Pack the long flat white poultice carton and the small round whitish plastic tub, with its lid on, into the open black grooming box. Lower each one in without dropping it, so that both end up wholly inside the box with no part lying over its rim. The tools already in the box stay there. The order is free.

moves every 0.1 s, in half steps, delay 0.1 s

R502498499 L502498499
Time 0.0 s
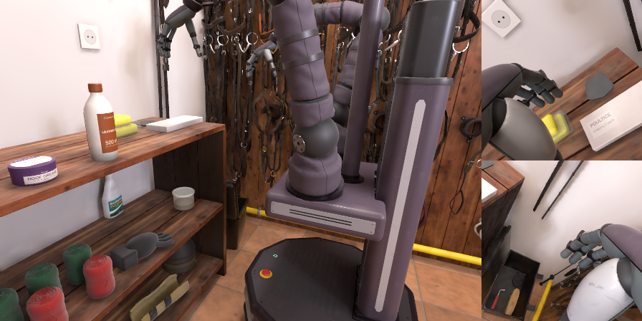C518 R525503594500600500409500541114t515476637i521609641m504609641r487610636l472611618e619455526 L450486512500600500591500459114t515524637i521391641m504391641r487390636l472389618e524453425

R493498488499504498500 L499496486
R482500471497512492500 L496490464
R463502445493522488500 L492484434
R448504422491530484500 L489478409
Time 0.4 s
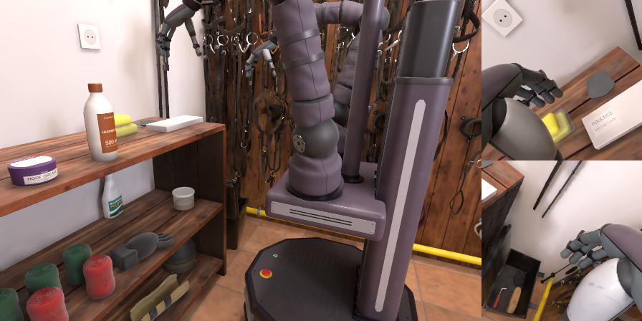C518 R523503592502600499410503544114t515476637i521609641m504609641r487610636l472611618e618455526 L449485510500600500591500459114t515524637i521391641m504391641r487390636l472389618e525453424

R437508403490536483500 L487474393
R430514390489542481500 L484472383
R428522384488544484500 L483472379
R429530381489544488500 L483472379
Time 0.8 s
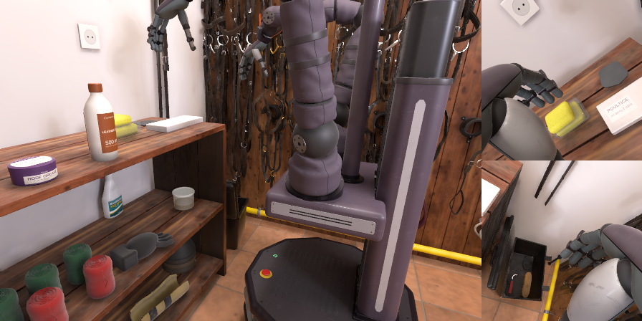C518 R514505576511599491422514561114t515476637i521609641m504609641r487610636l472611618e613453525 L447481493500600500591500459114t515524637i521391641m504391641r487390636l472389618e528453415

R432540379491544491500 L483470379
R436548378494542495500 L485470377
R445558380497540500500 L483472381
R449566382502536503500 L487474391
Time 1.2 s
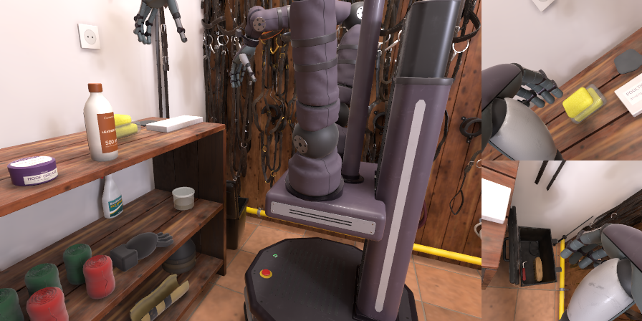C518 R502512557514598484440521577114t515476637i521609641m504609641r487610636l472611618e605452530 L444477473500600500591500459114t515524637i521391641m504391641r487390636l472389618e533454405

R457578383507532507500 L488478405
R462588387511528509500 L491480423
R471596392518524511500 L494486448
R476604396522522514500 L498492470
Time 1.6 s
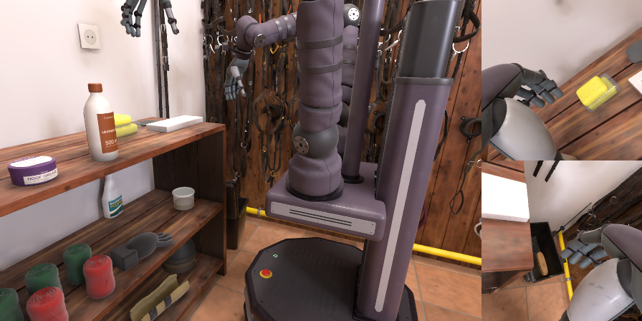C518 R495525538508599486454516587114t515476637i521609641m504609641r487610636l472611618e597452537 L441473458500600500591500459114t515524637i521391641m504391641r487390636l472389618e536455400

R484610403529518516500
R489616407533514518500
R495618415536508519500e319556543
R501616423539506519500
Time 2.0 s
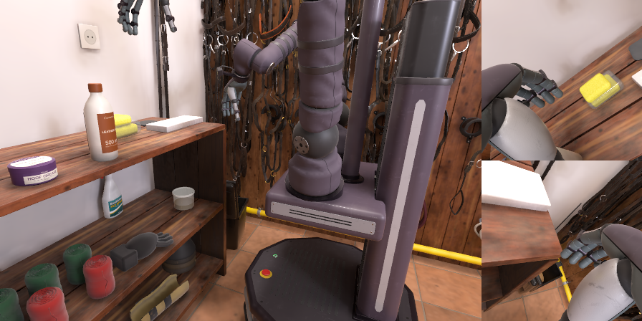C518 R492543523500600503462497593114t515476637i521609641m504609641r487610636l472611618e578457550 L441473455500600500591500459114t515524637i521391641m504391641r487390636l472389618e536455399

R504602438535502517500
R505582452528502514500
R506554471519500509500
R504528485
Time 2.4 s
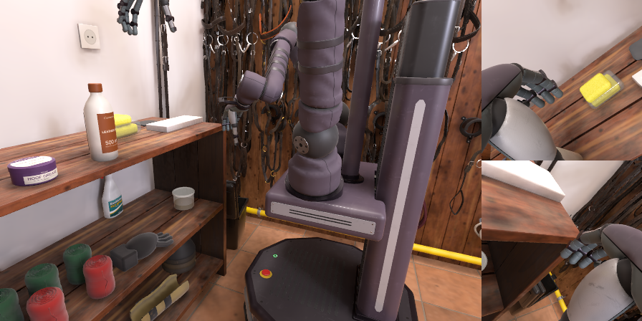C518 R491559514492597522465477591114t515476637i521609641m504609641r487610636l472611618e550466550 L441473455500600500591500459114t515524637i521391641m504391641r487390636l472389618e536455399

hold
hold
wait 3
R503498500 L503496500
L506496501
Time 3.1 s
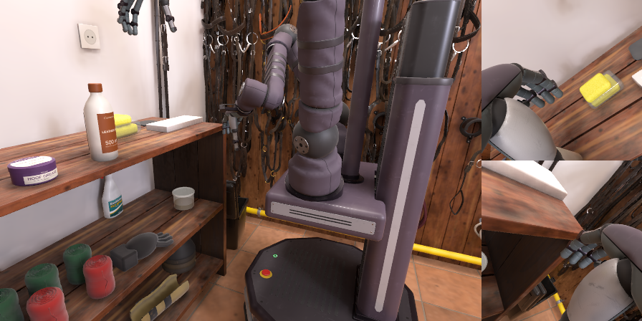C518 R492561513491597524465474590114t515476637i521609641m504609641r487610636l472611618e545468548 L441473455500600500591500459114t515524637i521391641m504391641r487390636l472389618e536455399

hold
hold
R503498500 L503496500
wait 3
R503500500 L503500500
R503508500e500512503 L503508500e499510498
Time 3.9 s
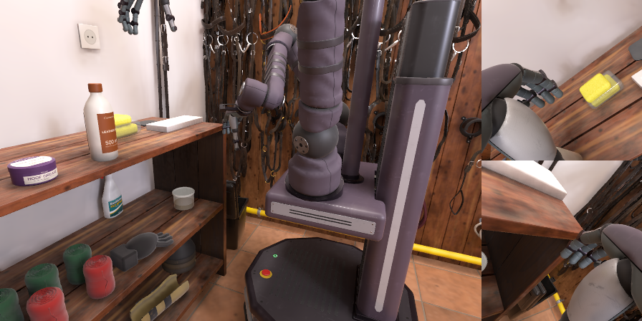C518 R492561513491597524465474590114t515476637i521609641m504609641r487610636l472611618e545468548 L441472455500600500591500459114t515524637i521391641m504391641r487390636l472389618e536455399

R503518500e500524503 L503518500e499522498
R503532500e500536503 L503530500e499534498
R503542500e500544500 L504542499e500544500
R503554500e497552500 L503552500e502550499
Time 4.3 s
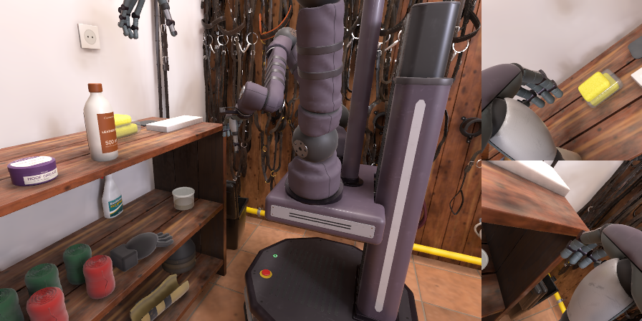C518 R492565513491597524465474590114t515476637i521609641m504609641r487610636l472611618e545471548 L441476456500600500591500459114t515524637i521391641m504391641r487390636l472389618e536458399

R501564502e492558499 L503562500e505554496
R500562500e493558500 L503560500e502554496
R500556500e497556500 L503556500e503554498
R502552499e500554500 L504552499e502554499
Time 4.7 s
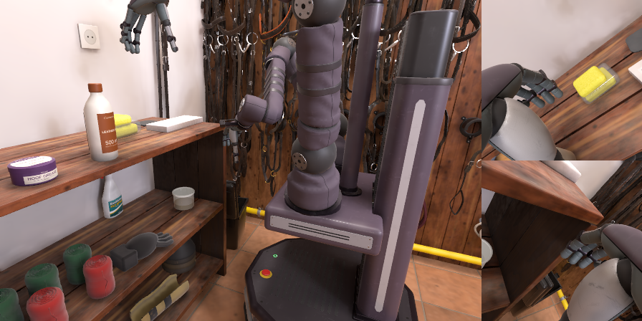C518 R492575513491597524465474590114t515476637i521609641m504609641r487610636l472611618e544480548 L441486456500600500591500459114t515524637i521391641m504391641r487390636l472389618e537466399

R502552499e500554500 L504552499e502554499
R503554500e500554500 L502554499e502554499
R503552500e500554500 L502552499e500554500
R503550500e503554500 L503550500e498554501
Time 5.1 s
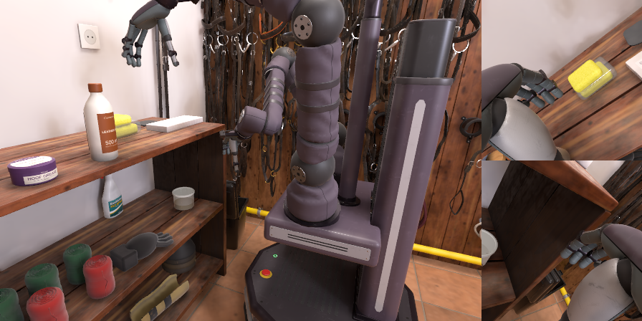C518 R492584513491597524465474590114t515476637i521609641m504609641r487610636l472611618e543489548 L441495455500600500591500459114t515524637i521391641m504391641r487390636l472389618e537475398

R502552499e500554500 L503552500e500556500
R500552500e502554499 L503552500e500556500
R500554500e500556500 L503554500e500556500
R501556502e500556500 L503554500e500556500
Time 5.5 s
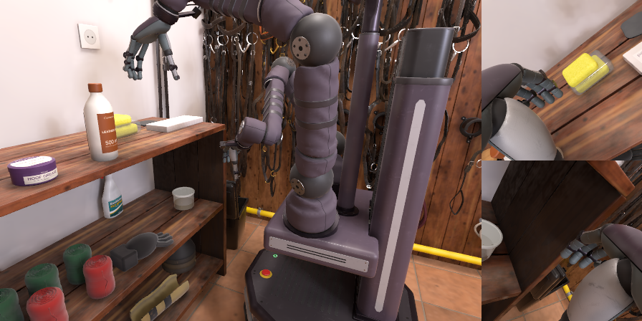C518 R492594513491597524465474590114t515476637i521609641m504609641r487610636l472611618e543500548 L441505455500600500591500459114t515524637i521391641m504391641r487390636l472389618e537486398

R503554500e500556500 L503552500e500556500
R503554500e500556500 L503554500e500556500
R502554499e500556500 L503554500e500556500
R502554499e500556500 L503554500e500556500
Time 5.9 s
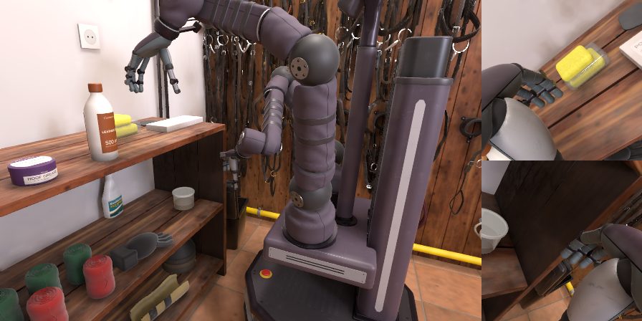C518 R492602513491597524465474590114t515476637i521609641m504609641r487610636l472611618e543506548 L441513456500600500591500459114t515524637i521391641m504391641r487390636l472389618e537493398

R502552499e500556500 L503552500e500556500
R501552502e500556500 L502552499e500556500
R501554502e500554500 L502552499e500556500
R501552502e502554499 L503552500e500554500
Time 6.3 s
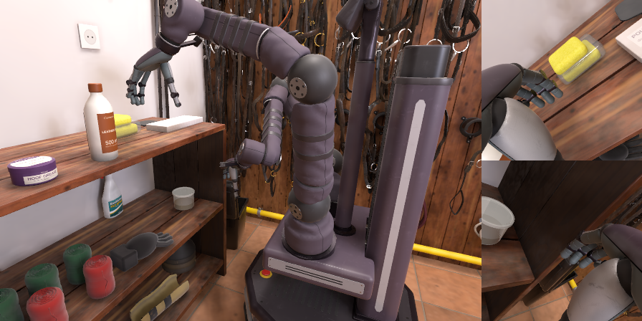C518 R492612513491597524465474590114t515476637i521609641m504609641r487610636l472611618e543518548 L441523455500600500591500459114t515524637i521391641m504391641r487390636l472389618e537504398

R503552500e500554500 L503552500e500554500
R502552499e500554500 L503552500e500554500
R502548499e503552500 L503548500e498554501
R500540500e508550501 L503540500e496554505
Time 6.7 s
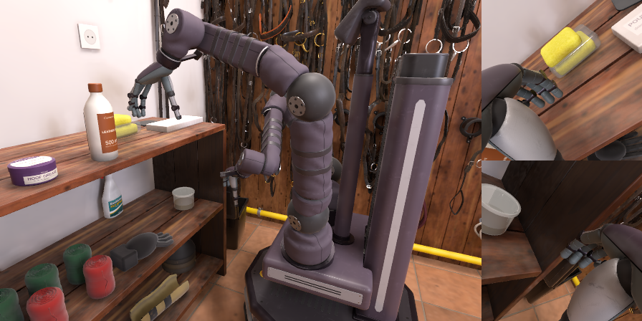C518 R492620513491597524465474590114t515476637i521609641m504609641r487610636l472611618e544524548 L441531455500600500591500459114t515524637i521391641m504391641r487390636l472389618e537511398

R500528500e510536500 L503528500e496542505
R501516502e506522501
hold
hold
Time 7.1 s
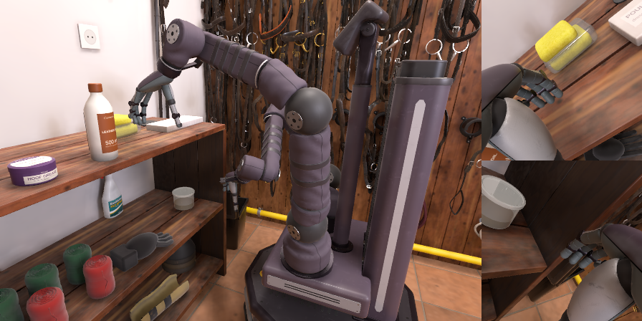C518 R492624513491597524465474590114t515476637i521609641m504609641r487610636l472611618e545531548 L441535455500600500591500459114t515524637i521391641m504391641r487390636l472389618e536518399

hold
R480502510
R457502519
R424502531
R402502539e469532518
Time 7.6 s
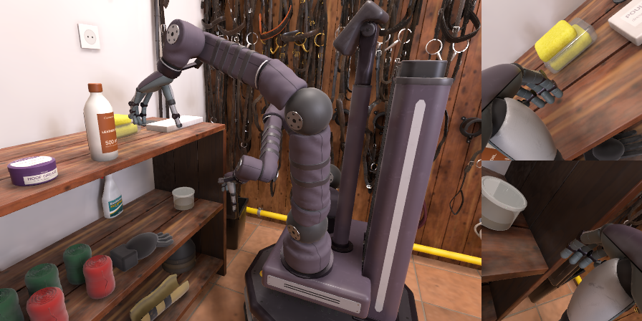C518 R489624515491597524465474590114t515476637i521609641m504609641r487610636l472611618e544532549 L441535455500600500591500459114t515524637i521391641m504391641r487390636l472389618e536518399

R385502546e463540520
R379502551e460544519
R379500551e459542515
R386500548e461540511
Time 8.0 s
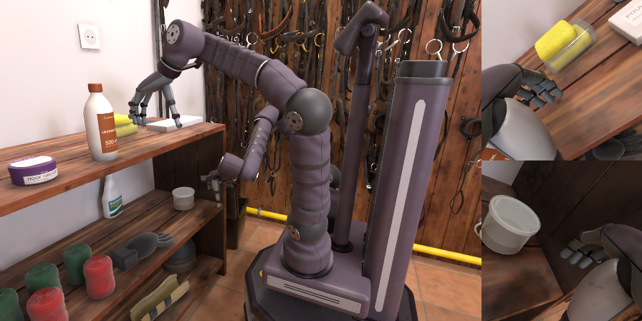C518 R472625521492597524465475590114t515476637i521609641m504609641r487610636l472611618e538538552 L441535455500600500591500459114t515524637i521391641m504391641r487390636l472389618e536518399

R408500540
R431502528
R459500518
hold
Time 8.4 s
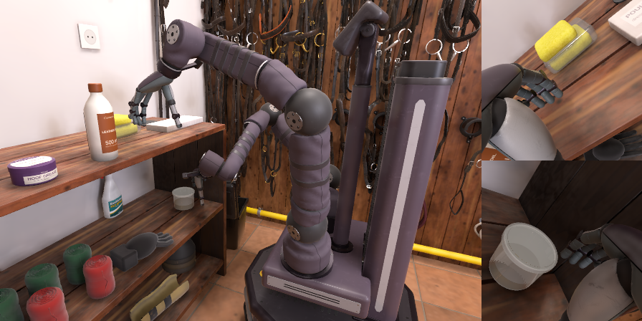C518 R456625528492597524465475590114t515476637i521609641m504609641r487610636l472611618e533543553 L441535455500600500591500459114t515524637i521391641m504391641r487390636l472389618e536518399

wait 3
R502498499
hold
hold
R500498497
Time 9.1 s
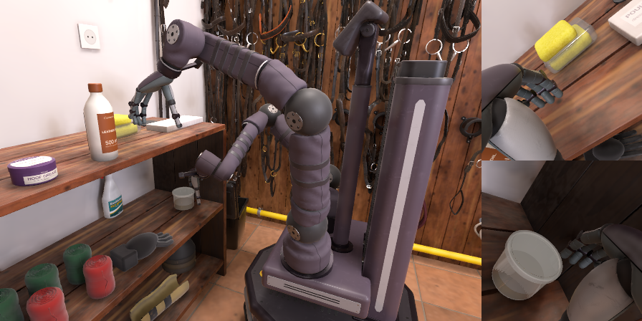C518 R453625529491597524465474590114t515476637i521609641m504609641r487610636l472611618e532544553 L441535455500600500591500459114t515524637i521391641m504391641r487390636l472389618e536518399

hold
hold
hold
hold
R480498510
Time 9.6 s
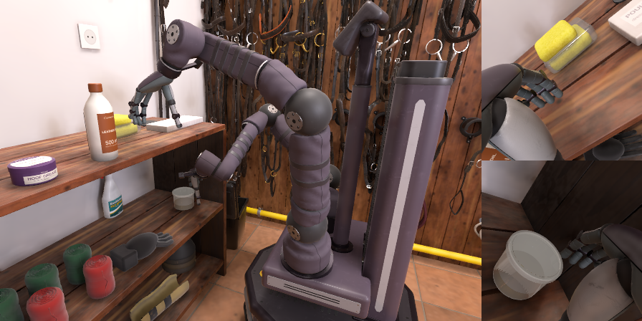C518 R453625529491597524465474590114t515476637i521609641m504609641r487610636l472611618e532544553 L441535455500600500591500459114t515524637i521391641m504391641r487390636l472389618e536518399

R457498519
R436498527
R429500532e471532501
R439500535
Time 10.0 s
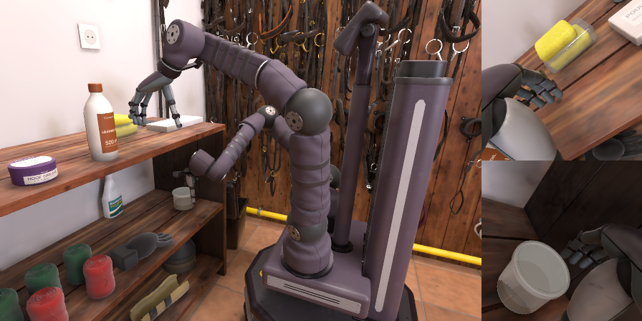C518 R446625532491597524465474590114t515476637i521609641m504609641r487610636l472611618e530546552 L441535455500600500591500459114t515524637i521391641m504391641r487390636l472389618e536518399

R454504536498500501500
R474516532496500501500
R484528526492500499500
R493540517489500498500
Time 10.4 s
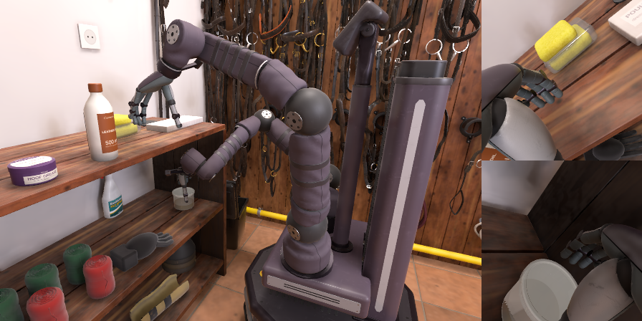C518 R438628537492597522465476591114t515476637i521609641m504609641r487610636l472611618e526551554 L441535455500600500591500459114t515524637i521391641m504391641r487390636l472389618e536518399

R495542511488500497500
R499534506490500497500
R500518503
hold
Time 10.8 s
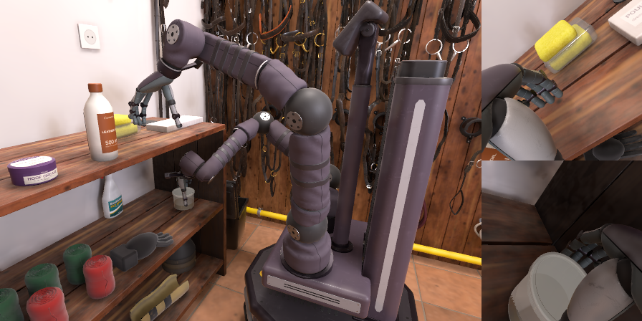C518 R438633538493598517465482592114t515476637i521609641m504609641r487610636l472611618e526553555 L441535455500600500591500459114t515524637i521391641m504391641r487390636l472389618e536518399

hold
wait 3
Rt500510502i500488500m500488500r500488500l501491503
Rt500511502l501490503
Rt500511502i500489500m500488500r500488500l500489501
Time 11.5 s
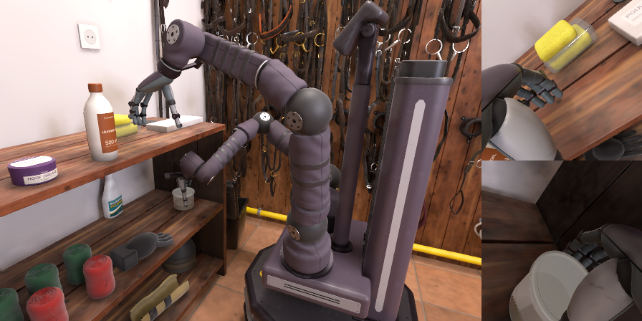C518 R438634538494598516465482592107t515481639i521603641m504603641r488604636l473606620e526553556 L441535455500600500591500459114t515524637i521391641m504391641r487390636l472389618e536518399

Rt500512500i500489500m500488500r500489500l500489500
Rt500505501i500498500m500499500r500495500l500495499
Rt500507501i500497500m500501500l500499500
Rt500511503i500496501m500501500
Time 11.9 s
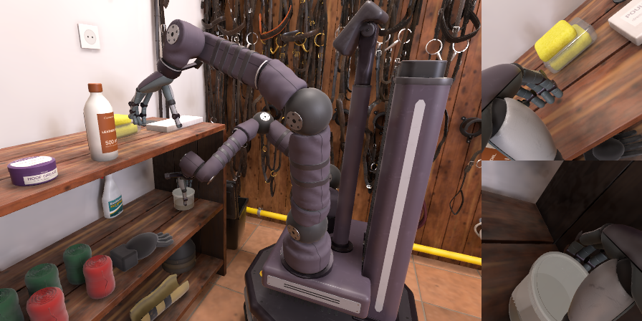C518 R438634538494598516465482592089t515490640i521595641m504594641r488592636l473594621e526553556 L441535455500600500591500459114t515524637i521391641m504391641r487390636l472389618e536518399

Rt500511502
R506490498t500512501i499491500m500496500r500497500l500497500
R515476494503500500500t500510501i499489500r500497500
R532466486504500502500
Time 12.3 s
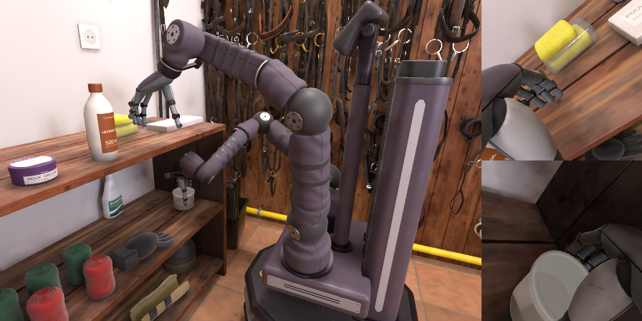C518 R438633538494598517465482592086t515493641i521595641m504595641r487592636l473593621e526552556 L441535455500600500591500459114t515524637i521391641m504391641r487390636l472389618e536518399

R550466476i500491500r500498500e527470503
R563472471e532468506
R574480469500500500500e535468507
R578484468499500498500
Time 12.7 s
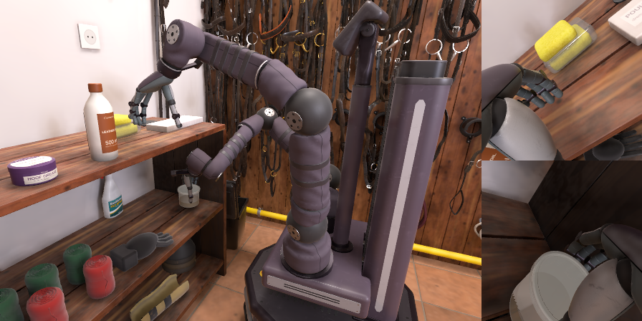C518 R446628535492598518465481592086t515493640i521594641m504594641r487592636l473593621e530549556 L441535455500600500591500459114t515524637i521391641m504391641r487390636l472389618e536518399

R580490467
R579492465496500498500
R579494465
R575496468e527476500
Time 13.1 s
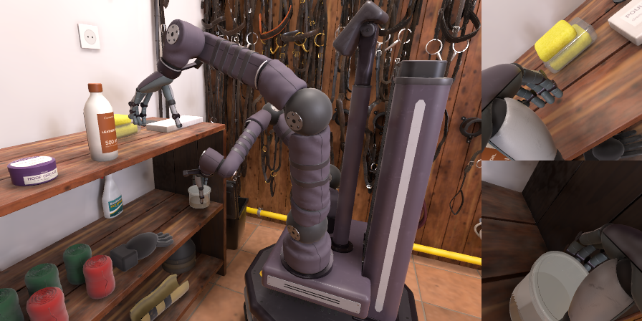C518 R458627529493598517465482592086t515493640i521594641m504594641r487592636l473593621e535543556 L441535455500600500591500459114t515524637i521391641m504391641r487390636l472389618e536518399

R564498473
R547498480
R529498489
hold
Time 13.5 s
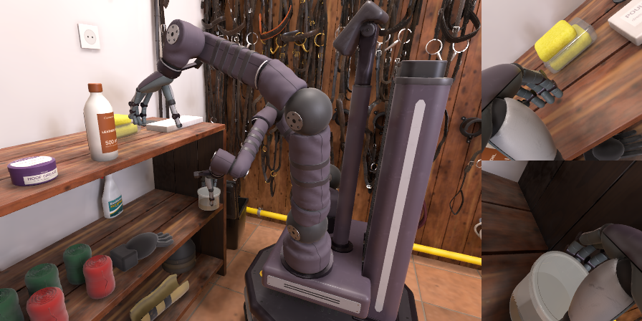C518 R468627525493598516465483592086t515493640i521594641m504594641r487592636l473593621e540539556 L441535455500600500591500459114t515524637i521391641m504391641r487390636l472389618e536518399

hold
hold
hold
R518480494
R537462490
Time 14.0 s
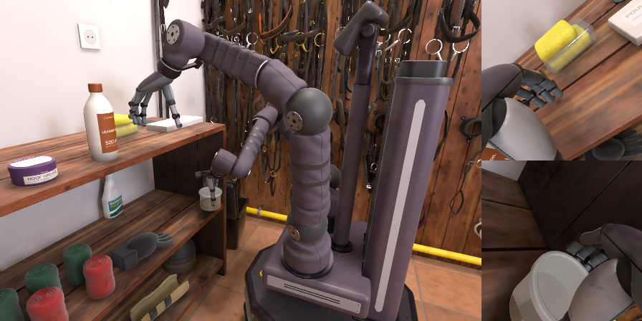C518 R469627524493598516465483592086t515493640i521594641m504594641r487592636l473593621e540538556 L441535455500600500591500459114t515524637i521391641m504391641r487390636l472389618e536518399

R562438487
R578422488499498498500
R591410496498496497500
R598406505496494495500e646430483
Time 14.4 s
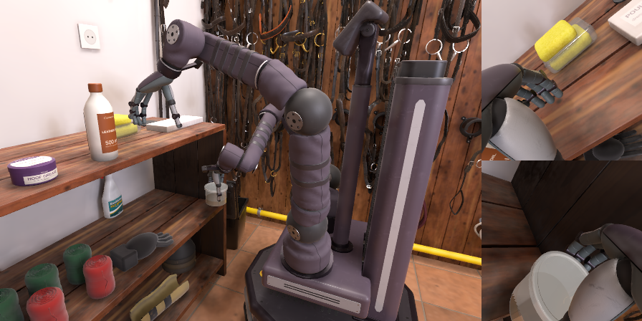C518 R477619523493599516465483592086t515493640i521594641m504594641r487592636l473593621e549532555 L441535455500600500591500459114t515524637i521391641m504391641r487390636l472389618e536518399

R591412520496490495500e666434473
R584420533496488495500e679440457
R570432548495486494500
R557446562494484492500
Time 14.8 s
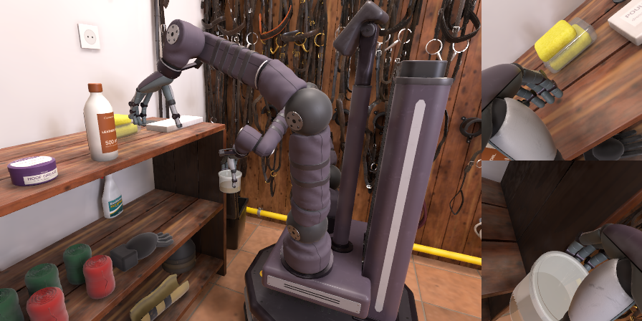C518 R492605525494599513460486590086t515493640i521594641m504594641r487592636l473593621e574521551 L441535455500600500591500459114t515524637i521391641m504391641r487390636l472389618e536518399

R546456577494480492500
R532466598494476492500
R520474619495470494500
R503488634495466494500
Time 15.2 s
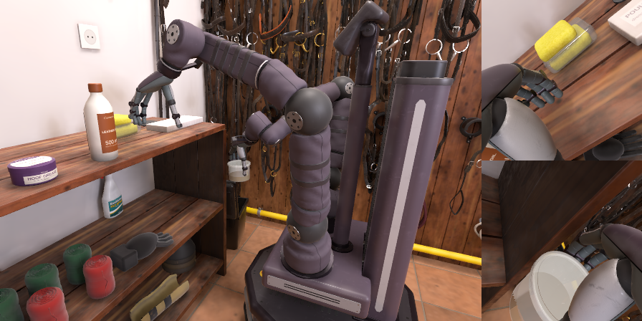C518 R500597536498600509450491586086t515493640i521594641m504594641r487592636l473593621e602515532 L442535455500600500591500459114t515524637i521391641m504391641r487390636l472389618e536518399

R488502640497464492500
R474516640500462493500
R464526637500462493500
R456536633501462494500
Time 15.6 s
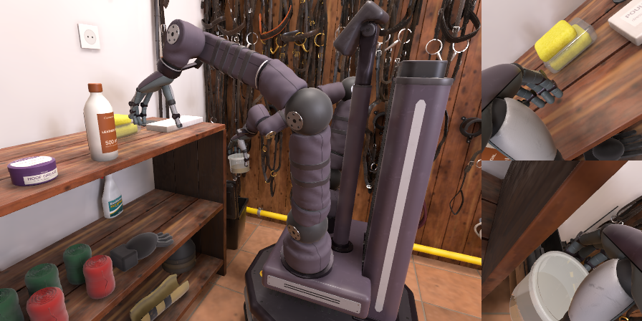C518 R499597558501600506434496575086t515493640i521594641m504594641r487592636l473593621e606515529 L442535455500600500591500459114t515524637i521391641m504391641r487390636l472389618e536518399

R448542629502462496500t501511501i498492501r501498500
R443550626505462496500
R437554620506460498500
R433560615506460501500
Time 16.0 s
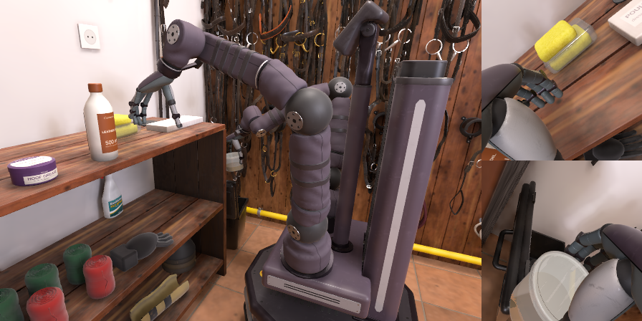C518 R491603579503600507419498559086t516493640i520595641m504594641r488592636l473593621e597516541 L441535456500600500591500459114t515524637i521391641m504391641r487390636l472389618e536518399

R430564611506460501500
R426570603505460504500
R426574599505462504500
R424578592506462505500t499510501
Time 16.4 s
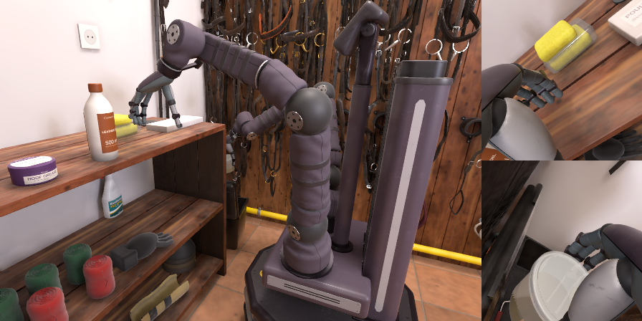C518 R480613597501599510408497540086t516493640i520595641m504594641r488592636l473593621e586522557 L441535456500600500591500459114t515524637i521391641m504391641r487390636l472389618e536518399

R421582589506462505500
R421588582506462508500
R419594576504462509500
R423602568504464509500
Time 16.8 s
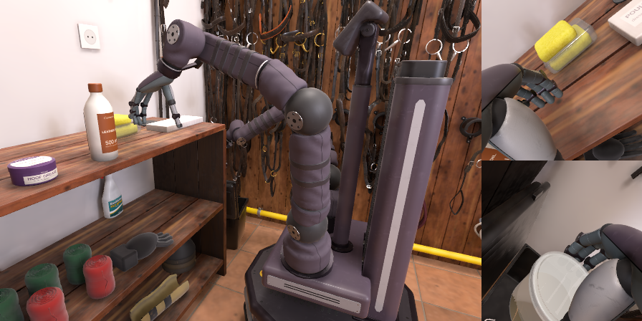C518 R467626612496599513402494519086t515492640i520594641m504594641r488592636l473593621e576535574 L441535456500600500591500459114t515524637i521391641m504391641r487390636l472389618e536518399

R426608561503466510500
R432616552503468510500e465656592
R439622542503472510500e468660578
R451624531501478509500e471648558
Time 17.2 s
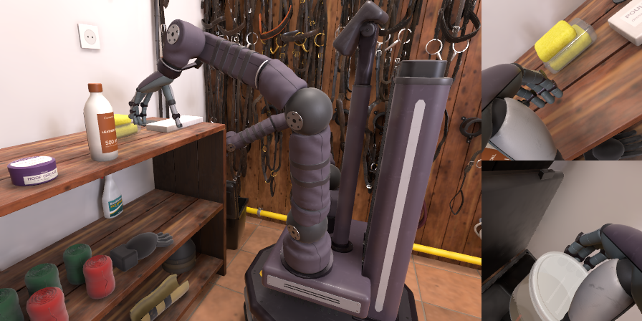C518 R455643623489599513401489499086t515492640i520594641m504594641r488592636l473593621e568556590 L441535456500600500591500459114t515524637i521391641m504391641r487390636l472389618e536518399

R464618521500484507500e472628540
R477600512499490506500
R488578507501494504500
R494548502
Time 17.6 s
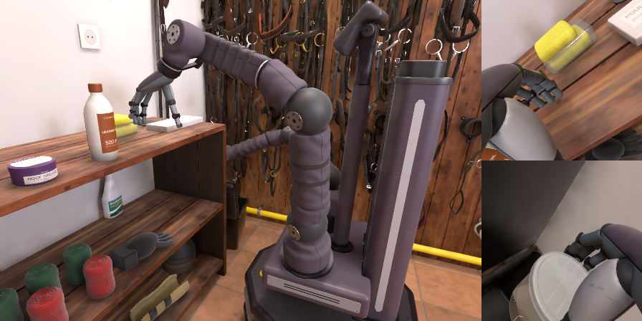C518 R448662628484598512402485488086t515492640i520594641m504594641r488592636l473593621e564578598 L442535456500600500591500459114t515524637i521391641m504391641r487390636l472389618e536518399

Rt499511501i500492500
hold
hold
hold
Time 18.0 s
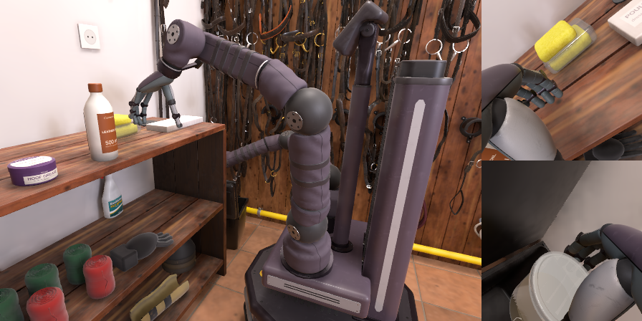C518 R447668628482598512402484487086t515492640i521594641m504594641r488592636l473593621e563583599 L442535456500600500591500459114t515524637i521391641m504391641r487390636l472389618e537518399

R502520499
R502546499
R500580500
R500604500500498500500
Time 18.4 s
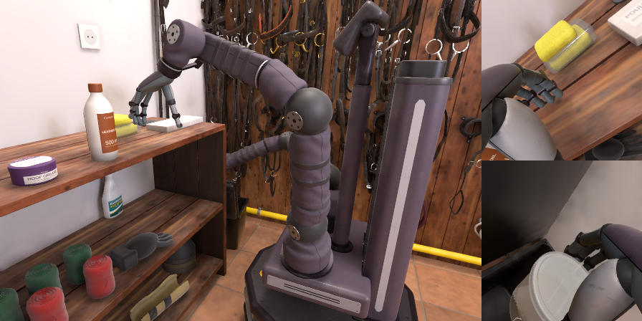C518 R447673628483598512402484487086t514492640i521594641m504594641r488592636l473593621e562584599 L442535456500600500591500459114t515524637i521391641m504391641r487390636l472389618e536518399

R500620503
R501630502
R500634503
R500636500500498503500
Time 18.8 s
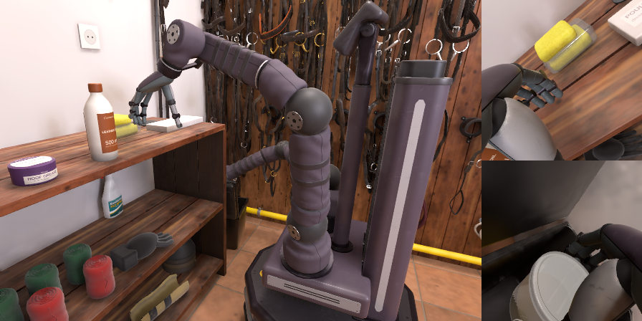C518 R447692628483598512402484486086t514492640i521594641m504594641r488592636l473593621e559596599 L441535456500600500591500459114t515524637i521391641m504391641r487390636l472389618e536518399

R500638500
R500634503
R500624503500498500500
R501610502t501511501r500498500
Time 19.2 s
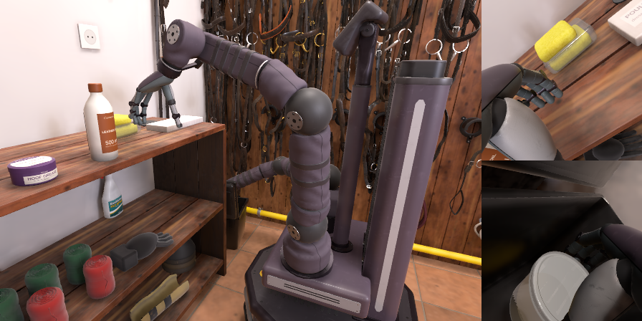C518 R446715629481598511403483485086t514492640i521594641m504594641r488592636l473593621e556616597 L442535456500600500591500459114t515524637i521391641m504391641r487390636l472389618e537518399

R503590500
R502572499
R500554500
R500542500
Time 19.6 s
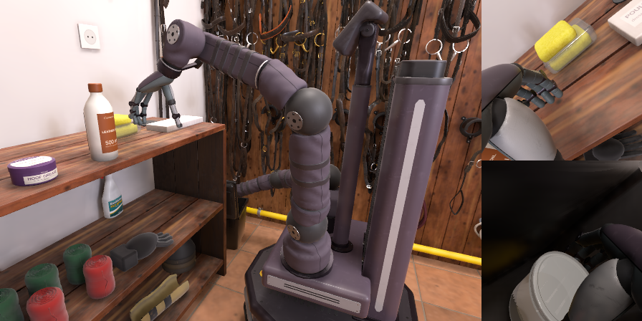C518 R446730629482598511403483484086t515492640i521594641m504594641r488591636l473593621e552633590 L442535456500600500591500459114t515524637i521391641m504391641r487390636l472389618e536518399

R500526500
hold
R500502500
hold
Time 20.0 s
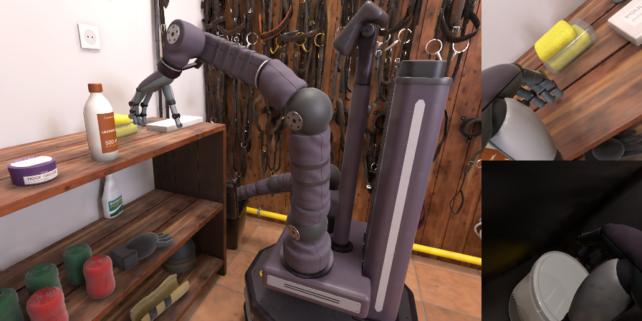C518 R446734629482598511403483485086t515492640i521594641m504594641r488591636l473593621e548638586 L442535456500600500591500459114t515524637i521391641m504391641r487390636l472389618e537518399

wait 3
Rt500508501i500495500m500499500r500499500
Rt500503500i500498500
Rt500499500i500501500m500501500r500501500l500501500
Rt500497500i500503500m500503500r500504500l500504500
Rt500495500i500505500m500506500r500506500l500505500
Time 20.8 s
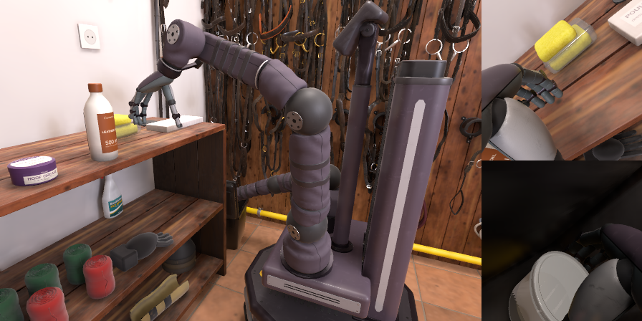C518 R446735629482598511403483485089t515491640i521595641m504594641r487592636l473593621e548638586 L442535456500600500591500459114t515524637i521391641m504391641r487390636l472389618e536518399

Rt500486498i500515500m500515500r500520499l499517497
Ri500513500r500516499
Rt500490498i500508500r500511500
Rt500497499
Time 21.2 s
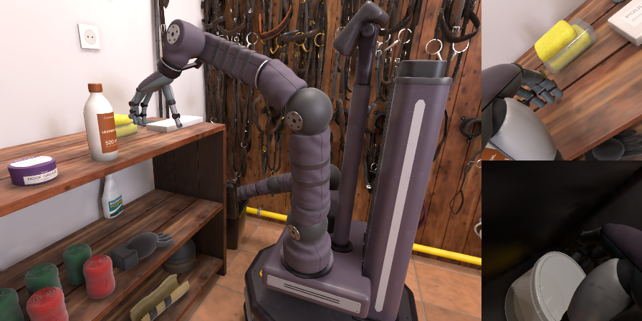C518 R446735629482598511403483485114t515477638i521609641m504609641r487610636l472611618e548638586 L442535456500600500591500459114t515524637i521391641m504391641r487390636l472389618e536518399

hold
Rr500499500
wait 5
R500494500
R500474500
R500450500e528466532
R500424500
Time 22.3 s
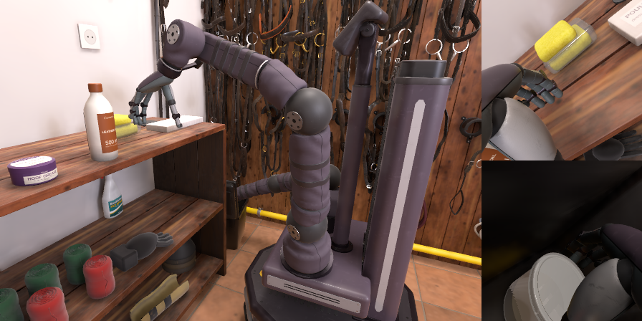C518 R446733629482598511403483485114t515475637i521609641m504610641r487610636l472611618e549637587 L441535456500600500591500459114t515524637i521391641m504391641r487390636l472389618e536518399

R500408497
R502392499
R503378498
R503366498
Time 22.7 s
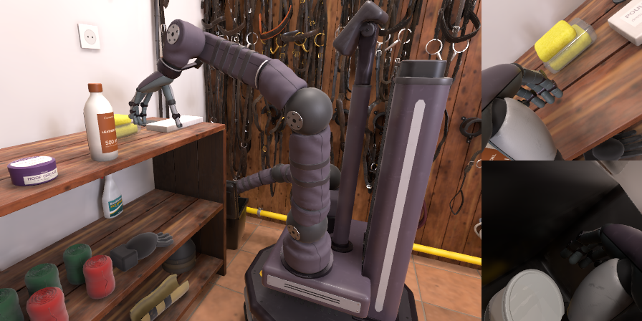C518 R446718629482598511403483485114t515475637i521609641m504610641r487610636l472611618e554626594 L442535456500600500591500459114t515524637i521391641m504391641r487390636l472389618e537518399

R503358498
R502354499e528388522
R502354499
R503354498
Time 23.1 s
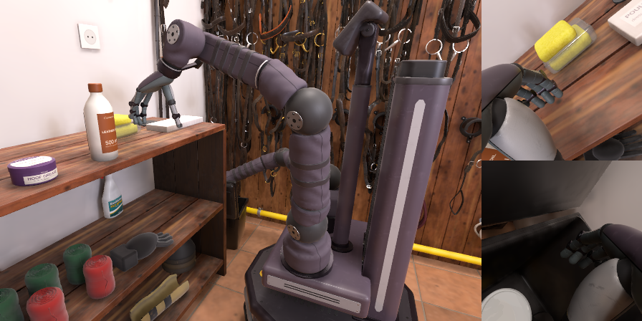C518 R446695629481598511403483485114t515475637i521609641m504610641r487610636l472611618e558606599 L442535456500600500591500459114t515524637i521391641m504391641r487390636l472389618e536518399

R502352496
R501352492
R503354488e527410493
R504354482500502500500e525410490
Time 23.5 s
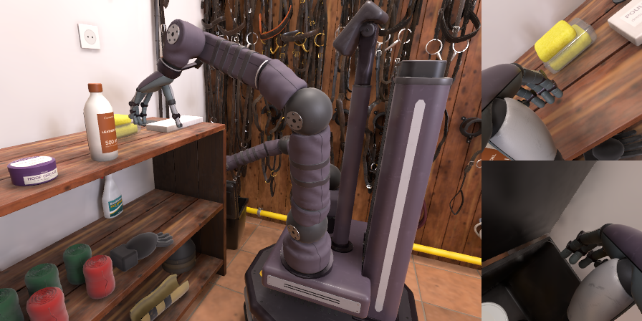C518 R447672628482598511403483485114t515475637i521609641m504610641r487610636l472611618e563589600 L442535456500600500591500459114t515524637i521391641m504391641r487390636l472389618e536518399

R506354478e524410485
R507356473500504497500e522410479
R506356468500504497500
R506358464500504497500
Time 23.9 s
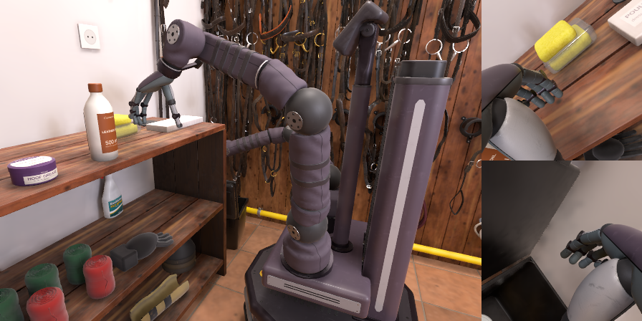C518 R448649625482598512402484486114t515475637i521609641m504610641r487610636l472611618e567574598 L442535456500600500591500459114t515524637i521391641m504391641r487390636l472389618e536518399

R505358462502504499500
R505358459502506499500
R504360455502506499500e516424461
R505360452500506497500e515428459
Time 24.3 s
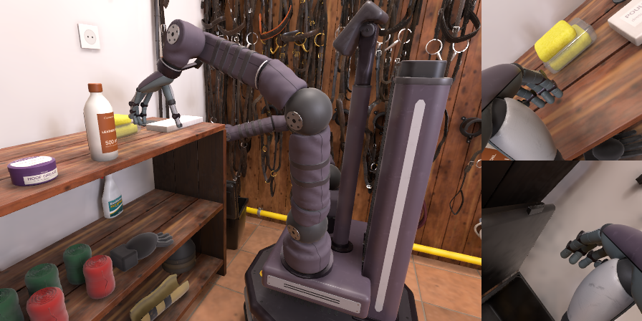C518 R448626619483598513402485489114t515475637i521609641m504610641r487610636l472611618e570560592 L442535456500600500591500459114t515524637i521391641m504391641r487390636l472389618e536518399

R504362448500506497500e512434459
R504362445502508496500e509434454
R502364442503508498500
R501366440503510498500
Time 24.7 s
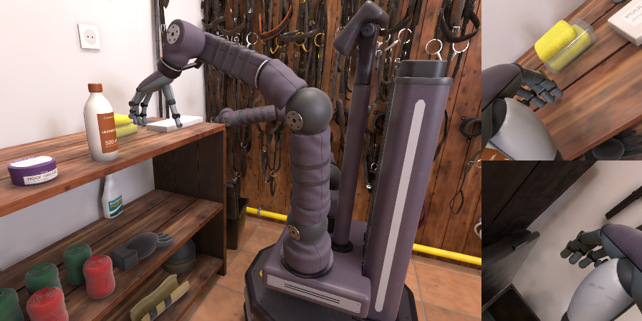C518 R449604611485598514401486493114t515475637i521609641m504610641r487610636l472611618e572548586 L442535456500600500591500459114t515524637i521391641m504391641r487390636l472389618e536518399

R500368436503510498500
R498370432500510497500
R497370428500510497500e489460454
R495372425502512496500e484466457
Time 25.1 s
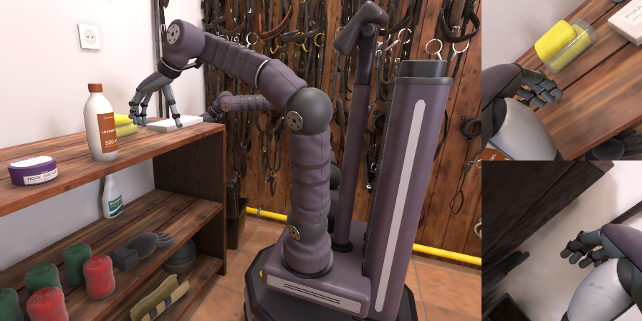C518 R449580599488598516401488499114t515475637i521609641m504610641r487610636l472611618e572537575 L441535456500600500591500459114t515524637i521391641m504391641r487390636l472389618e536518399

R494376420503514498500e478470456
R490380415503514498500e471474457
R489384409502514496500e461480457
R485388405502516496500e449484458
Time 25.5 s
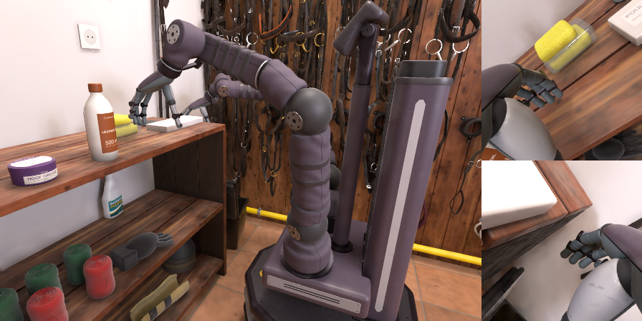C518 R448563588490598518401489505114t515475637i521609641m504610641r487610636l472611618e570533570 L441535456500600500591500459114t515524637i521391641m504391641r487390636l472389618e536518399

R481394400502518496500e439490453
R478402395502518496500e428494449
R473412388502520496500e418498438
R470424381502522496500e408502428
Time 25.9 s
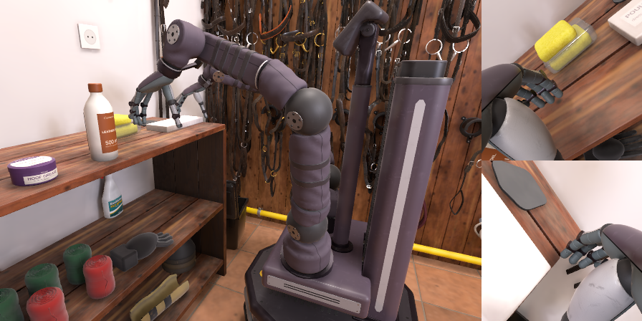C518 R444546572495598520401492515114t515475637i521609641m504610641r487610636l472611618e560531562 L441535456500600500591500459114t515524637i521391641m504391641r487390636l472389618e536518399

R464438373504522495500
R459458369504524495500
R457480366504524495500
R458506375502524496500
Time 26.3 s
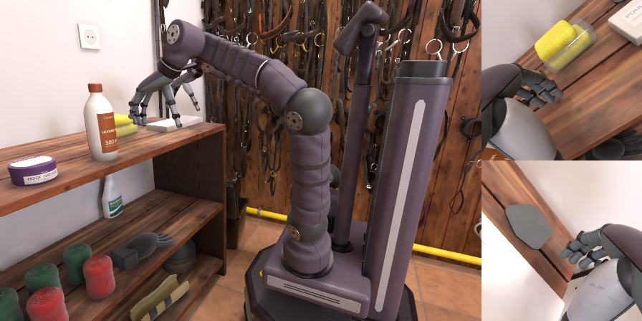C518 R439536552500598521404494527114t515475637i521609641m504610641r487610636l472611618e545532550 L441535455500600500591500459114t515524637i521391641m504391641r487390636l472389618e536518399

R462526387502522496500
R472538414503516498500
R482538439502510499500
R492526466
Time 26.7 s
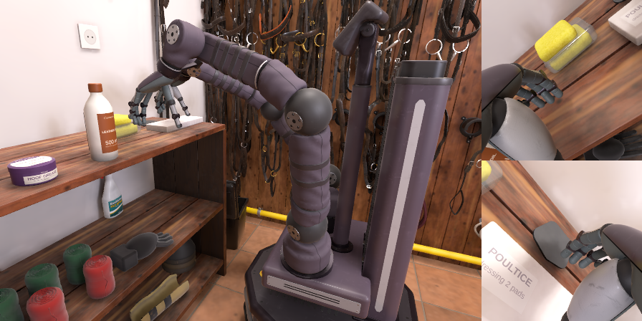C518 R433540534505597522408496538114t515475637i521609641m504610641r487610636l472611618e533535535 L441535455500600500591500459114t515524637i521391641m504391641r487390636l472389618e536518399

hold
R501504494500502500500
hold
hold
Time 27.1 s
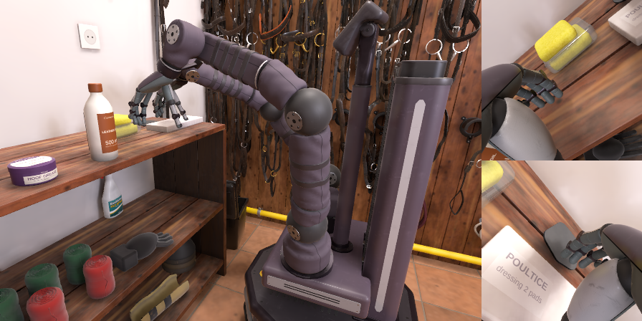C518 R432543531505597522408496540114t515475637i521609641m504610641r487610636l472611618e532535533 L441535455500600500591500459114t515524637i521391641m504391641r487390636l472389618e536518399

hold
hold
hold
R502498503
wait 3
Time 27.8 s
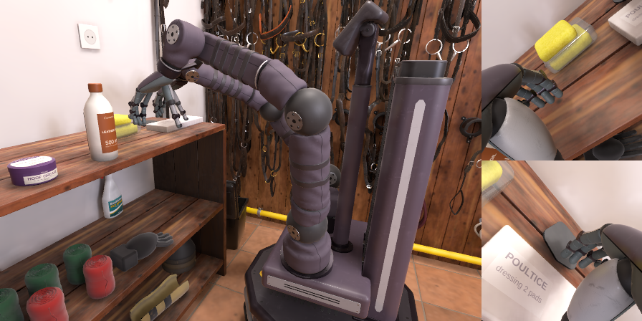C518 R432543532505597522409496540114t515475637i521609641m504610641r487610636l472611618e532535534 L441535455500600500591500459114t515524637i521391641m504391641r487390636l472389618e536518399

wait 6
R503510500e501504514
R503520500
R504528502
R504528502
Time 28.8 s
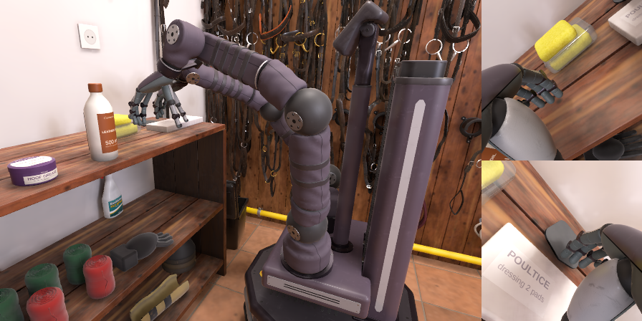C518 R432545532505597523409496540114t515475637i521609641m504610641r487610636l472611618e533535535 L441535455500600500591500459114t515524637i521391641m504391641r487390636l472389618e536518399

R504528502
R503526500
R503520500
hold
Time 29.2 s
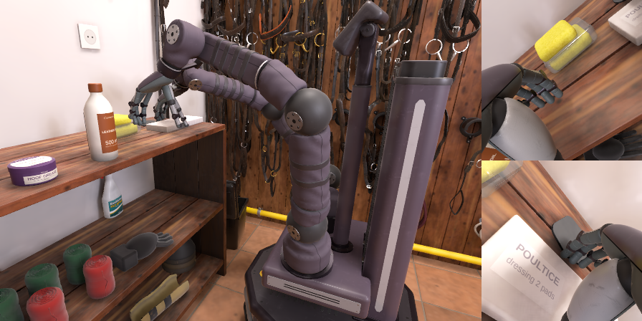C518 R432550532505597523409496540114t515475637i521609641m504610641r487610636l472611618e535535539 L441535455500600500591500459114t515524637i521391641m504391641r487390636l472389618e536518399

hold
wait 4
Rt500508502i500495500m500495500r500495500l501494503
Rt500511503i500488500m500488500r500488500l501489503
Rt500510502r500488500
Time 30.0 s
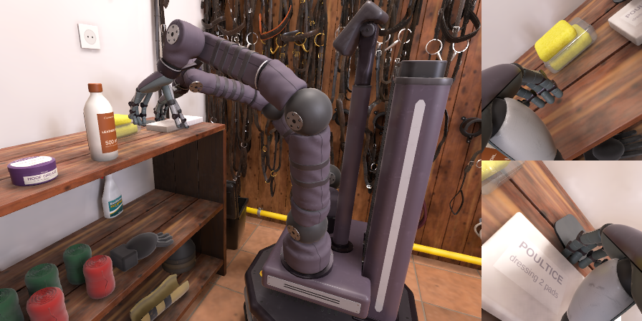C518 R432551532505597522409496540114t515477638i521608641m504609641r487609636l472610618e535535540 L441535455500600500591500459114t515524637i521391641m504391641r487390636l472389618e536518399

Ri500491500m500490500r500495500
Rt500508501i500501500m500501500r500498500l500499500
Rt500511502i500499500m500501500r500498500l500499500
R501498502t501514502i500498500m500501500
R503486500t501511502i500495501r500498500
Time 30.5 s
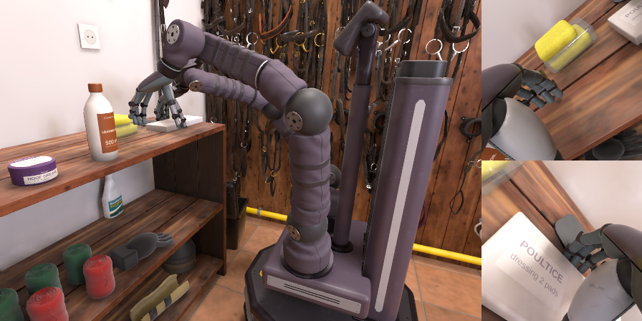C518 R433550532506597522409496540098t514487640i521599641m504600641r487599636l473600621e535535540 L441535455500600500591500459114t515524637i521391641m504391641r487390636l472389618e536518399

R504472499t501512502m500498500l500499500
R514460495i500494501m500497500
R525454490t499509501
R531462488
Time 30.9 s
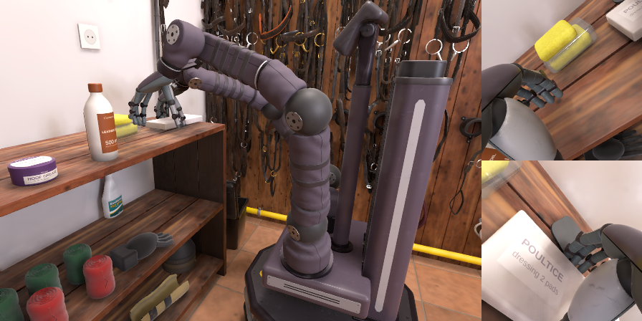C518 R433547531506597522409496540095t516489640i521599641m504600641r487599636l473598621e535535538 L441535455500600500591500459114t515524637i521391641m504391641r487390636l472389618e536518399

R531472488
R523484491
R514492495
hold
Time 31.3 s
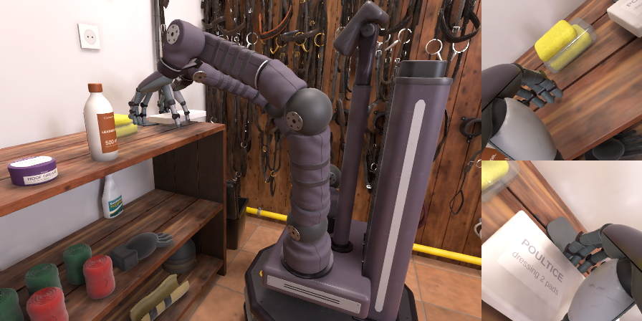C518 R437543529505597522409496540095t515489640i521599641m504599641r487599636l473598621e537532537 L441535455500600500591500459114t515524637i521391641m504391641r487390636l472389618e536518399

hold
hold
R511490522500494500500
R520482547499488498500
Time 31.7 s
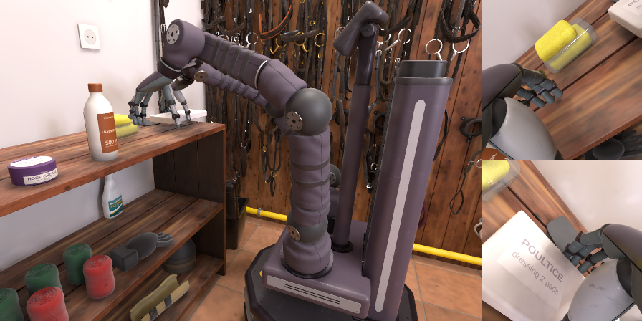C518 R438542529505597522408496540095t516489640i521599641m504599641r487599636l473598621e538532537 L441535455500600500591500459114t515524637i521391641m504391641r487390636l472389618e536518399

R532474581500480497500t498509501r501497500e542490554
R540472602500474497500e553490566
R544472621502468496500
R547474629502464496500
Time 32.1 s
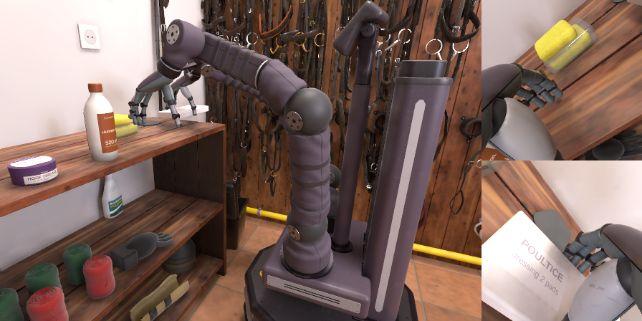C518 R442539542504597523404497529095t515489640i521599641m504599641r488599636l473598621e543530544 L441535455500600500591500459114t515524637i521391641m504391641r487390636l472389618e536518399

R544480636503462498500
R543488637503462498500
R541500638505460496500e550508558
R540512639505460496500e541516559
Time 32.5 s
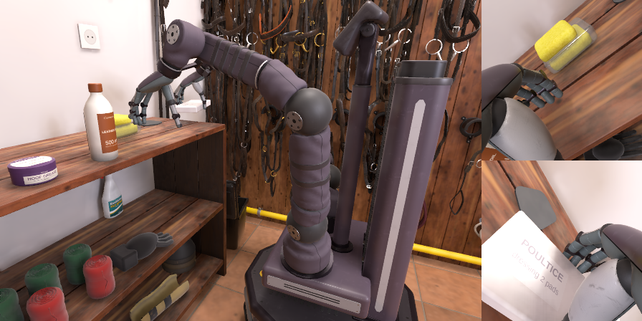C518 R449536564501597525400499508095t515489640i521599641m504599641r488599636l473598621e554529555 L441535455500600500591500459114t515524637i521391641m504391641r487390636l472389618e536518399

R537526639505458496500
R533540634505458496500
R529556628505458496500
R525570620506460498500
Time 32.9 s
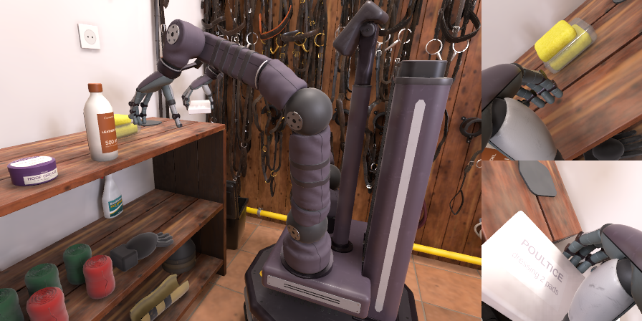C518 R455543589496596528402502482095t515489640i521599641m504599641r488599636l473598621e561533566 L441535456500600500591500459114t515524637i521391641m504391641r487390636l472389618e536518399

R522586612504462499500
R519596605504462499500
R515608595503464498500e516552563
R514614587504466499500e515556561
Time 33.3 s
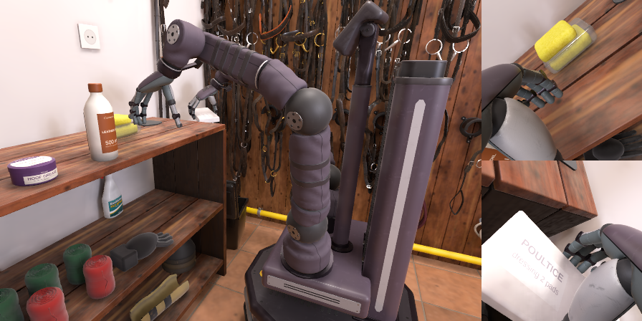C518 R457555605492595529407503463095t515489640i521599641m504599641r488599636l473598621e564538573 L441535456500600500591500459114t515524637i521391641m504391641r487390636l472389618e536518399

R511622576504468499500e515558558
R509624567504470499500e514558554
R506628560504474499500e512558551
R503632552503476500500
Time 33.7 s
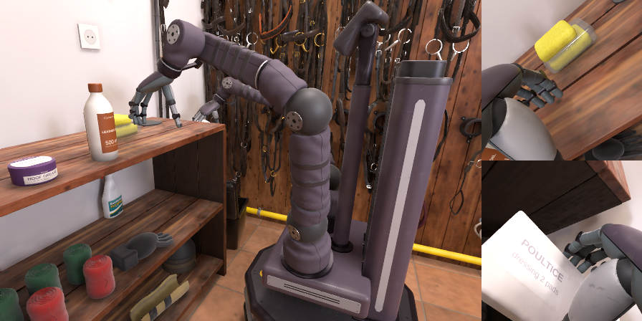C518 R458576617487595529415505447095t515489640i521599641m504599641r488599636l473598621e567547583 L442535456500600500591500459114t515524637i521391641m504391641r487390636l472389618e536518399

R504636546503478500500
R503636542503478500500
R503636538503480500500
R502638533503480500500e501572539
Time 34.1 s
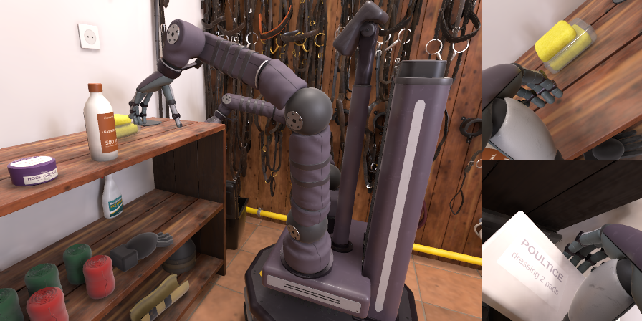C518 R459598625484595528423506437095t515489640i521599641m504599641r488599636l473598621e568556590 L442535456500600500591500459114t515524637i521391641m504391641r487390636l472389618e536518399

R501640529503482500500
R500642524503484500500
R500640520502486499500
R500640517502488499500
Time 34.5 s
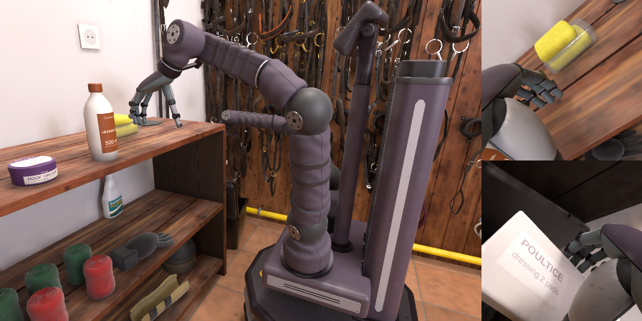C518 R458624631481594528430507429095t515489640i521599641m504599641r488599636l473598621e568570597 L442535456500600500591500459114t515524637i521391641m504391641r487390636l472389618e536518399

R501642514501488502500e493580525
R501642514501490502500e493580520
R500642510501492502500e491584519
R498640507501492502500
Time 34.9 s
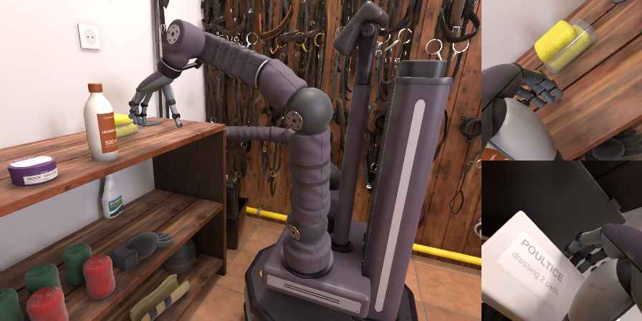C518 R458645633479594527434507425095t515489640i521599641m504599641r488599636l473598621e567580600 L442535456500600500591500459114t515524637i521391641m504391641r487390636l472389618e537518399

R501634504t500508501m501497500r499497500
R502624503
R501600502502498499500
R500576500
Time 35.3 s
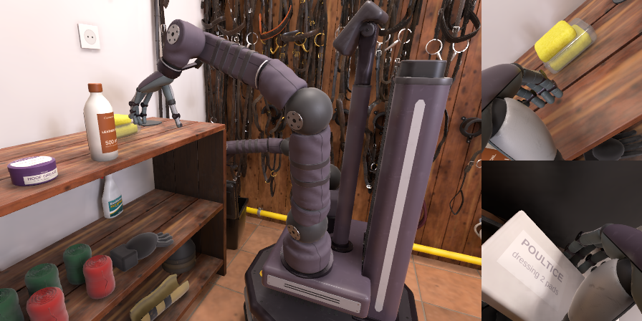C518 R458667634478594526436507423095t515489640i521599641m504599641r487599636l473598621e565592601 L442535456500600500591500459114t515524637i521391641m504391641r487390636l472389618e537518399

R499544498
hold
hold
R500498500501500502500
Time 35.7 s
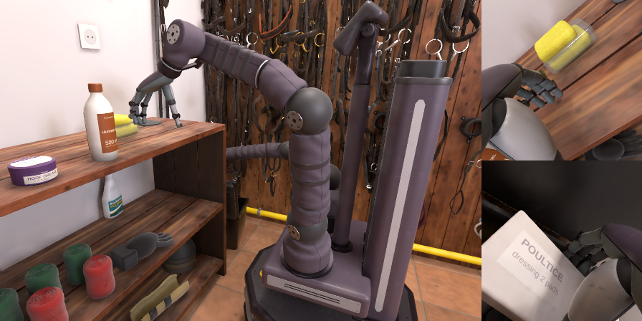C518 R458675634479594527437507423095t515489640i521599641m504599641r487599636l473598621e564597601 L442535456500600500591500459114t515524637i521391641m504391641r487390636l472389618e537518399

hold
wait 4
R499494498
hold
hold
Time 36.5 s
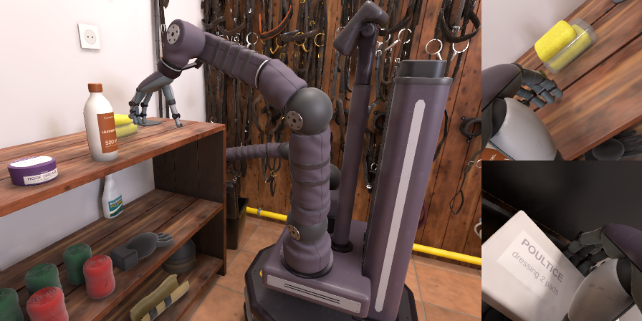C518 R458675634478594527437507423095t515489640i521599641m504599641r487599636l473598621e564597601 L442535456500600500591500459114t515524637i521391641m504391641r487390636l472389618e536518399

hold
hold
R499522498t498508501m500498500r501497500
R499550498
R499586498500498500500e486560495
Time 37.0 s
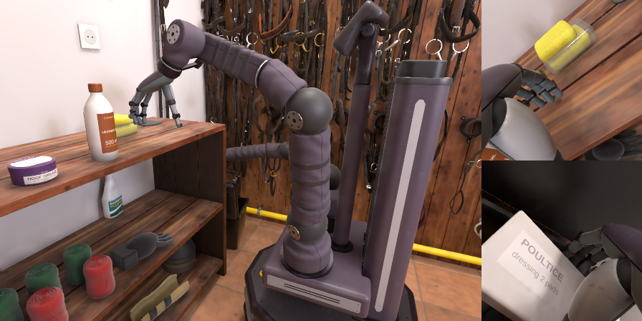C518 R458676634478594527437507423095t515489640i521599641m504599641r487599636l473598621e564598601 L442535456500600500591500459114t515524637i521391641m504391641r487390636l472389618e536518399

R497610500
R497630500
R497638500
R497636500
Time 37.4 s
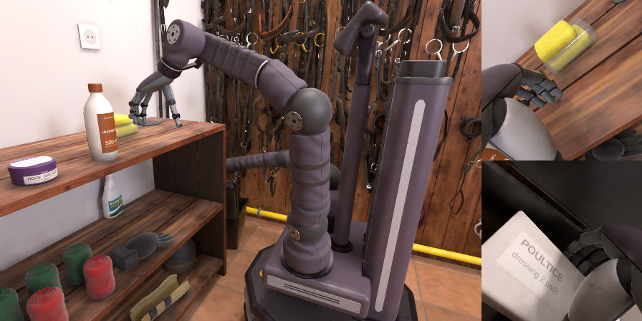C518 R457695634478594526437507423095t515489640i521599641m504599641r488599636l473598621e560608600 L442535456500600500591500459114t515524637i521391641m504391641r487390636l472389618e536518399

R497626500
R499604498
R500582500
R500560500
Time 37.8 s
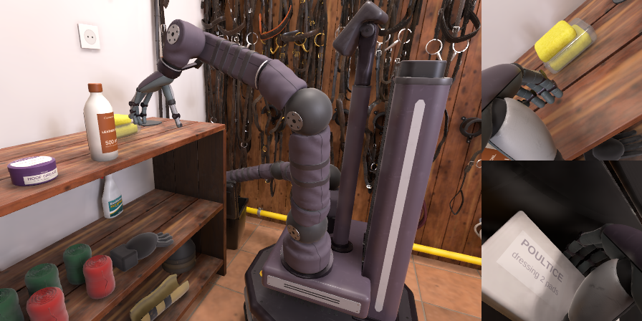C518 R457715634478594526437507422095t515489640i521599641m504599641r488599636l473598621e553622595 L442535456500600500591500459114t515524637i521391641m504391641r487390636l472389618e536518399

R500546500
R502528499
R502514499
hold
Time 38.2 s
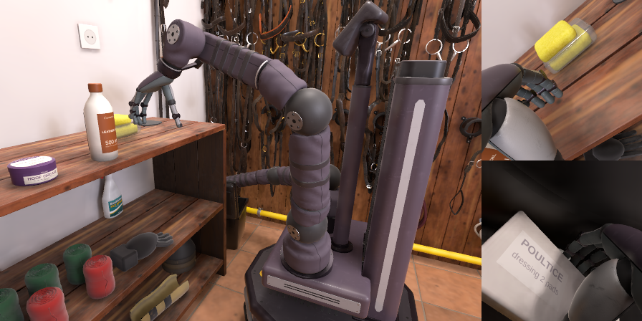C518 R457723634478594526437507422095t515489640i521599641m504599641r488599636l473598621e548628590 L442535456500600500591500459114t515524637i521391641m504391641r487390636l472389618e536518399

hold
hold
Rt500506501i500496500r500498500
Rt500502500i500499500m500499500r500499500
Rt500499500i500501500m500501500r500501500l500501500
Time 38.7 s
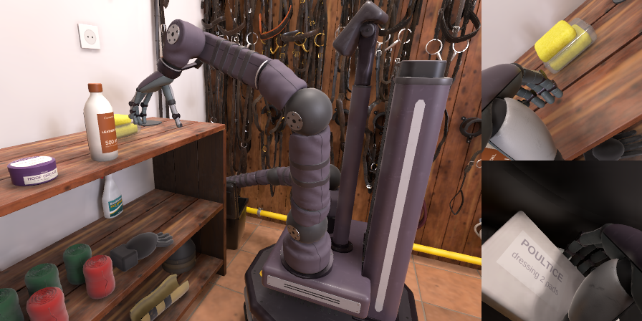C518 R457723634478594527437507423095t515489640i521599641m504599641r488599636l473598621e548628590 L442535456500600500591500459114t515524637i521391641m504391641r487390636l472389618e536518399

R500498500t500497500i500503500m500504500r500503500l500503500
Rt499496500i500505500m500505500r500505500l500506500
Rt500491499i500508500m500506500r500507500l500506500
Ri500505500m500503500r500505500
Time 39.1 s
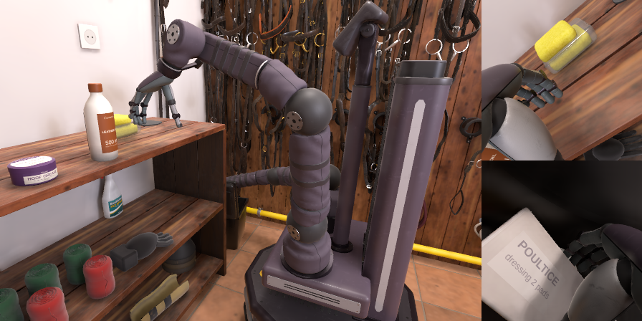C518 R457723634478594527437507423106t515483640i521605641m504605641r488605636l473605621e548628590 L442535456500600500591500459114t515524637i521391641m504391641r487390636l472389618e536518399

Ri500501500
R500494500l500503499
R500474500
R500452500i500500499
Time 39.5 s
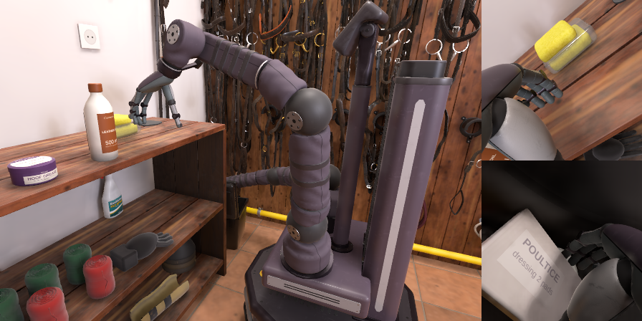C518 R457723634478594527437507423113t515478638i521606641m504606641r488607636l472608620e548628590 L442535456500600500591500459114t515524637i521391641m504391641r487390636l472389618e536518399

R500426500e538458532
R503410500
R502390499
R503376500
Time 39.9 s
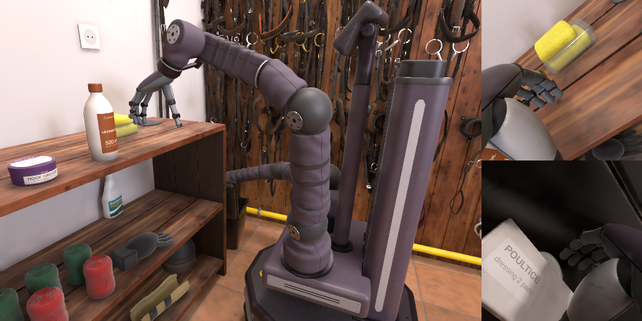C518 R456711634478594527437507423112t515478638i521606640m504606641r488607636l472607620e553622595 L442535456500600500591500459114t515524637i521391641m504391641r487390636l472389618e536518399

R502366499
R502362499
R500360497e526420516
R500362500e523428511
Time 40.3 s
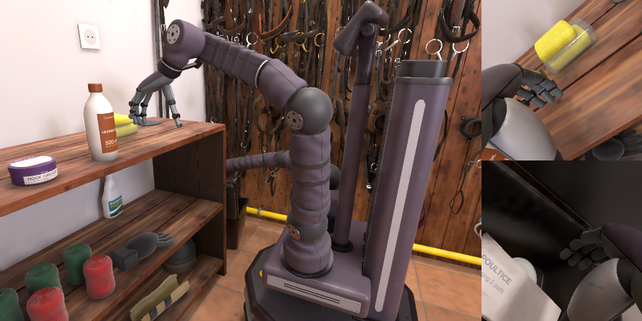C518 R457690634478594527437507423113t515478638i521606640m504606641r488607636l472607620e559608600 L442535456500600500591500459114t515524637i521391641m504391641r487390636l472389618e537518399

R500370500
R502382499
R502402499
R502424499
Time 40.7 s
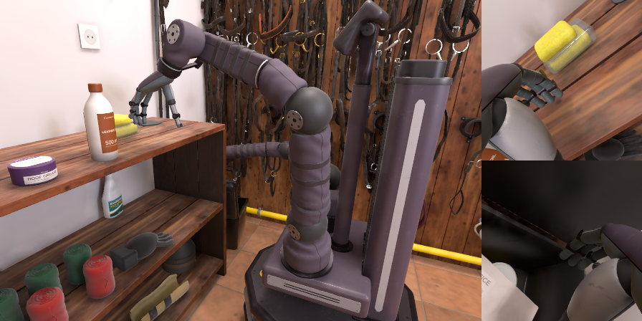C518 R457670634478594527437507423113t515478638i521606640m504606641r488607636l472607620e563597601 L442535456500600500591500459114t515524637i521391641m504391641r487390636l472389618e537518399

R500452500
hold
hold
hold
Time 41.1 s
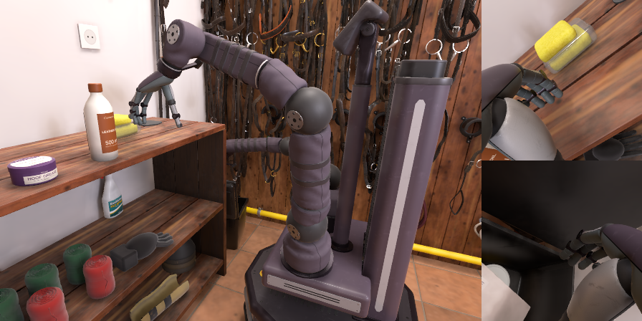C518 R457662634478594527437507423113t515478638i521606640m504606641r488607636l472607620e564591601 L442535456500600500591500459114t515524637i521391641m504391641r487390636l472389618e537518399

hold
hold
hold
hold
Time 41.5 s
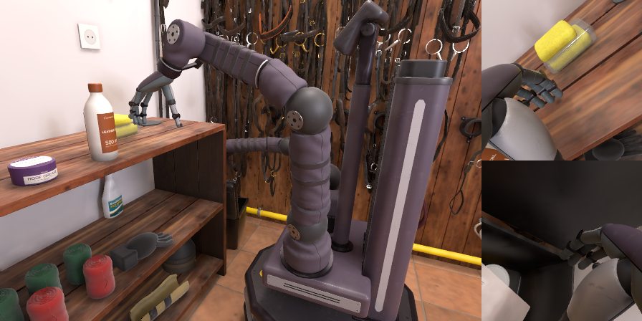C518 R457662634478594527437507423113t515478638i521606640m504606641r488607636l472607620e564591601 L442535456500600500591500459114t515524637i521391641m504391641r487390636l472389618e537518399

hold
hold
hold
hold
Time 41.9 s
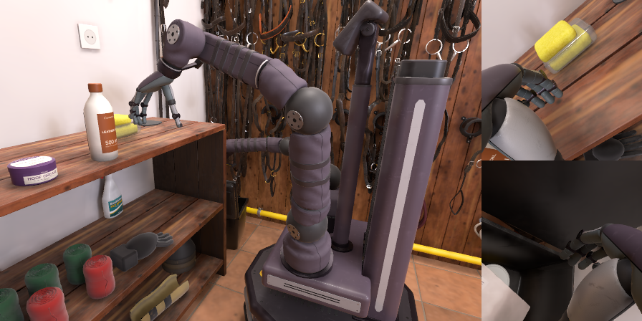C518 R457662634478594527437507423113t515478638i521606640m504606641r488607636l472607620e564591601 L442535456500600500591500459114t515524637i521391641m504391641r487390636l472389618e537518399

done
